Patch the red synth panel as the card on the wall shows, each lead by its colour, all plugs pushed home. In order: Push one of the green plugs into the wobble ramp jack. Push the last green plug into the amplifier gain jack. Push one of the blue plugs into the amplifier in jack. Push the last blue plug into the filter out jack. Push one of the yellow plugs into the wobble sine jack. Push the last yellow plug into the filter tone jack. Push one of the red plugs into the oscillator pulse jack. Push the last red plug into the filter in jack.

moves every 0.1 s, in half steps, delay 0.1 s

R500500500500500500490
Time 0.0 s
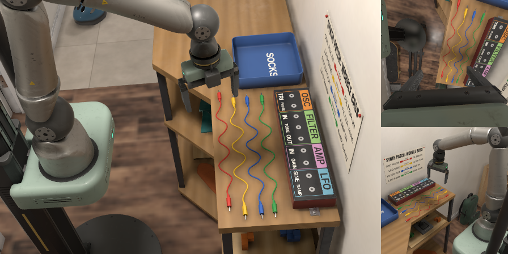C549 R496715456503600498595497532110e411621452

R510512490494502500500
R526532472487508498473
R543552453479512498500
R556568438472514497481
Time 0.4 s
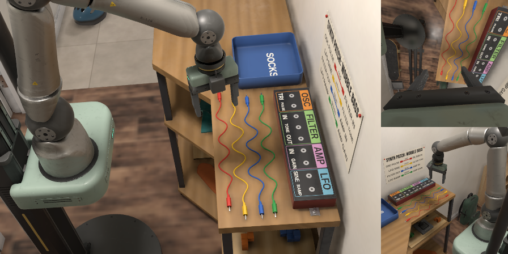C549 R500720452504600491596499528083e415622452

R565578432468516495500
R568582429465518495482
R568580426465520495500
R568580426465520495486
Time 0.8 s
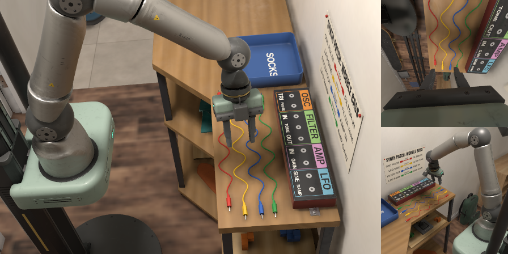C549 R514737437503594467599502515046e435629453

R564576431466516494500
R558570439468514495492
R548556449475512497500
R536542460480510497500
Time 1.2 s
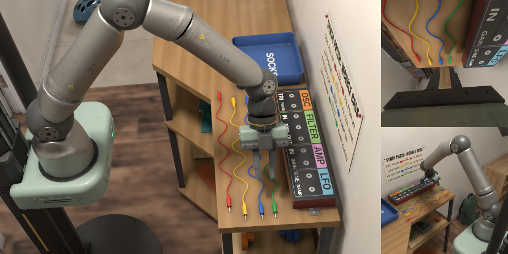C549 R528753423500584445600501502024e457643459

R522524474486506497500
R509510492
R501502499
hold
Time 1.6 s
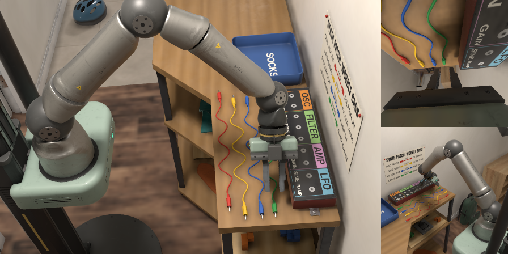C549 R532758418499579439600500499024e465651461

hold
R499508493
R499520484
R498534477
R499542476
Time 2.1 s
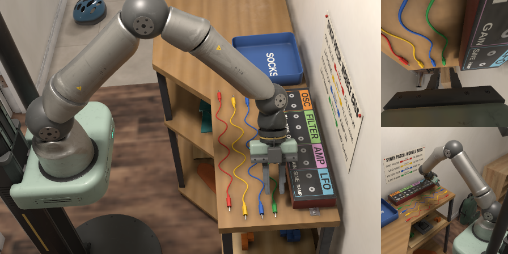C549 R532760416499579439600500499024e466652461

R499538482
R500532492
R500520497
hold
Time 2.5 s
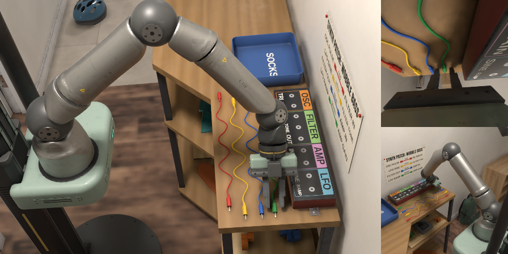C549 R531768413499579439600500499024e470656460

hold
R501504499500500500476
hold
hold
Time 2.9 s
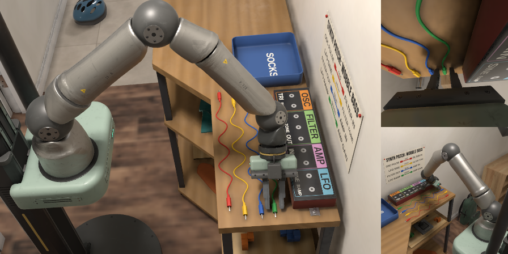C549 R531769412499579439600500499013e471657460

R501504499
hold
hold
R507482504509508492500
R513460510517516483500
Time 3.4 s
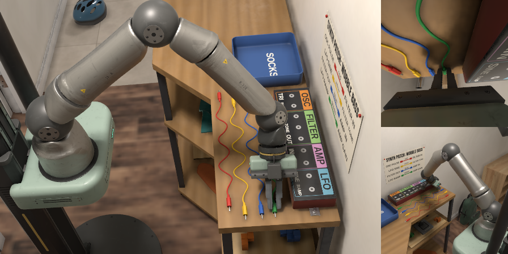C549 R531769413499580439600499498010e471657460

R511442514527522474500
R514438517535528467500
R511446514540532464500
R510460510542534463500
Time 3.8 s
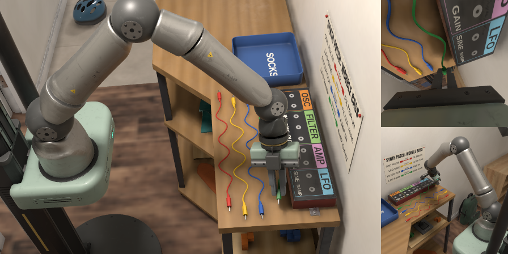C549 R534756416508590458595481477010e462647453

R507472507542536460500
R506480506542536460500
R504484504542536460500
R504486504542536460500
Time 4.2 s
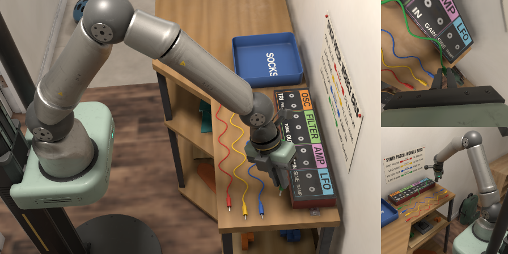C549 R536750417528594483576467444010e451639443

R503488506542538463500
R504490504542538463500
R506494506540540464500
R508494503540540464500
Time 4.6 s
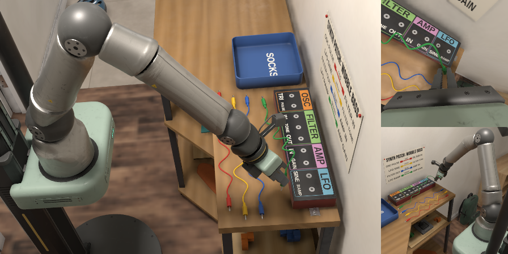C549 R537748418553585499545471416010e442635430

R521496505540540464500
R535498502539538465500
R558502503533530471500
R571508501523522478500
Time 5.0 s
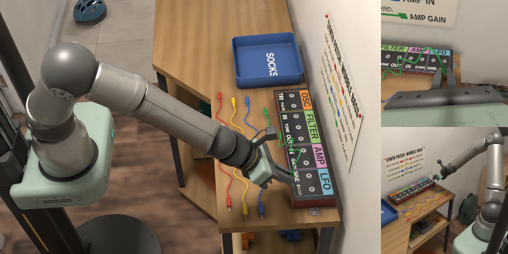C549 R543747419573568503512491401010e437641409

R564510503514514486500
R542508504507508493500
R521504502
hold
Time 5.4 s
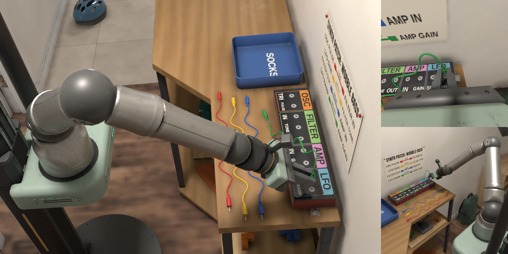C549 R555749419579561501502500400010e444651402

hold
hold
R499508501
R496514501
R497518500
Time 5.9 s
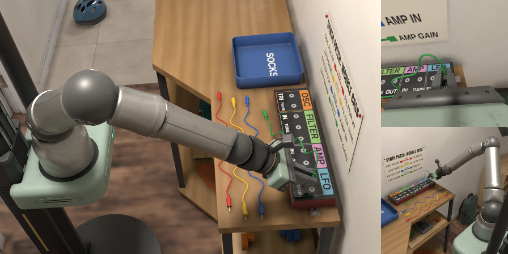C549 R555750419579561501502500400010e445651402

R500518500
R500518500
R500514500
R500508500
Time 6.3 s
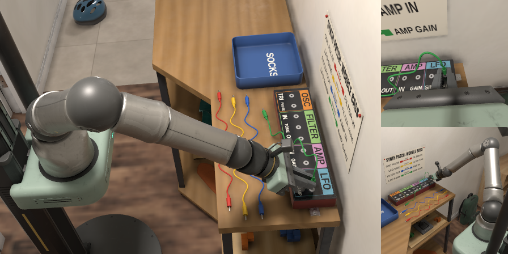C549 R555753419579561502502500400010e446654400

Re499508490
hold
hold
R500512500
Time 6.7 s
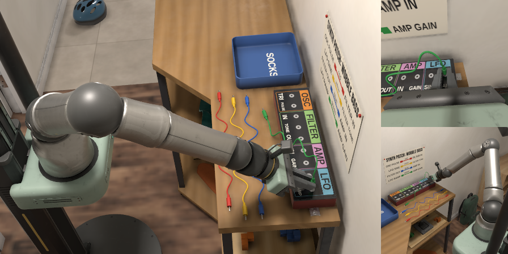C549 R555754420579561502502500400010e446656398

R500522500
R500528500
R500528500
R500524500
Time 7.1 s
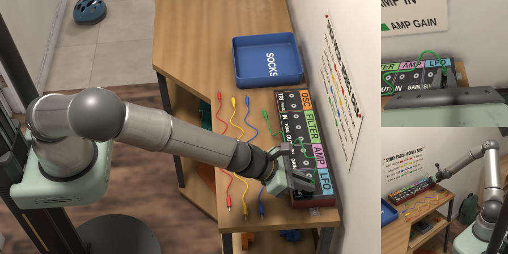C549 R555757420580560501502500400010e447658396

hold
R500512500
R500504500
R500500500
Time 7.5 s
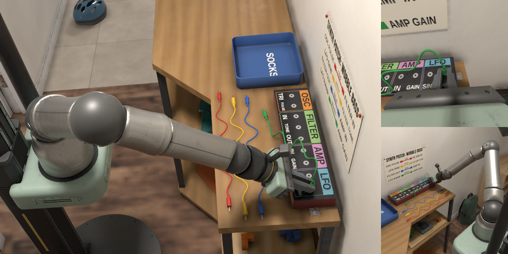C549 R555757420580559501502500400010e447659396

R499498501
R497496500
hold
hold
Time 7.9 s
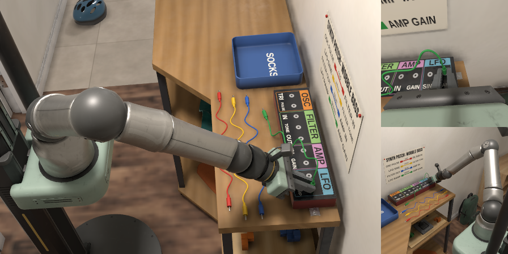C549 R555757419579561502502500400010e447657397

R500500500
hold
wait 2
R500500500500500500514
hold
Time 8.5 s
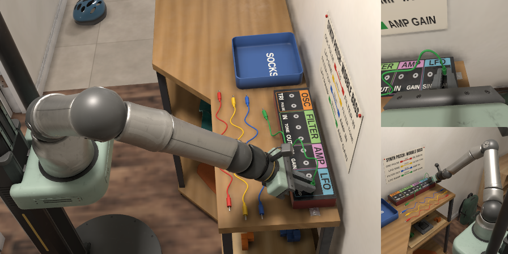C549 R555757420579561502502500400010e448657397

hold
hold
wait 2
R480484500501502501500
R458466502506506506500
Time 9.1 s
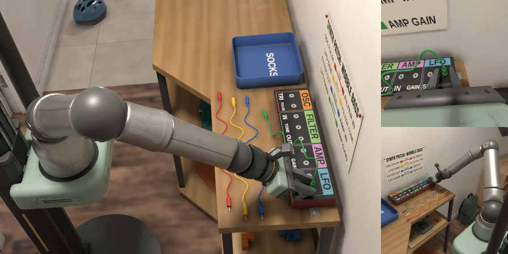C549 R554757420579561502502500400024e448657397

R443450519514518514500
R443450538519526520500
R462466539517522517500
R484484524511516512500
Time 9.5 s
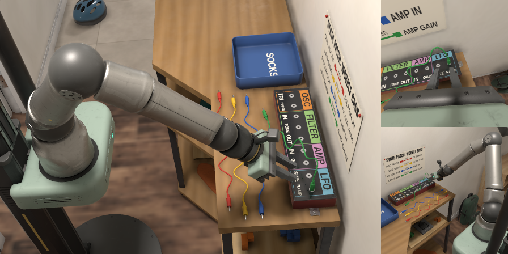C549 R543747425572569498488510401024e440642410

R495494518508512509500
R495494521507508507500
R495494518505508509500
R495496518507510510500
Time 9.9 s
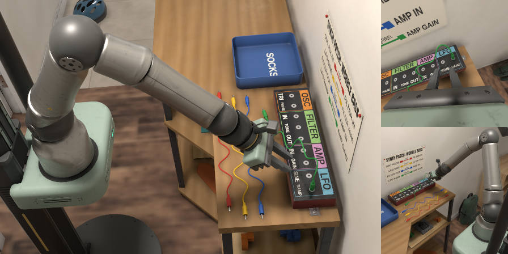C549 R541745429567574497478515404024e440636422

R495492521507510507500
R494496517507510507500
R494498517505508509500
R497494520507508507500
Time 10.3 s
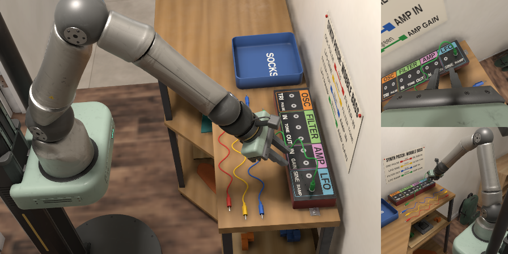C549 R540744433562578496470519406024e441633436

R495492521510512507500e505498592
R495492521508512509500e504502593
R497492525508512509500
R494496520510512510500
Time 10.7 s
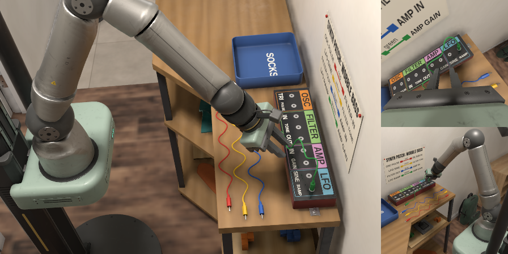C549 R539742438557582497462523410024e442632455

R492496521510512510500
R495496524508512511500
R495496524508512511500
R492502538517518517500e505508531
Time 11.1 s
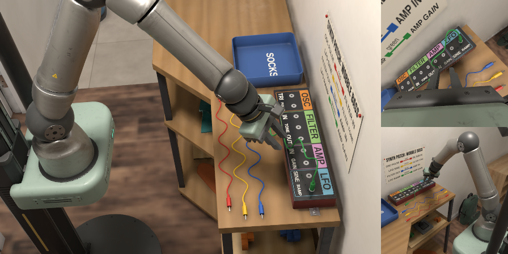C549 R538741443550587498452526416024e442633466

R487506562531530529500e516518537
R487514576539538538500
R490522579540538542500
R493526576542536540500
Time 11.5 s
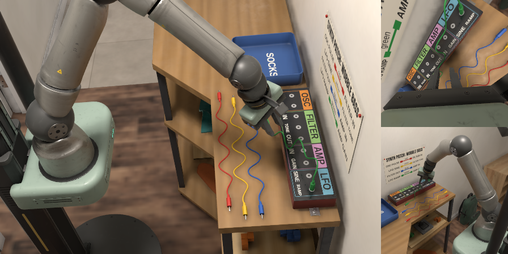C549 R535743457530595510428529437024e445637474

R493532576543536539500
R494534575543536539500
R496536573544534541500
R497536566543530536500
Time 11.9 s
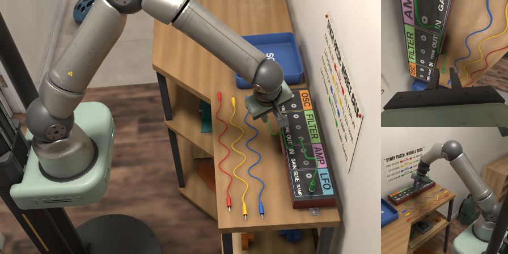C549 R534750474506593536407518468024e456646476

R499532557538526530500
R501524544529520525500
R501516533522514517500
R501510518513510510500
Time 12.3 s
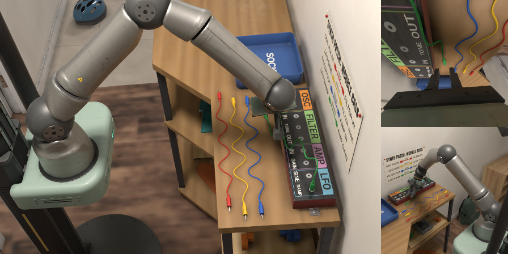C549 R534756485495581558401502488024e466655473

hold
hold
R499502501
R498514510501494499500
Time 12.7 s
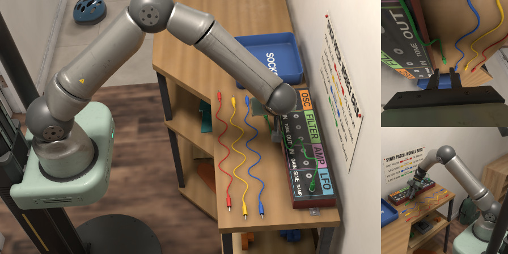C549 R534757487495579561400500492024e468657472

R497526520501490499500
R495538524500490500500e514524517
R494542523499490499500e515528519
R497536514
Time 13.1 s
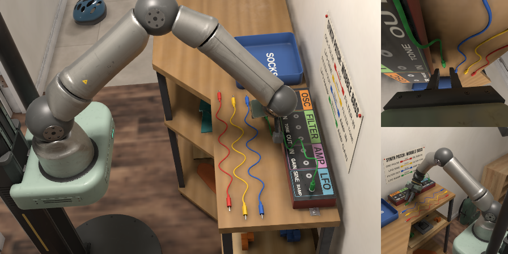C549 R533764491491579561401500485024e470660474

R498526507500498500500
R500516503
hold
hold
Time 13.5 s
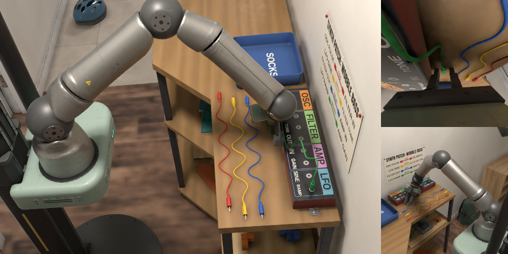C549 R533769493490579561401500483024e472664476

R500500500500500500476
hold
hold
hold
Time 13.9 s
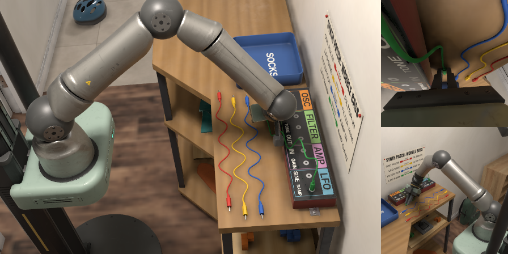C549 R533769493490579561401500483010e472664476

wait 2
R499480493492494491500
R499460484483488483500
R499444473475480474500
R504442460465476467500
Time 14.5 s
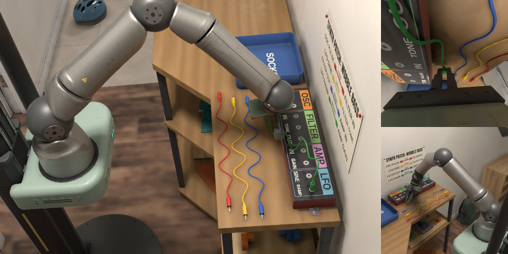C549 R532763490494585553403508477010e468659477

R504446449461472462500
R504458441460470458500
R507472432460470458500e443456513
R506480431458470460500
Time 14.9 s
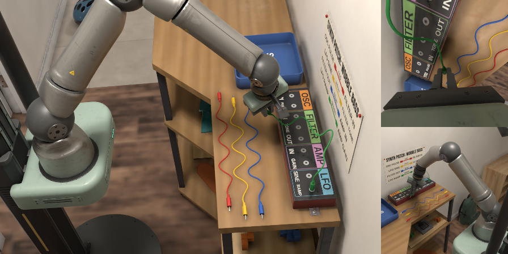C549 R533752478513595527416525452010e455647480

R506486431458468460500
R506486428461464460500
R507486427463462461500
R507490432465464464500
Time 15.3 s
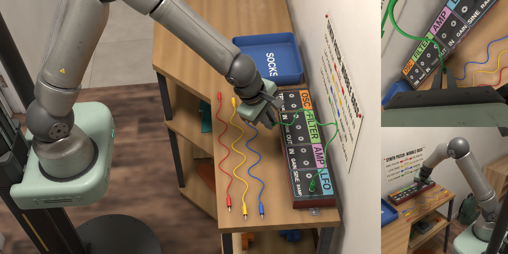C549 R535749463538592505441529424010e445639478

R505492451475472474500
R503496469485482484500
R503498480489486488500
R503498480490486490500
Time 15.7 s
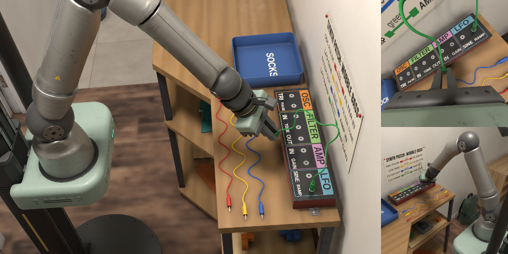C549 R536747453554584499462523410010e442633465

R502498479489486491500
R502500479490488490500
R505498479490486490500
R513496473488482487500
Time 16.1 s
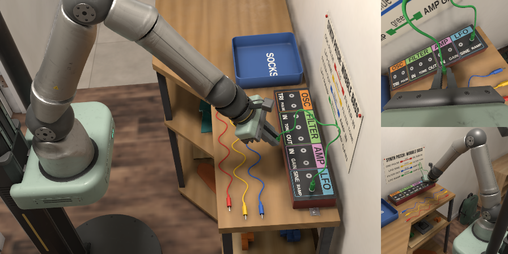C549 R536747448560580498473518405010e442632451

R522498474485478484500
R526498469483476483500
R536500474483478483500e515524438
R557506481485480484500e533532457
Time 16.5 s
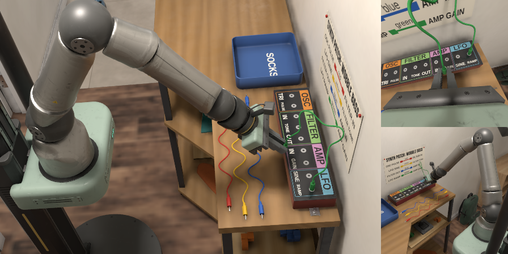C549 R541747442569572499491508401010e443635433

R567510489488482487500e540536470
R554508495493488493500
R533504499497496494500
hold
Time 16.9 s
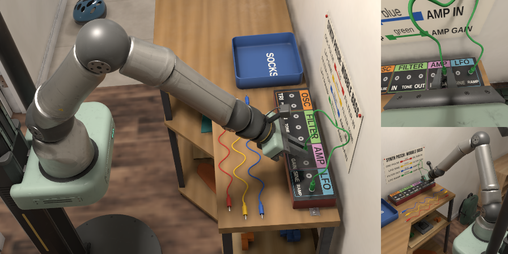C549 R553748440575566502502501400010e450642426

R503502500500500500500
hold
hold
R499508499
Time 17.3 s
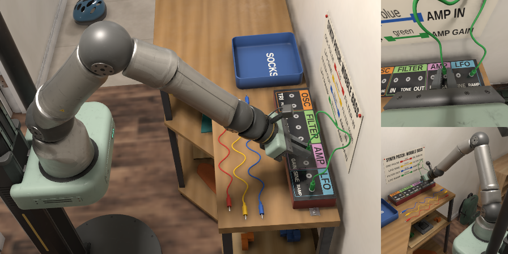C549 R554749440575566502502500400010e451643425

R499516499
R500520500
R499520501
R500518500
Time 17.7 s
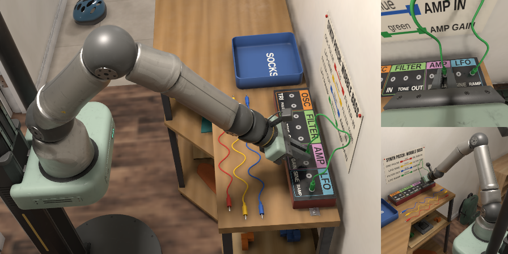C549 R554752440575566502502500400010e453645424

R500518500
R500518500
R497522500
R497528500
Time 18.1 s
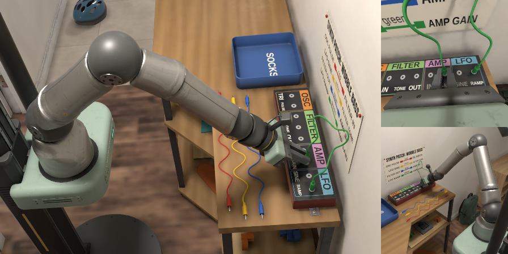C549 R554755440576565502502500400010e455647423

R497530500
R500530500
R499520499
R499512499
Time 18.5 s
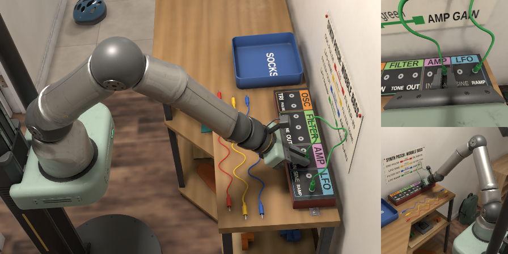C549 R554757440577564502502500400010e456649421

R499504499
R499500499
R499498499
hold
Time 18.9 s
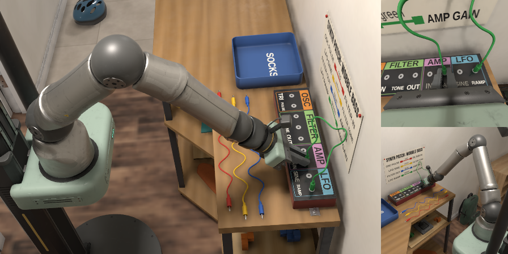C549 R554757440576566502502500400010e456648422

hold
R497498500499500501514
hold
R500498500500500500500
hold
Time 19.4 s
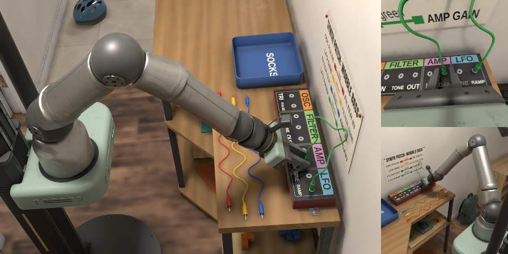C549 R554757440575566502502500400024e456648423

R500500500
hold
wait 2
R483484500497498503500
R462466498494492506500
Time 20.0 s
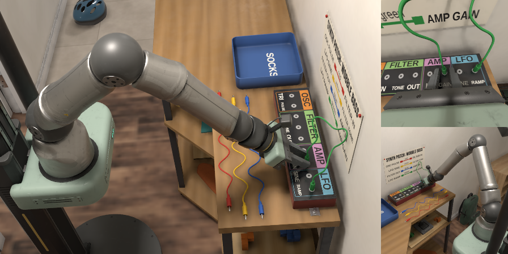C549 R554757440575566502502500400024e456648422

R444452493484482512500
R437448483473470521500
R444454479467462526500
R454464472463458530500
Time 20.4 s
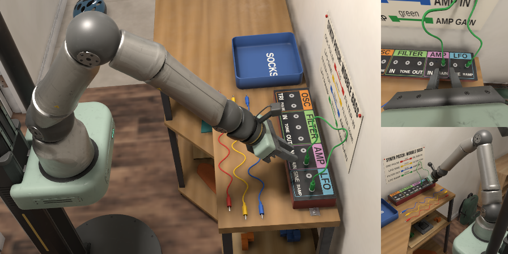C549 R543747438568573503516489402024e444637429

R462474472461456535500
R465482472461456535500
R468496470460458536500
R472506471458460534500
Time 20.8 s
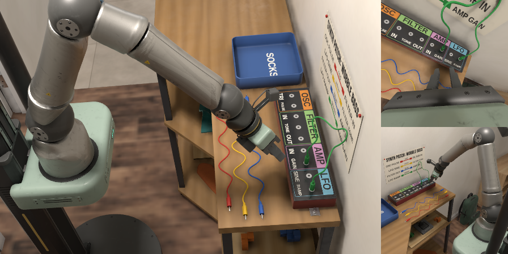C549 R534741432548588499551471419024e437631440

R477516473457460536500
R478524474458460537500
R481530474460462539500
R481532474458464537500
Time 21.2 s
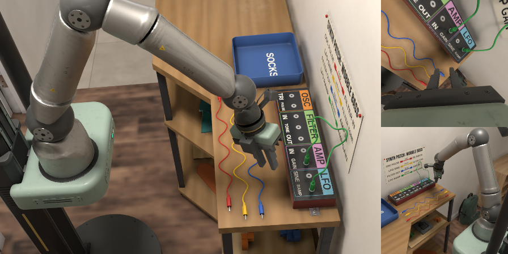C549 R528744426526595482581469450024e442633446

R485536476458464537500
R486538477458466537500
R489536480463470533500
R490530484468474528500
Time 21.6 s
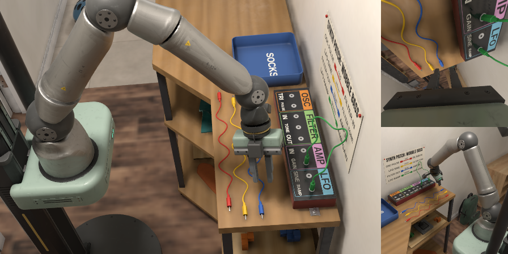C549 R525752420507590457597484483024e453639453

R493522487477480519500
R497514491484486512500
R497508494490494507500
R499502499497498503500
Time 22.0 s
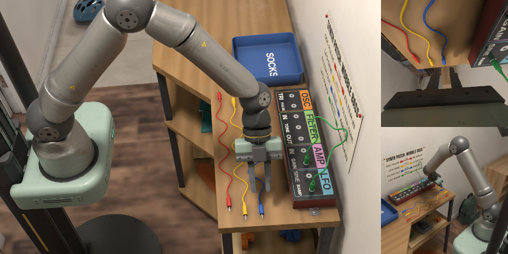C549 R523757418501581441600499501024e459645459

hold
hold
R500514492
R500528480
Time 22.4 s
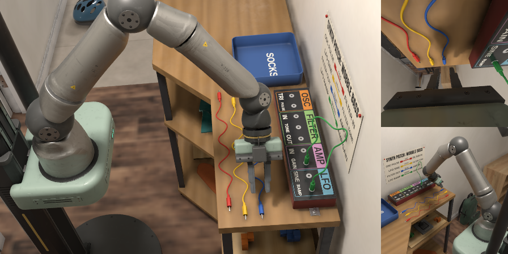C549 R523757417501580440600500502024e460645459

R500540477
R502542479
R502536484
R500526492
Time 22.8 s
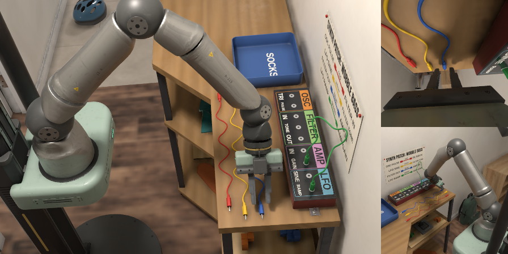C549 R523765413501580440600500502024e464650458

R499514499
R500506500
R500502500
R500502500500500500476
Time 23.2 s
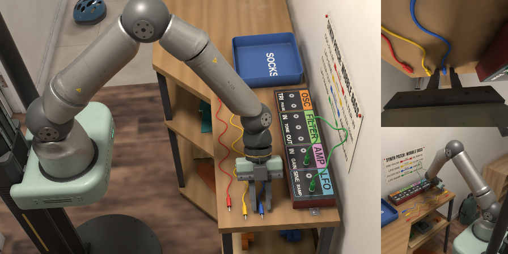C549 R523769412501580440600500502024e466652458

hold
hold
hold
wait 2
R503482506509506492500
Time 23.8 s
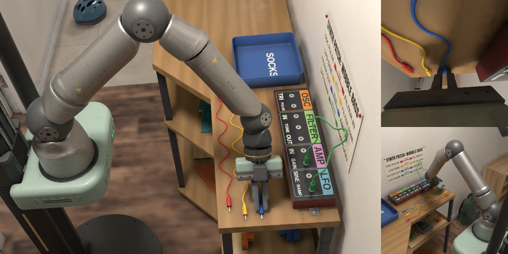C549 R523769412501580440600500501010e466652458

R507460516519514485500
R508440526529522475500
R512438536536530468500
R513446543542534466500
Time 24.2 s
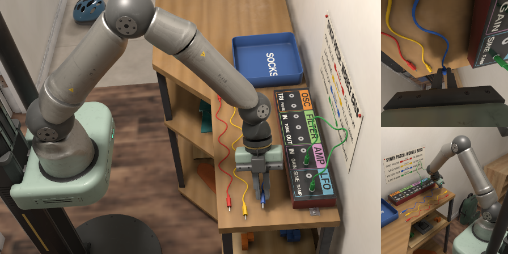C549 R525759416507588453598486487010e459645454

R516460546545536463500
R517472547545536463500
R517478550543536461500
R519484551543538461500
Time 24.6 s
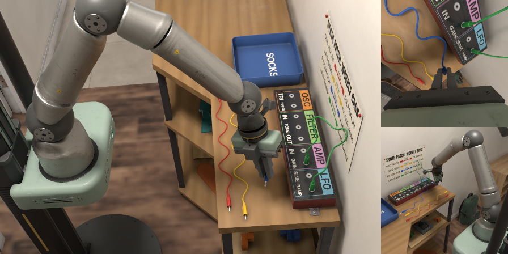C549 R528751427524595480584469454010e448636447

R517486550542538463500
R517488547542538463500
R517490547542540463500
R519490546540542464500
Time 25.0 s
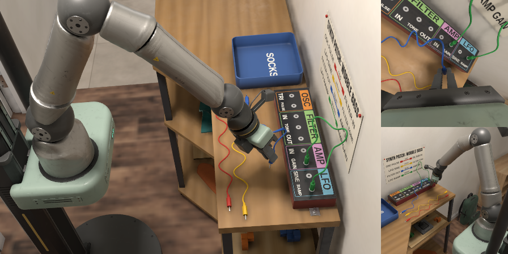C549 R532748438548588499555469423010e441632442

R520492544540542464500
R532496542540542464500
R546498536537540467500
R564506530530532474500
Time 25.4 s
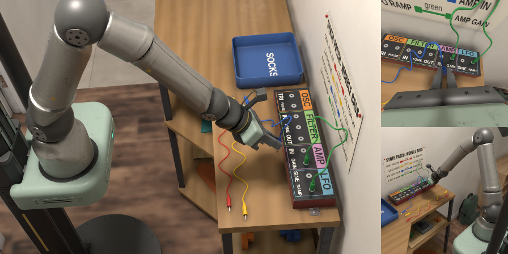C549 R538746447570571504519486403010e440633436

R575508517523524478500e558542477
R563510508514514486500e548536481
R544506502507506493500e530524491
R523504500e514512497
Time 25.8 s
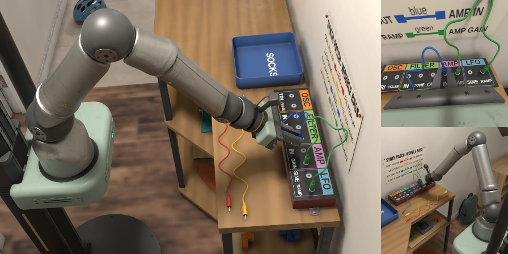C549 R552748450580560502503500400010e451641432

R507502499e504504499
hold
hold
R500508500
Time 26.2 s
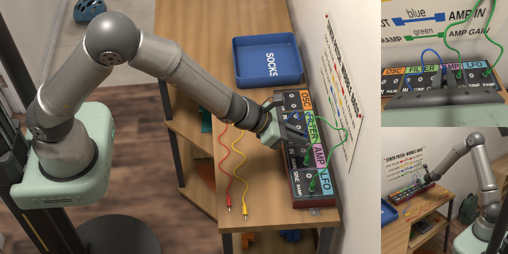C549 R554748450580560502502500400010e453642432

R499516501
R500518500
R500518500
R500516500
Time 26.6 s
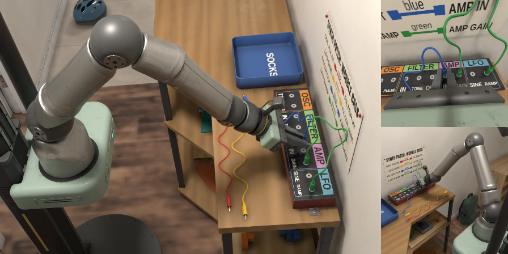C549 R554752450580560502502500400010e455644431

R500516500
R500520500
R500522500
R499528501
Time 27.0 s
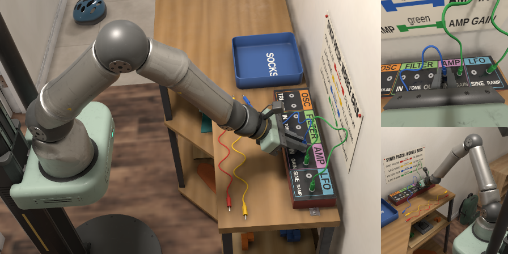C549 R554755450581559502502500400010e457646430

R499530501
hold
hold
R500512500
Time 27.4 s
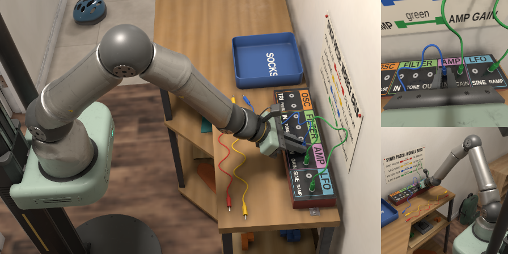C549 R554757450582558502502500400010e459648429

R499504501
R499498501
R499496501
hold
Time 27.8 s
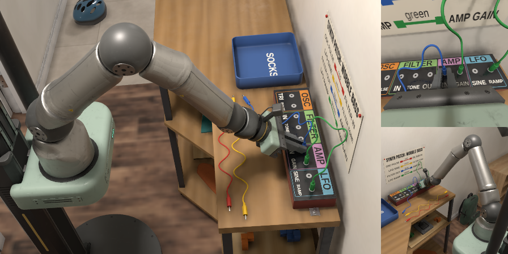C549 R554757450580559502502500400010e459648430

hold
R500500500500500500500
hold
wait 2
R500500500500500500514
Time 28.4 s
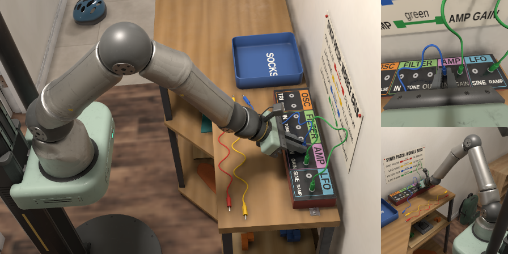C549 R554757450580560502502500400010e459648430

hold
hold
hold
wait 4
R480484500501502501500
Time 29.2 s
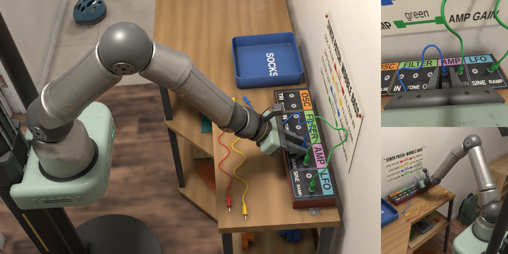C549 R554757450580560502502500400024e459648430

R460468502506506506500
R442454514511512514500
R439452526515516522500
R454466527514516517500
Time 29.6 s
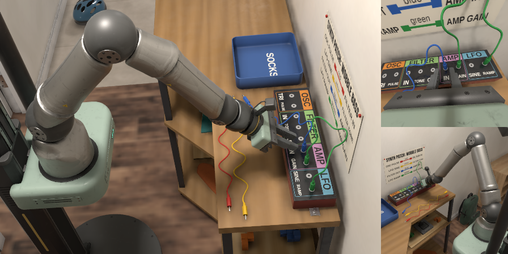C549 R546751451577564501497504400024e451640434

R478484521510512513500
R491494517508508511500
R491492517508508511500
R490492515507510510500
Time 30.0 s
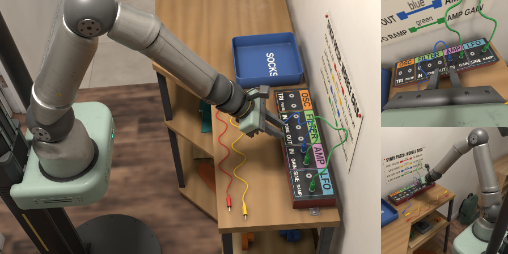C549 R540745457569572500487512402024e443633444

R490492518507508510500
R488494517507508510500
R490496515507508510500
R493494518507508510500
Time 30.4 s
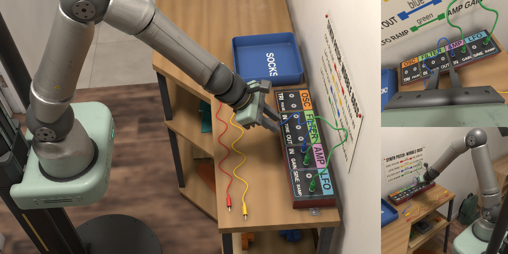C549 R537744460564577500479516404024e440631454

R493494518510508510500
R491492520510508510500e486508580
R493494515507510510500e489510572
R493494518507508510500e489510552
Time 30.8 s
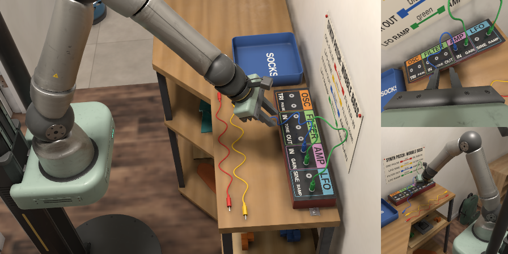C549 R535742464557582502472521406024e437632471

R491496514507508510500e492508535
R491496517507508510500e495506527
R493496518507508510500e497504520
R490500524511512517500e501508524
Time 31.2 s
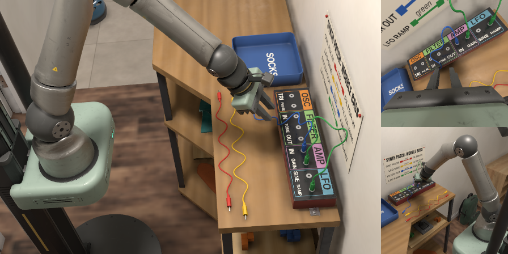C549 R534741468551586503465524410024e435633480

R481506543522522532500
R476512559529528542500
R476520562532528547500
R479526562533528549500
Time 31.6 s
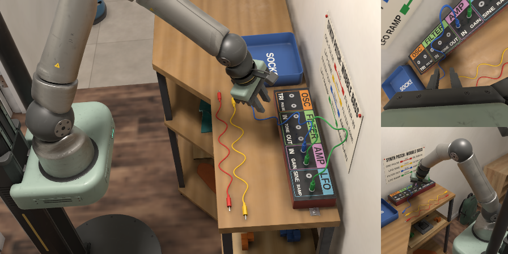C549 R530742477532594510446527420024e437637487

R482532562533528549500
R482534559533526549500
R485536556533524549500
R488536553532524545500
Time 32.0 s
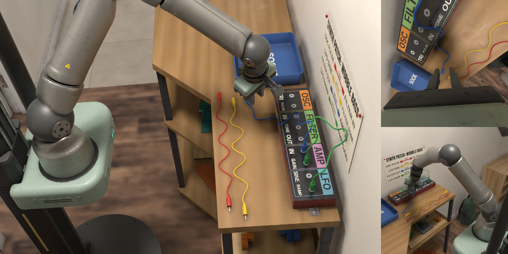C549 R525749491500595530422519440024e449646489

R489532546529520539500e554550495
R494526537522516532500
R495518527516512523500
R497510517511508514500
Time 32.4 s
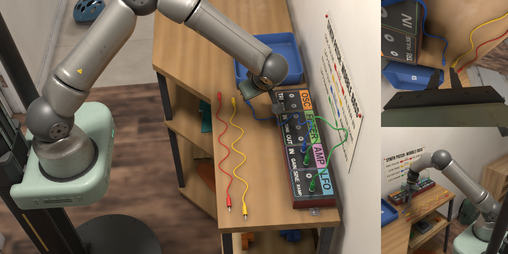C549 R523756501479584550410504456024e461657488

R498506507
hold
hold
hold
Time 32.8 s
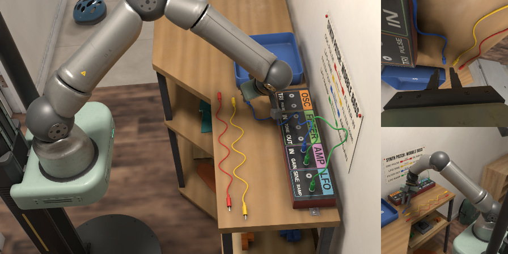C549 R523757503476580555409500460024e464659488

R497512508
R491526517
R490540521
R491544520
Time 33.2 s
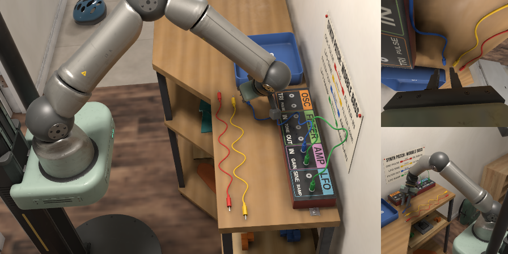C549 R522760505476580555409500459024e464660488

R495536513
R497526506
R499516501
hold
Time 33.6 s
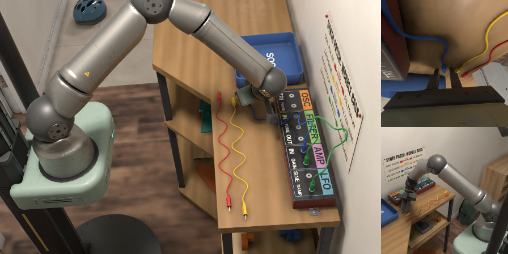C549 R520768508476580555409500459024e466664490

hold
R500500500501500501476
hold
hold
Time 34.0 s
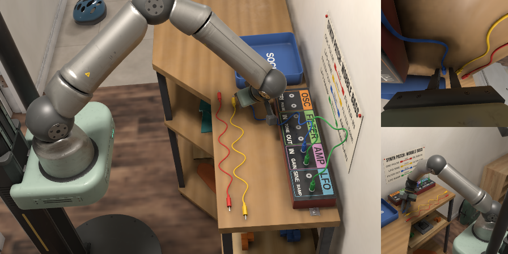C549 R520769508475580555409500459011e466664490

hold
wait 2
R503482494493494490500
R506460486486490480500
R508444473481486468500e445446514
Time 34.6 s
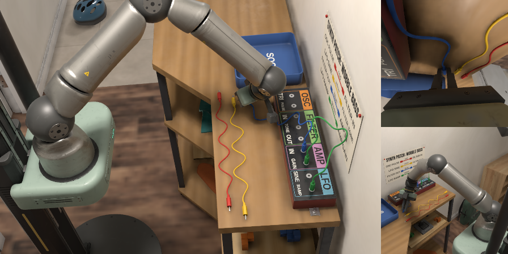C549 R521766507478583552410503457010e465663490

R511440462475480460500
R514446454470476454500
R517458445468476453500
R520472440467476451500
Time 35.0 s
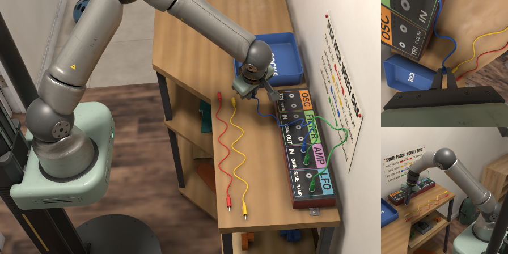C549 R524754498500594533422520441010e451650493

R521480435467474451500
R521484435466474453500
R523486437467472454500
R523486437467470454500
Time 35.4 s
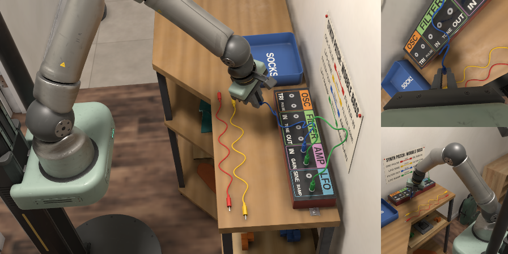C549 R528750484531594512445528421010e440641491

R521490438470470457500
R515492455479480470500e500476439
R509494475488490484500e501486460
R507500487490492490500e507492458
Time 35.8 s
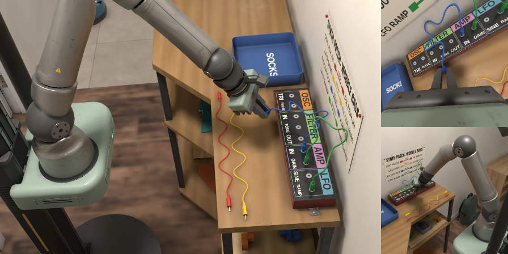C549 R532747473553585503467524409010e437634479

R506502486493492490500e511490442
R505502485493492493500e513490430
R503502486492492494500e514494420
R506496486493492490500
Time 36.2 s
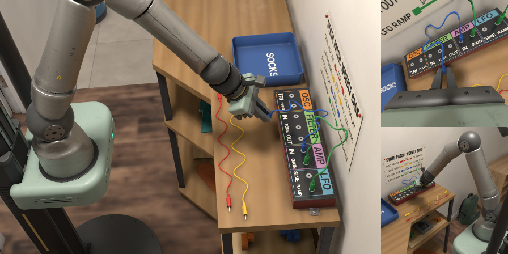C549 R533748470558581501474519405010e439632467

R507492487495492489500
R509492489493492490500
R520500481486484483500
R542502463477476473500
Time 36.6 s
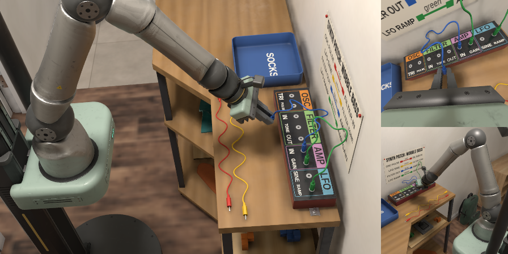C549 R535747467565576500482515403010e441632453

R562500463478476471500
R571504482484480477500
R565508493489486486500
R550508497495492491500
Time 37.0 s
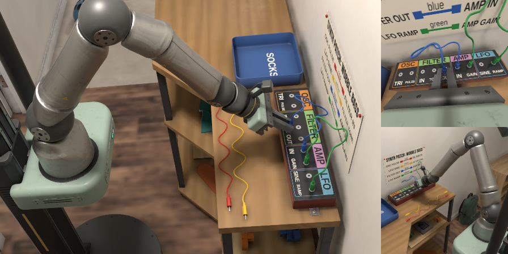C549 R548748461578563501500502400010e450638441

R528504501497498494500
R511502500
hold
hold
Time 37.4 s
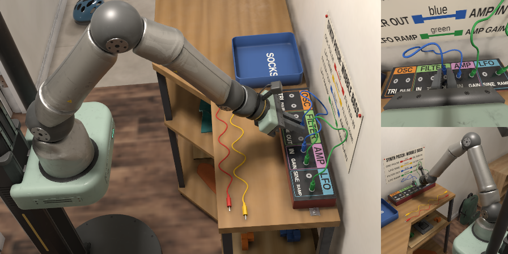C549 R554748460580560502502500400010e455642440

R500510500
R500518500
R500520500
R500520500
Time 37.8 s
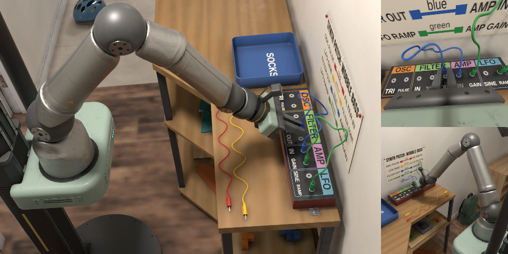C549 R554751460580560501502500400010e456643439

R500518500
R500516500
R500518500
R500524500
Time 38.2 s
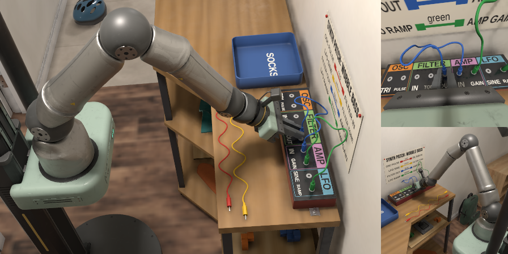C549 R554755460580560501502500400010e459645438

R500528500
R500530500
R500530500
R500520500
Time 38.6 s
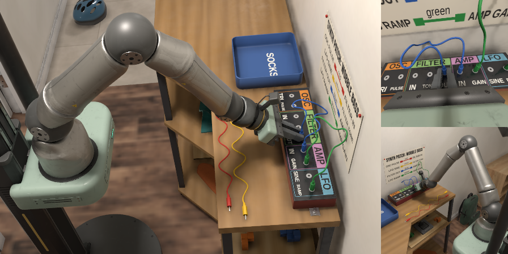C549 R554757460582558501502500400010e461648437

R500514500
R500506500
R500500500
R500498500
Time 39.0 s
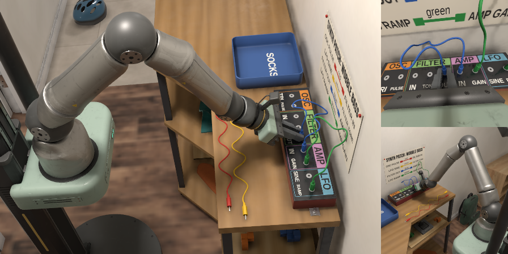C549 R554757460581559501502500400010e461648438

hold
hold
R499498499500500500514
hold
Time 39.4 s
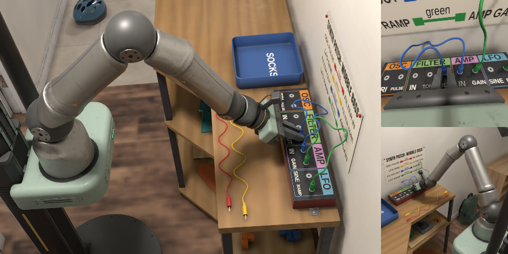C549 R554757460580560501502500400013e460647438

hold
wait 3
R480486500497496503500
R459468498493492507500
R438454487486484514500
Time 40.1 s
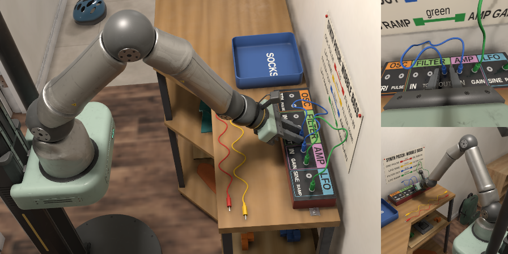C549 R552756460579561502503499400024e458645438

R430450473475472524500
R434454458467462529500
R443464449463458533500
R450476445460458536500
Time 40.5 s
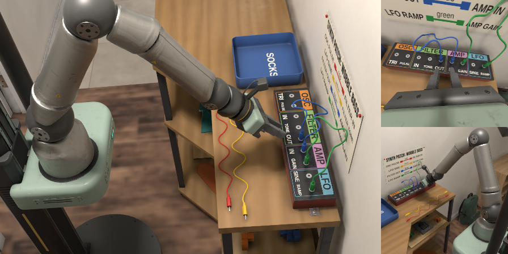C549 R538745455569573505524484404024e441633442

R454482447460456536500
R459494445460458539500
R460504444458460540500
R463514447457460539500
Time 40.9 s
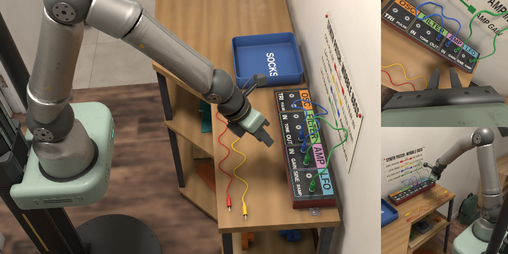C549 R528742443545589499559469425024e434629448

R466522447457460539500
R469530450457462539500
R471532450457464539500
R473536451457464539500
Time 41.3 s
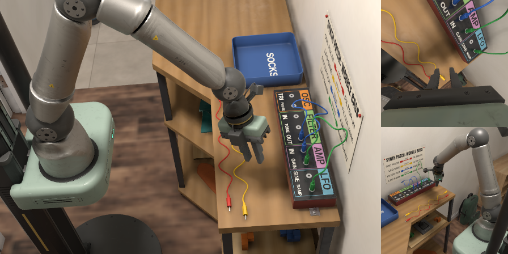C549 R520746432521595479586472458024e439631453

R475538454457464536500
R478536460461468532500
R484530466467472529500
R489524474476480521500
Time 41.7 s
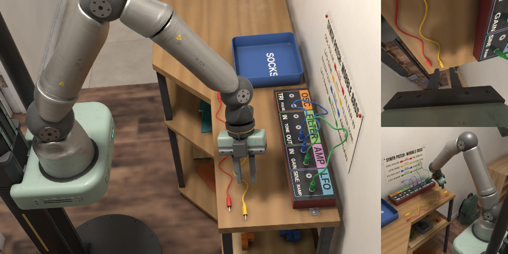C549 R514754421505588453599489489024e449637459

R492516483484488512500
R495508491491494508500
R499502499497498503500
hold
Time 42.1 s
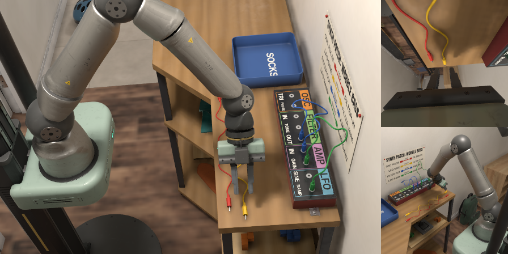C549 R513757417500581442600500501024e454641463

hold
R502514490
R500528480
R499538476500498500500
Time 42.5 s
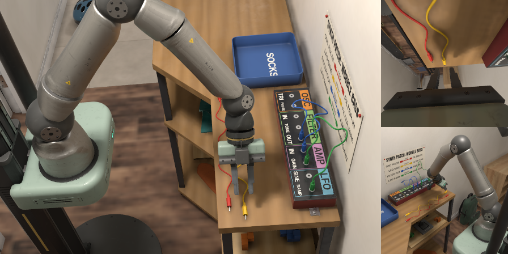C549 R513758417501581442600500501024e455642463

R500542477
R500538486
R502526493
R501514499
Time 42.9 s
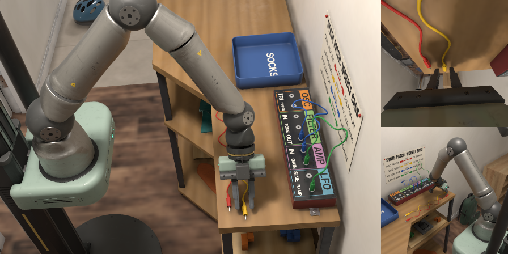C549 R513767412501581441600500502024e461647462

R500506500
hold
hold
R500502500500500500476
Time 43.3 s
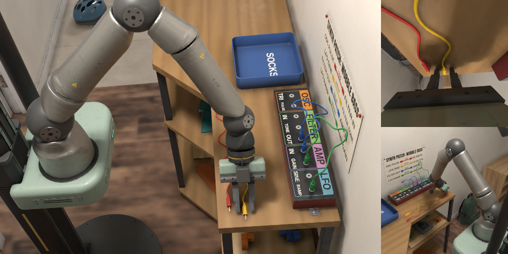C549 R513769412501581441600500502024e462648463

hold
hold
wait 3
R507480504509508492500
R514458509517516483500
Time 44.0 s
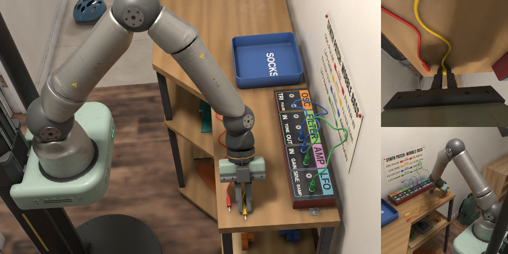C549 R513769412501581441600500502010e462648463

R520442515526524475500
R525438520536530468500
R529444522540534464500
R532458522542538463500
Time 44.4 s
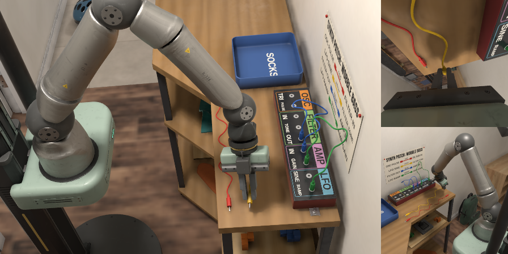C549 R517758415508590457597483483010e452639454

R533472523542538460500
R532480522542538460500
R529484522543538461500
R529488522542538463500
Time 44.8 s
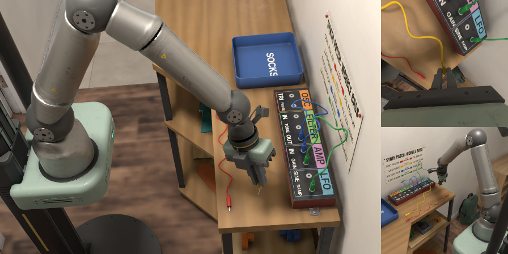C549 R524750420527594482579467449010e443633445

R528490523540538461500
R529490522540540461500
R529492519542540463500
R531494520542540463500
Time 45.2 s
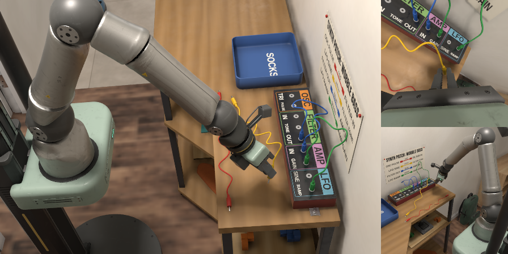C549 R530748425551586498549469419010e438632434

R542496518542540463500
R555498517539538465500
R570504513532530470500
R578508509525522476500
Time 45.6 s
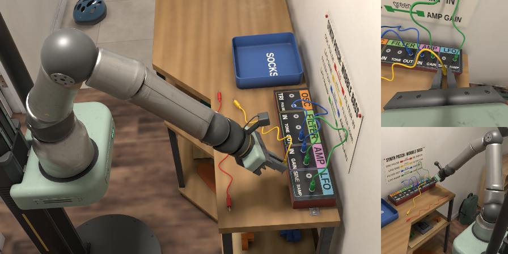C549 R540747429573568503515488402010e438639413

R566510506514514486500
R545508504507506493500
R523504503503502497500
hold
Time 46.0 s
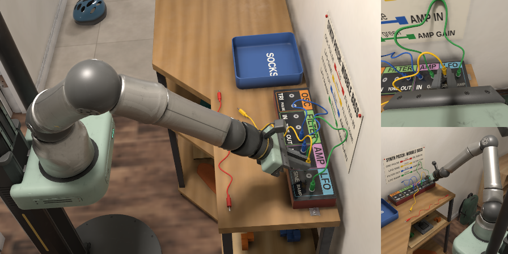C549 R554748430581559502502500400010e446650406

hold
hold
R500510500
R499518501
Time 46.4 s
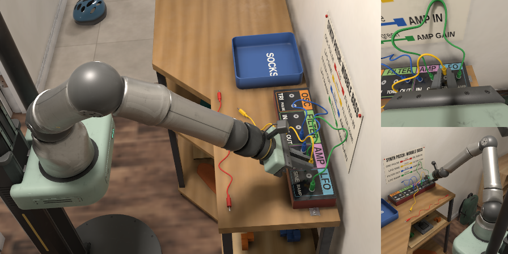C549 R555748430581558502502500400010e447650406

R500522500
R500520500
R500518500
R500516500
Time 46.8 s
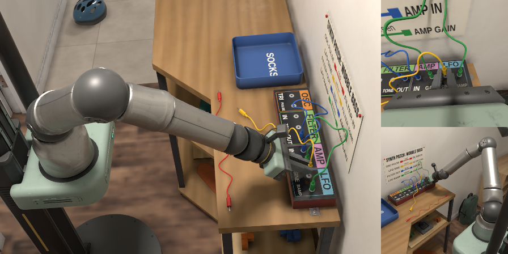C549 R554753430581559502502500400010e449653404

R500518500
R500524500
R500528500
R499530501
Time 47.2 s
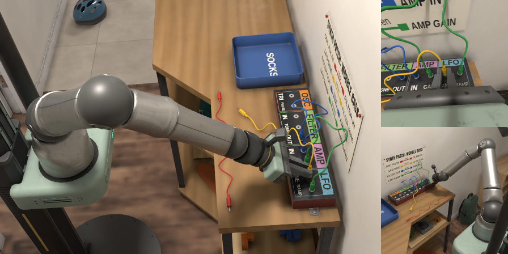C549 R555756430582558502502500400010e451656402

R500530500
hold
R499514501
R499506501
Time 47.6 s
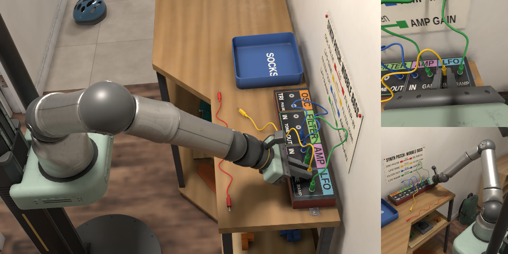C549 R555757430583556501502500400010e451658401

R499502501
R499498501
hold
hold
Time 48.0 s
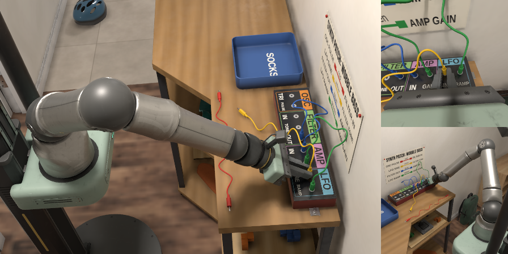C549 R555757430581558502502500400010e451656402

R499498501500500500514
hold
hold
hold
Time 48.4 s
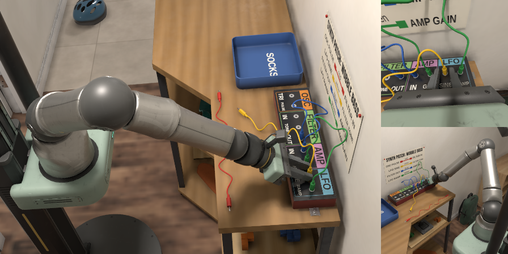C549 R554757430581558502502500400024e451656403

hold
hold
R480486500501502504500
R458468502504504507500
R437454521510512516500
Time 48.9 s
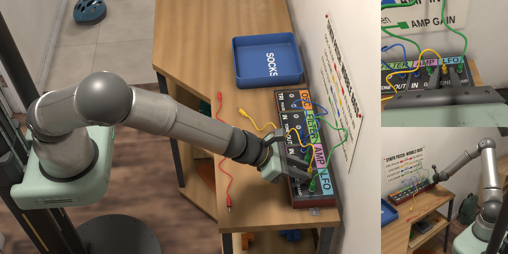C549 R551754430580560501501501400024e450654404

R431452538515518524500
R453466537511514520500
R478486521507508513500
R494496514505506509500
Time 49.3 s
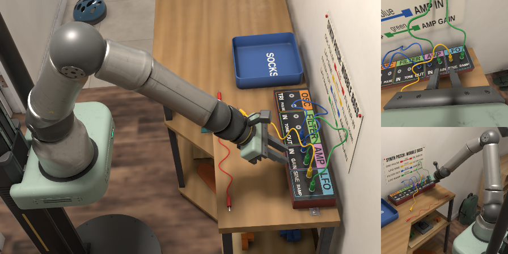C549 R540746436572570499490508401024e440638419

R493494515504506507500e497488528
R493494513504506507500e497488528
R494496514504504507500e497488531
R493496515504504507500e498488538
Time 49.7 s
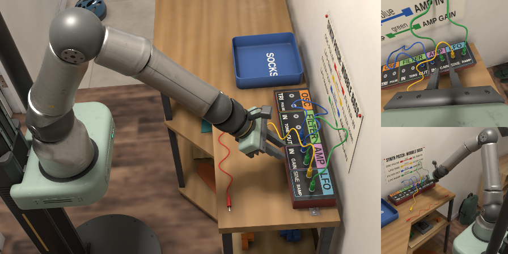C549 R538745439567574499485512402024e439635426

R493496513504504507500e498488544
R493496513504504507500e498488547
R491500514503506509500e500490555
R491500514503506509500e501490568
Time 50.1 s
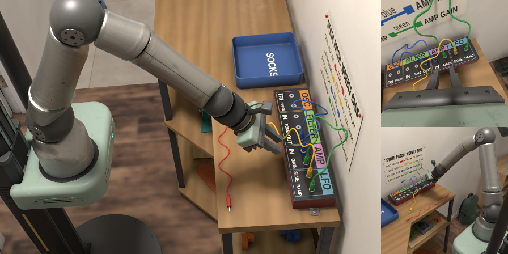C549 R537744442563578499481514403024e439632435

R494492514503504506500e496490573
R494496514506504506500e498494576
R493498513504506507500e501500579
R495492515504506507500e497502583
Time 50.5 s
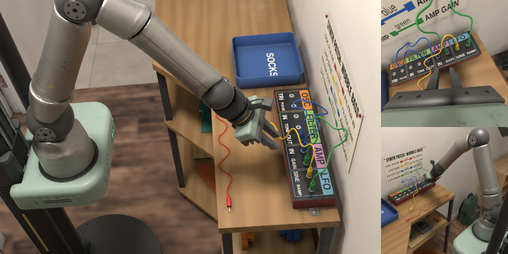C549 R535743446559581499477516404024e438630451

R490490524508508511500
R485494536511512520500
R482498539512514524500
R481500541512516524500
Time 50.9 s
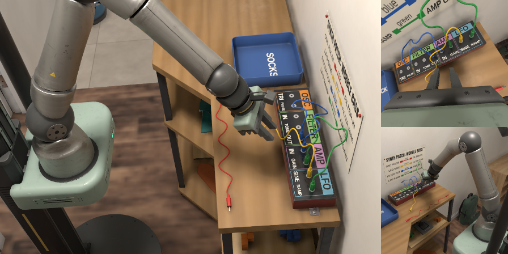C549 R533742452549587501469519407024e437632468

R479506548516518531500e510518543
R475516566523524544500
R472526574529526556500
R473532579530526557500
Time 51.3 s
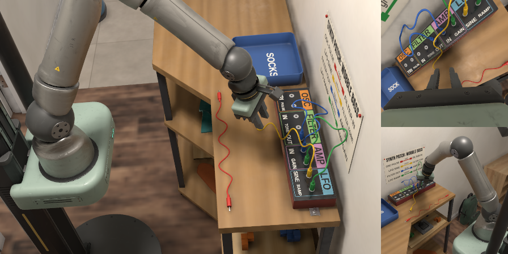C549 R527744465524597509449521417024e440636479

R477536574533526557500
R479540576534524556500
R483538569531522553500
R486534561529518547500
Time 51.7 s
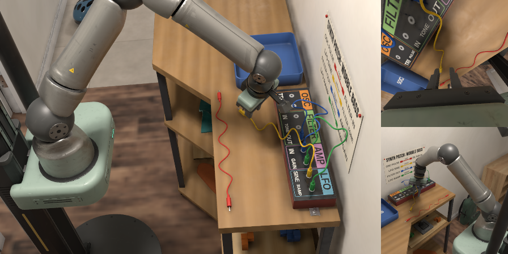C549 R522752481485594531427511432024e454648484

R489528546523514539500
R492520532518512527500
R497512520511508514500
R498504507
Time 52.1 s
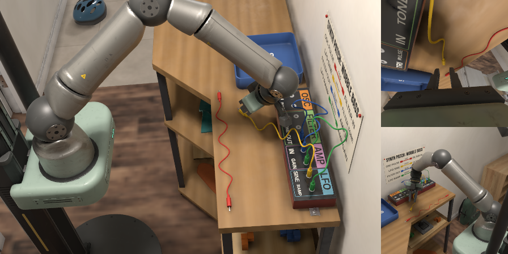C549 R520757490466582547419500441024e466659482

R500500503501500501500
hold
hold
R494514508500502500500
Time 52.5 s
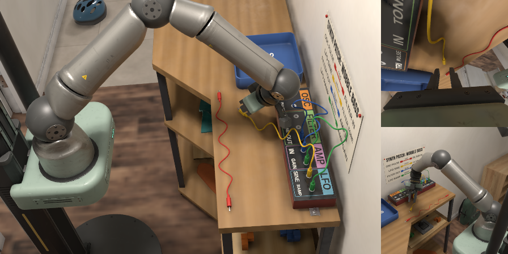C549 R520757491465581548419500442024e467660481

R488528517500504500500e500508517
R485538520500504500500
R487542518
R493536513500502500500
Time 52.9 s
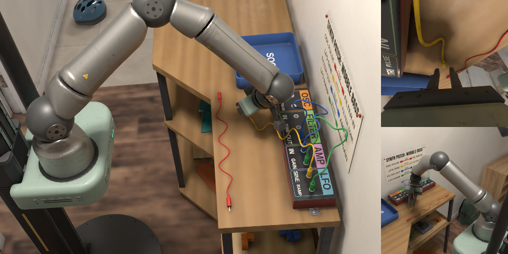C549 R518764494466580549417500444024e468662484

R497526506
R499516501
hold
hold
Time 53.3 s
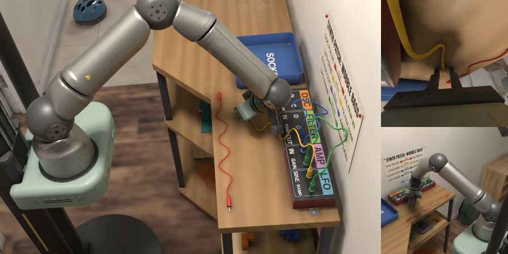C549 R517769495467580549417500444024e469664485

R500502500500500500476
hold
hold
hold
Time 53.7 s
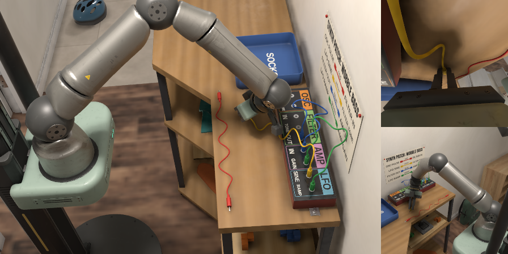C549 R517769496467580550417500445010e469664485

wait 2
R503480494495496489500
R509458486488490476500
R515440478481484463500
R522436471474480453500
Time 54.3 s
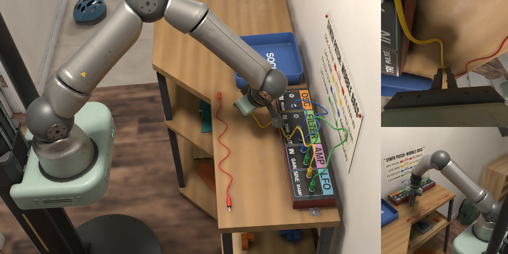C549 R518763493475587543420507440010e465659486

R525444468471480447500e418434518
R526460467471478444500
R528474465470476443500
R526478464470476443500
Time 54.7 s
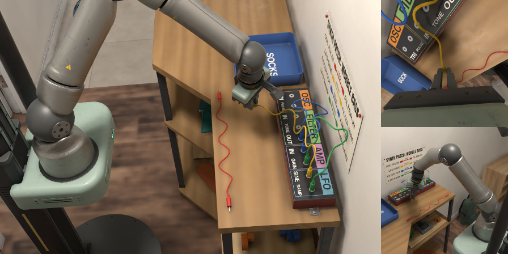C549 R524752486508597522438522425010e448645488

R528482465469474444500
R528486465470472448500
R522490474477478461500
R515494480484486474500
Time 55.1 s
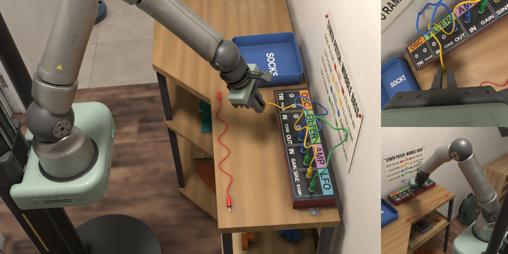C549 R530748479544590506464524410010e437636484

R512496486488488481500
R512496486488488481500
R510498485488488481500
R514498486486488483500
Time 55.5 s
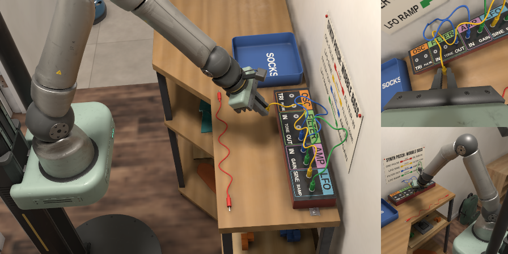C549 R532748476557582502477519405010e437633475

R523496486486486483500
R526496489488484481500
R527496488486484480500
R531498489486484480500
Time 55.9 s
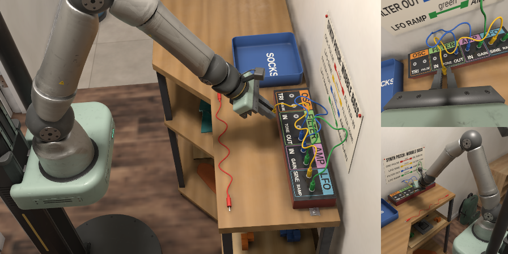C549 R537747472567574500489510401010e442633461

R552504494486486480500
R574508493488488481500
R567510497492490489500
R544508499496494493500
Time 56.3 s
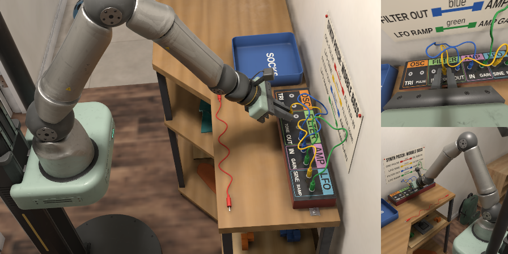C549 R550748471577564501500501400010e450638455

R521504502
hold
hold
hold
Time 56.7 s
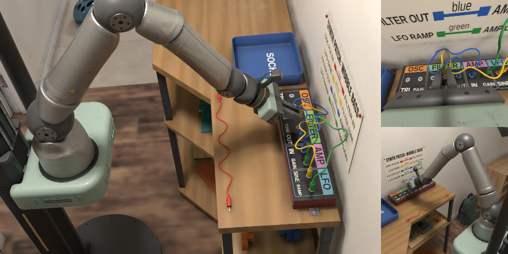C549 R554749471578562502502500400010e454641454

R500508500
R499516499
R499518499
R499518499
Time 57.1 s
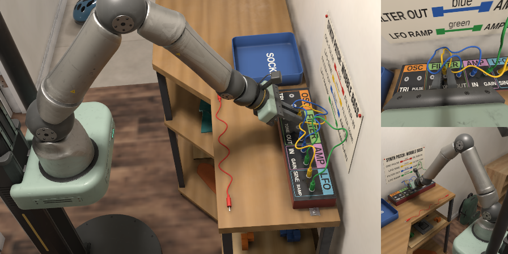C549 R554751471578562502502500400010e455642454

R500518500
R500518500
R500518500
R500524500
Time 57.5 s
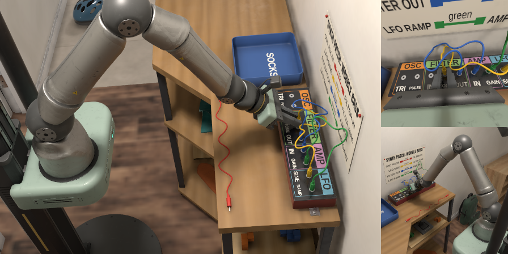C549 R554754471579562502502500400010e458644454

R500528500
R500528500
R500528500
hold
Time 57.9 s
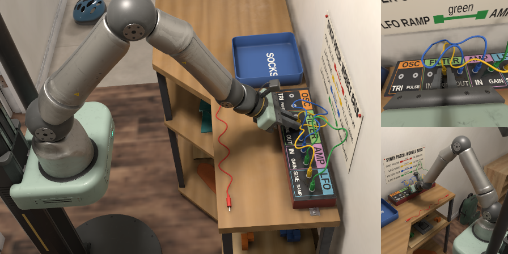C549 R554757471580560502502500400010e460646453

R500512500
R500504500
R499500499
R499498499
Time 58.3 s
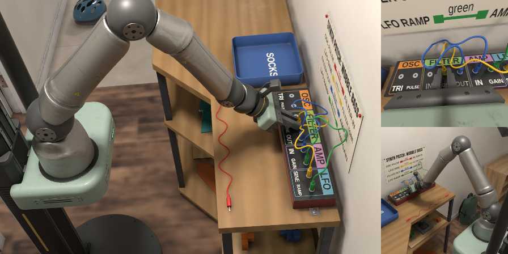C549 R554757471579562502502500400010e460646453

R497496500
hold
hold
R500500500
hold
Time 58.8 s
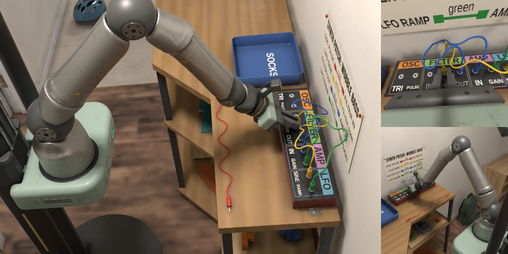C549 R554757471578562502502500400010e460645453

hold
hold
R500500500500500500514
hold
hold
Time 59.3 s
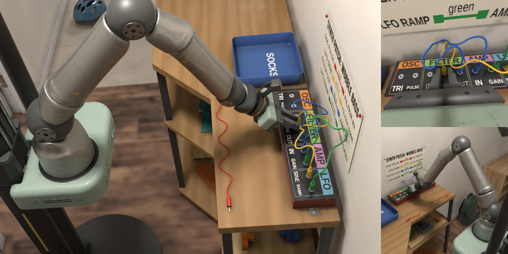C549 R554757471578562502502500400024e460645453

hold
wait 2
R480482500501502501500
R456466501506506506500
R435452510515516513500
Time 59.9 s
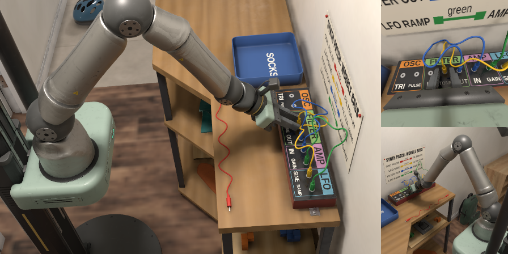C549 R551754471578563501501501400024e458644454

R428452517522524520500
R446466519518520519500
R473484512512514513500
R487496510508510509500
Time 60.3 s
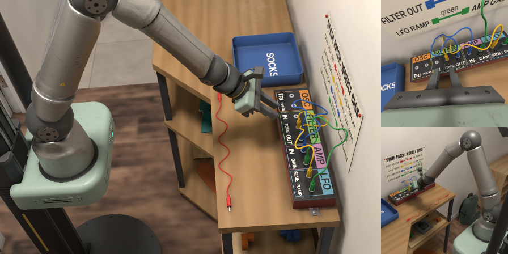C549 R538746474570572500486513402024e443634459

R487494510507508507500
R487494510508508509500
R489496508508508509500
R487496510507508507500
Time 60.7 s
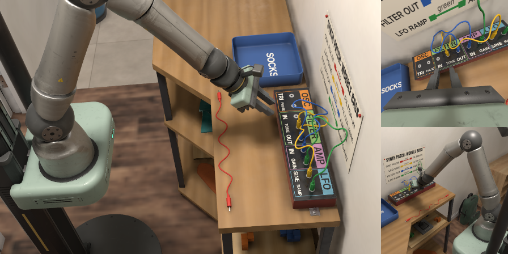C549 R535745476565576500479519404024e439632464

R487498510507508507500
R486500508508508509500
R487496510508508509500
R483488517511512509500
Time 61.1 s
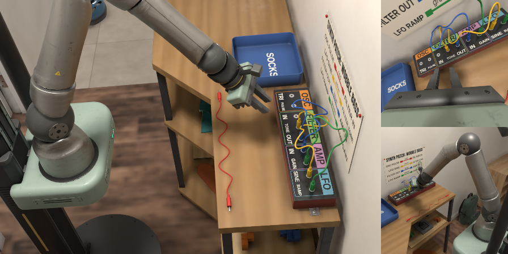C549 R532744478560580501472523407024e435632474

R476486521515518513500
R471488522517520517500
R470490523518520519500
R463496528525528526500e479514542
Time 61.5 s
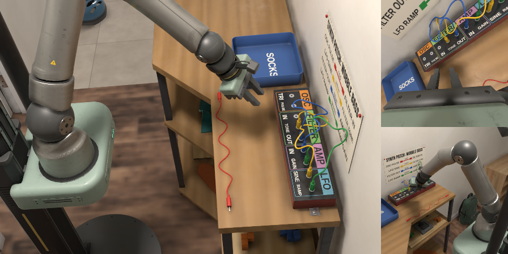C549 R527741483551586504457530415024e427635490

R454504536532536533500e486516538
R450512546536538538500e500514523
R450520546540540539500e513510510
R454526544539540540500
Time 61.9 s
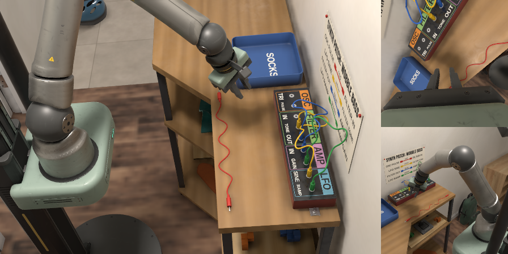C549 R517743491531594516429534438024e424637498

R457532544539538540500
R459536544540538542500
R461538543540538542500
R464536540536534538500
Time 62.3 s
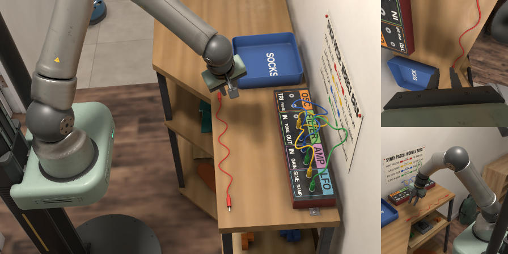C549 R507750501509592538406521472024e431640498

R470532535530528532500
R478526526524522525500
R486518517517516517500e523516503
R491510508511508509500
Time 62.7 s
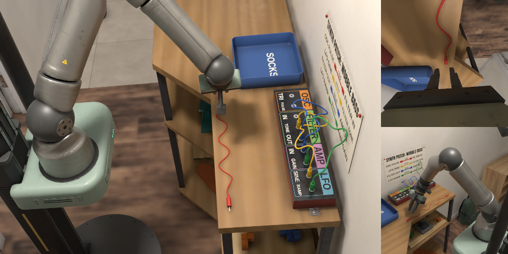C549 R501757508499583556400502494024e440644497

R497504503
R500500500500500500500
hold
hold
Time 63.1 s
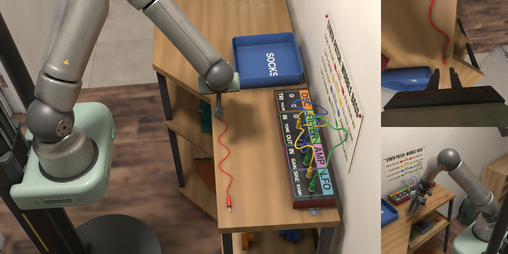C549 R500757509498581558400500497024e442646498

R498510507
R498524516
R498536521500502500500
R500542523
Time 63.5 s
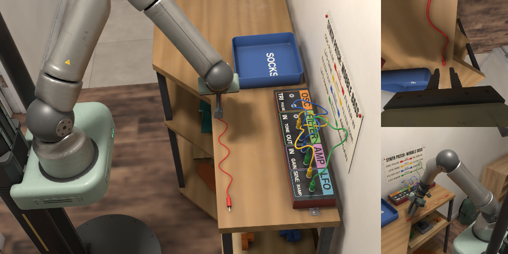C549 R500761511498581558400500497024e442647499

R500538517
R500530508
R500518503e507514513
hold
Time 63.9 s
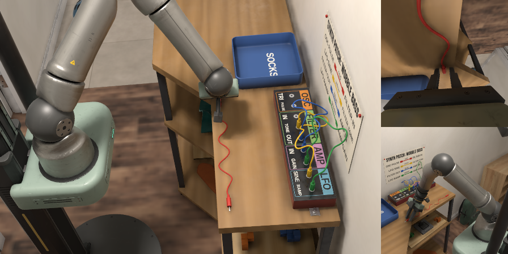C549 R500768514499581558400500498024e446652502

R500502500
R500502500500500500476
R500500500
hold
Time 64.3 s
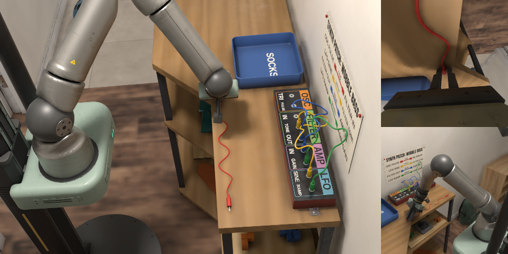C549 R500769514499581558400500498011e446653503

hold
hold
hold
R507480496493492493500
R514456489483484483500
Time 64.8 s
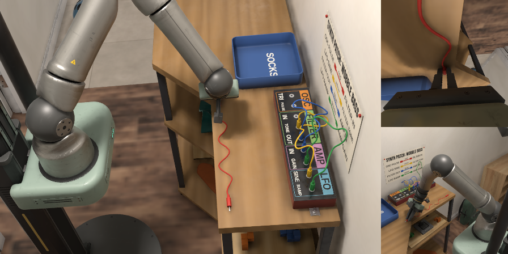C549 R500769514499581558400500498010e446653503

R523440484474476473500
R532436478470468465500
R539446474465464461500e445476506
R546460470463462458500
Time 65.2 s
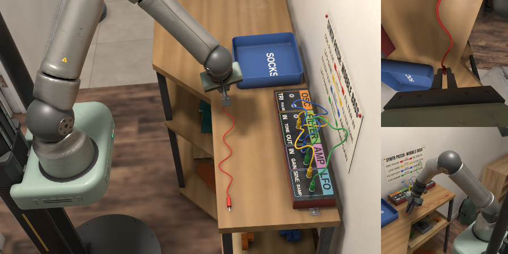C549 R505757511506590544404517478010e435645502

R549474470460462458500
R549482467461462460500
R547486468461462460500
R547486468460462458500
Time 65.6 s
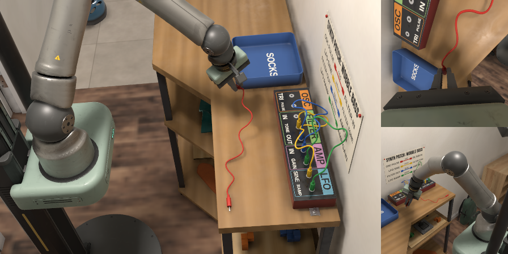C549 R515750504526594521424534445010e427643504

R544488471460462458500
R540490473463462461500e499486482
R530494479472472471500
R520498486482484481500
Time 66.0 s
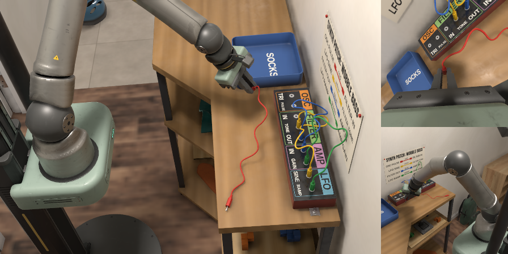C549 R525747497551586506456532416010e425641503

R516500490488488487500
R514502492489488488500e533474427
R513502490486488488500e543472403
R514496489485486487500e542478405
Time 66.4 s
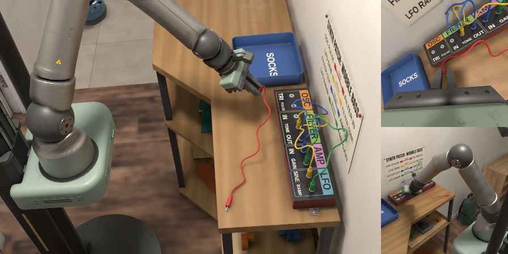C549 R529748495560580502469526409010e430637492

R531492489479478478500
R553494488472472471500
R567500491472472471500
R575506497476476475500
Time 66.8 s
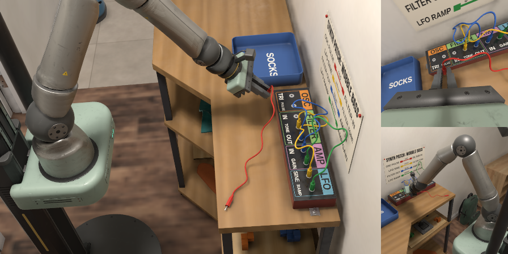C549 R537747492572569499487513402010e440635476

R572510497483482483500
R557510498490490490500
R531506501496494496500
R513502502499498499500
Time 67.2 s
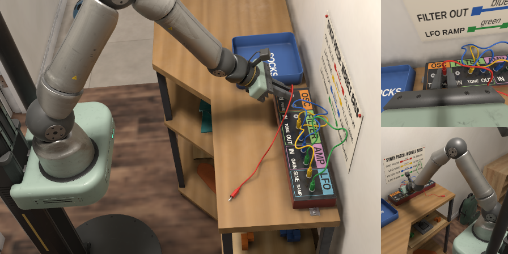C549 R552748491581559501501501400010e451642475

hold
hold
hold
hold
R499508499
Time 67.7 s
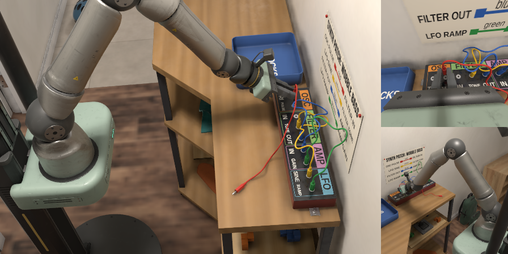C549 R553748491581558502502500400010e452643475

R499516499
R501520499
R500520500
R500518500
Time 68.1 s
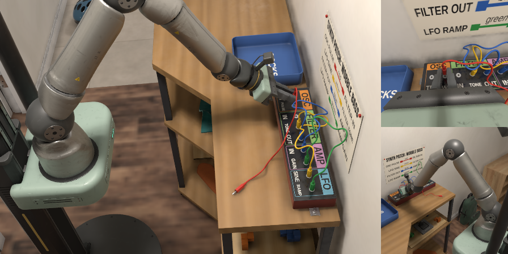C549 R553752491581558502502500400010e454644475

R500516500
R500518500
R499524499
R499528499
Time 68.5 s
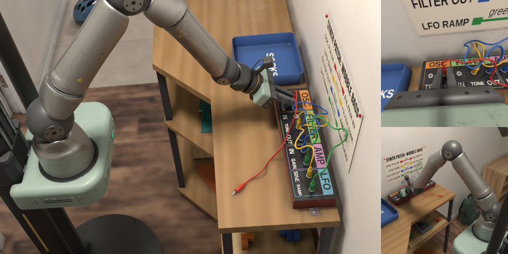C549 R553755491582558502502500400010e456646475

R499530499
R499530499
R499520499
R499512499
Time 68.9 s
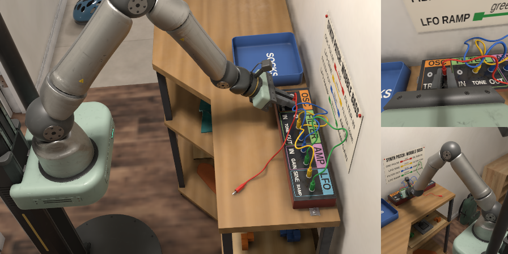C549 R553757491583556502502500400010e458648476

R499504499
R499500499
R499498499
R499496499
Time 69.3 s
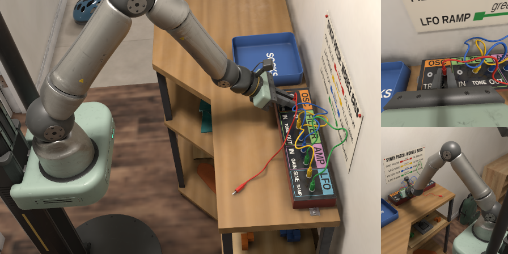C549 R553757491582558502502500400010e458648476

hold
hold
R500500500
hold
hold
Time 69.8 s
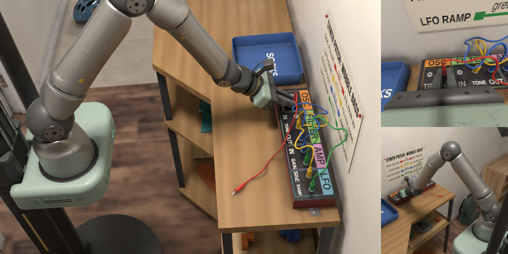C549 R553757491581558502502500400010e458647476

hold
R500500500500500500514
hold
hold
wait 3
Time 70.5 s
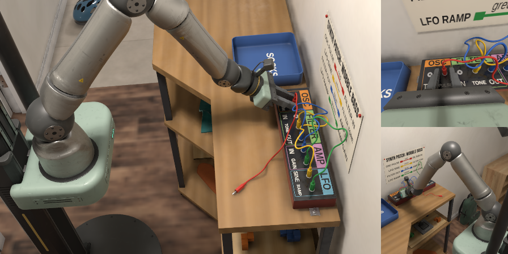C549 R553757491581558502502500400024e458647476

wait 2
R479484498499498501500
R456468495497496506500
R437452480494492514500
R429450460488486525500
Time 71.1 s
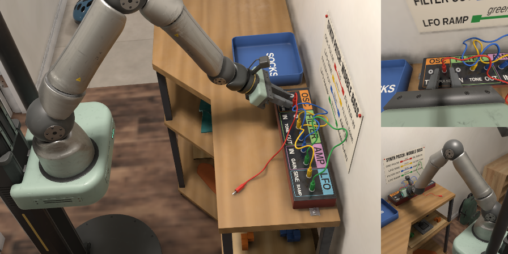C549 R549753491580560502503499400024e453643475

R428450431484478538500
R435458410479474548500
R444474401476474553500
R450492407476474556500
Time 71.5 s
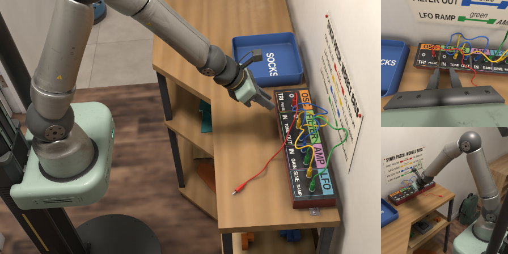C549 R534743477562579505520490402024e436631468

R458508410475476560500
R461520413473478562500
R465530420472480560500
R469534422470482562500
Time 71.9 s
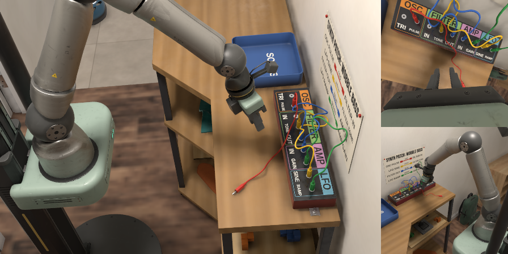C549 R524744458522597496543487411024e438632469

R475538427470482562500
R477540430473484559500
R480538439475486552500
R483532450478488543500
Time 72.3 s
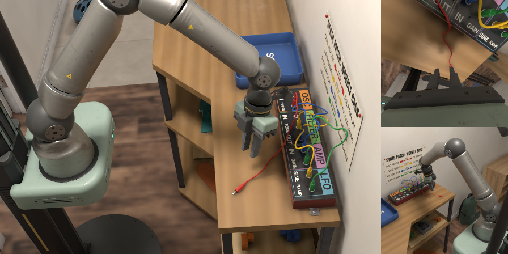C549 R517752441479595476560493420024e457645473

R488522464484490532500
R493514476490494521500
R496508487494498511500
hold
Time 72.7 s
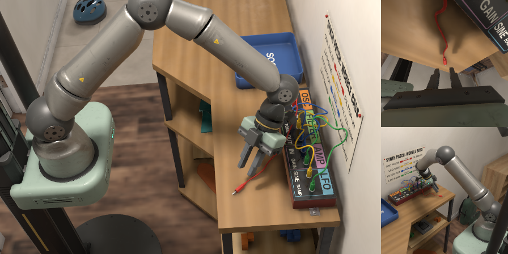C549 R515757433458583462566499425024e467657475

hold
hold
R493514496
R485528487500498500500
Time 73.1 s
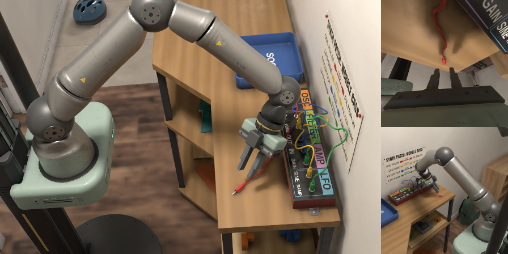C549 R514757432457582461567500425024e468658475

R482538484
R483542486
R490536490
R496526496
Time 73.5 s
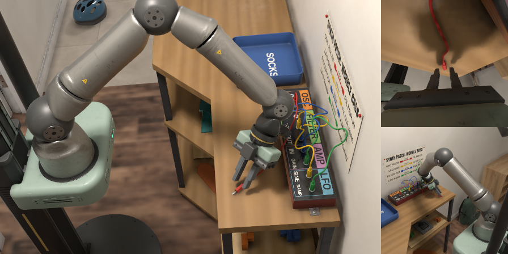C549 R511766429457581461567500426024e470660475

R499516499
hold
R500502500
R500500500501500499476
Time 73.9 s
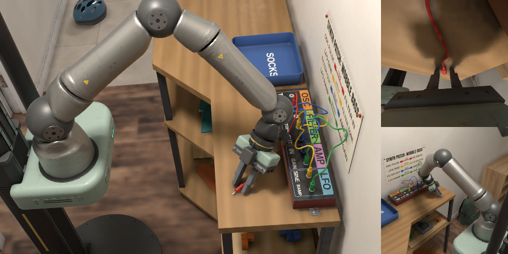C549 R510769429457582461567500426024e471662474

hold
hold
hold
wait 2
R501480507504502490500
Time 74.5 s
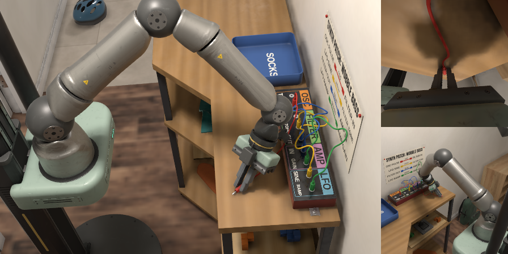C549 R510769429458582461567500426010e471661474

R507456516510506476500
R514440529518512461500
R520438541524514452500e418416481
R526446556525514445500e416422481
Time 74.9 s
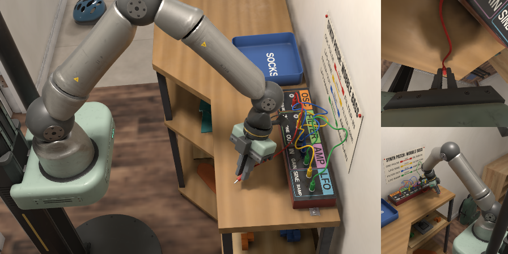C549 R513759433475593472562493422010e462650472

R531460567525516443500e418432479
R537472573528518443500e428446477
R538480577528518443500
R541482580527520441500
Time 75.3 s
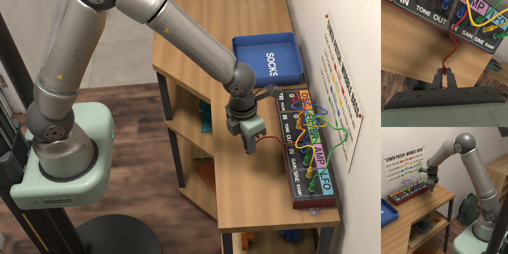C549 R520751448515599493546486412010e445636467

R541484583527520441500
R541486580525522445500
R541488577522524451500
R552492577521526452500e530512471
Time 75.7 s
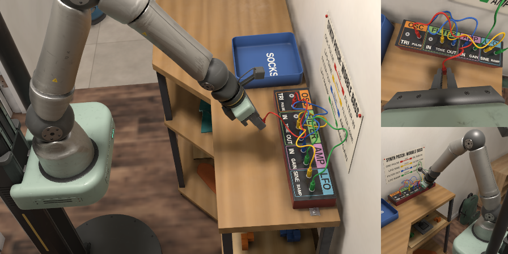C549 R529748466555584504525488404010e437631462

R569496575521526452500e555528491
R579500560519520459500e566540503
R581506533513514473500e566544506
R570510516507508485500
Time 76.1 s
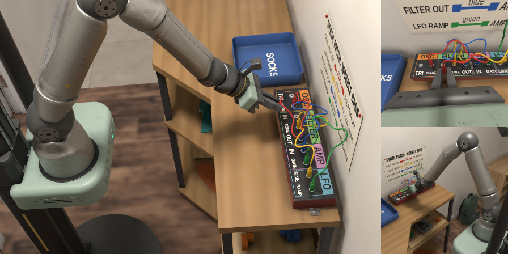C549 R544747480578562502505498400010e447636459

R554510507503504492500
R530506502502500496500
hold
hold
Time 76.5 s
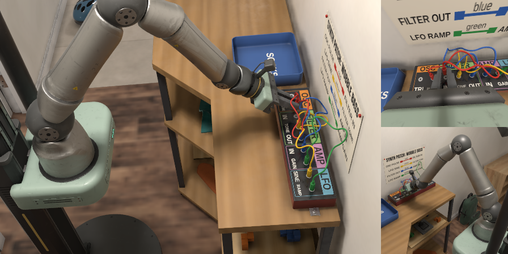C549 R553748481582557502502500400010e455642460

R500508497
R500518497
R501522499
R500520500
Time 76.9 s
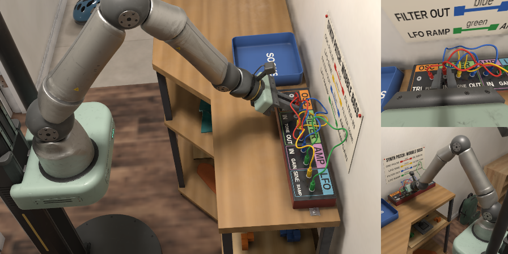C549 R553751481582558502502500400010e457643459

R500518500
R500516500
R500518500
R499524499
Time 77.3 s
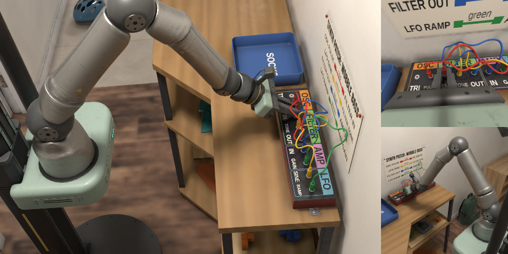C549 R553755481582557502502500400010e459645459

R499528499
R499528499
R500524500
R499520499
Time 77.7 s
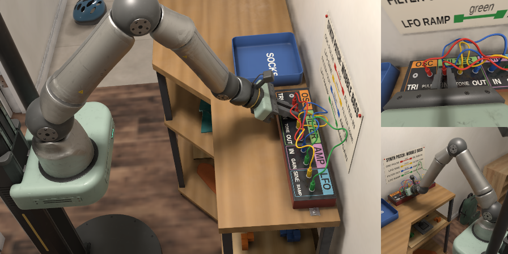C549 R553757481583555502503500400010e462648459

R499512499
R499504499
R499500499
R499498499
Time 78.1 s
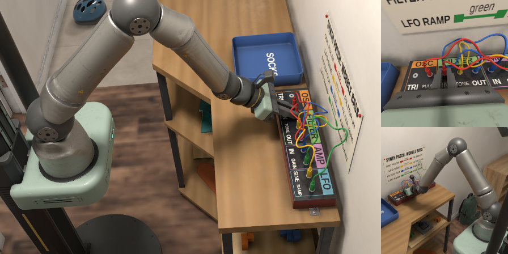C549 R554757481582557502502500400010e461647459

hold
hold
R499498499500500500514
hold
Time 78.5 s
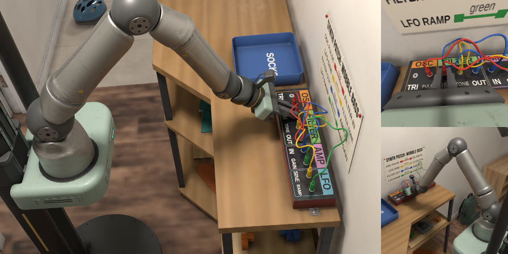C549 R554757481582557502503500400011e461647459

hold
hold
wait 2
R483488500
R463474499499500501503
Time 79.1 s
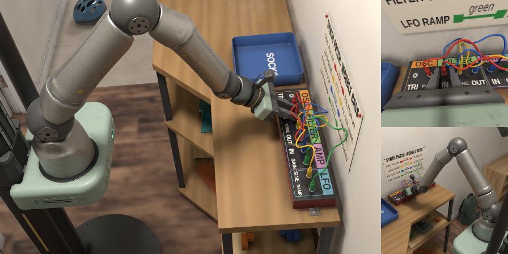C549 R553757481582557502503500400024e461647459

R442458500498500504500
R431448500500502508511
R422438497500502517500
R422438497498500524508
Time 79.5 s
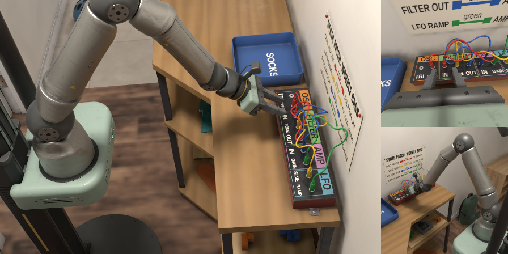C549 R542748481580560502502500400038e449637460

R436448497500500523500
R452460499501500518500
R460468499501500516504
R470474501500500511500
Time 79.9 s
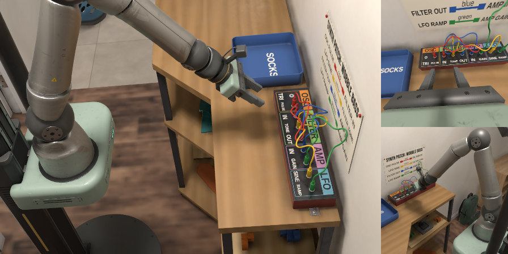C549 R528737480570572501502500400046e429627463

R479480501500500508500
R486488500500500506500
hold
hold
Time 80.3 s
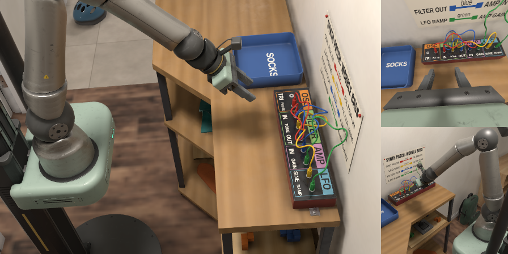C549 R522732480565576502503500400050e420625464

hold
hold
hold
hold
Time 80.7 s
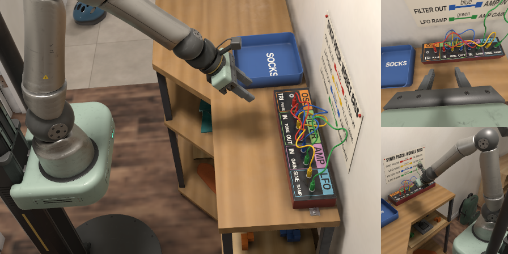C549 R522732480565576502502500400050e420625464

hold
hold
hold
hold
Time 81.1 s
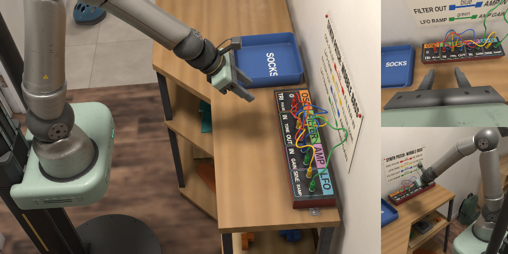C549 R522732480565576502502500400050e420625464

hold
hold
hold
hold
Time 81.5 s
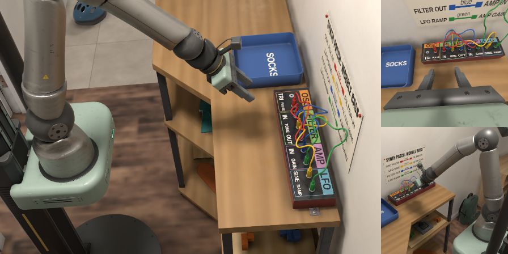C549 R522732480565576502502500400050e420625464

done
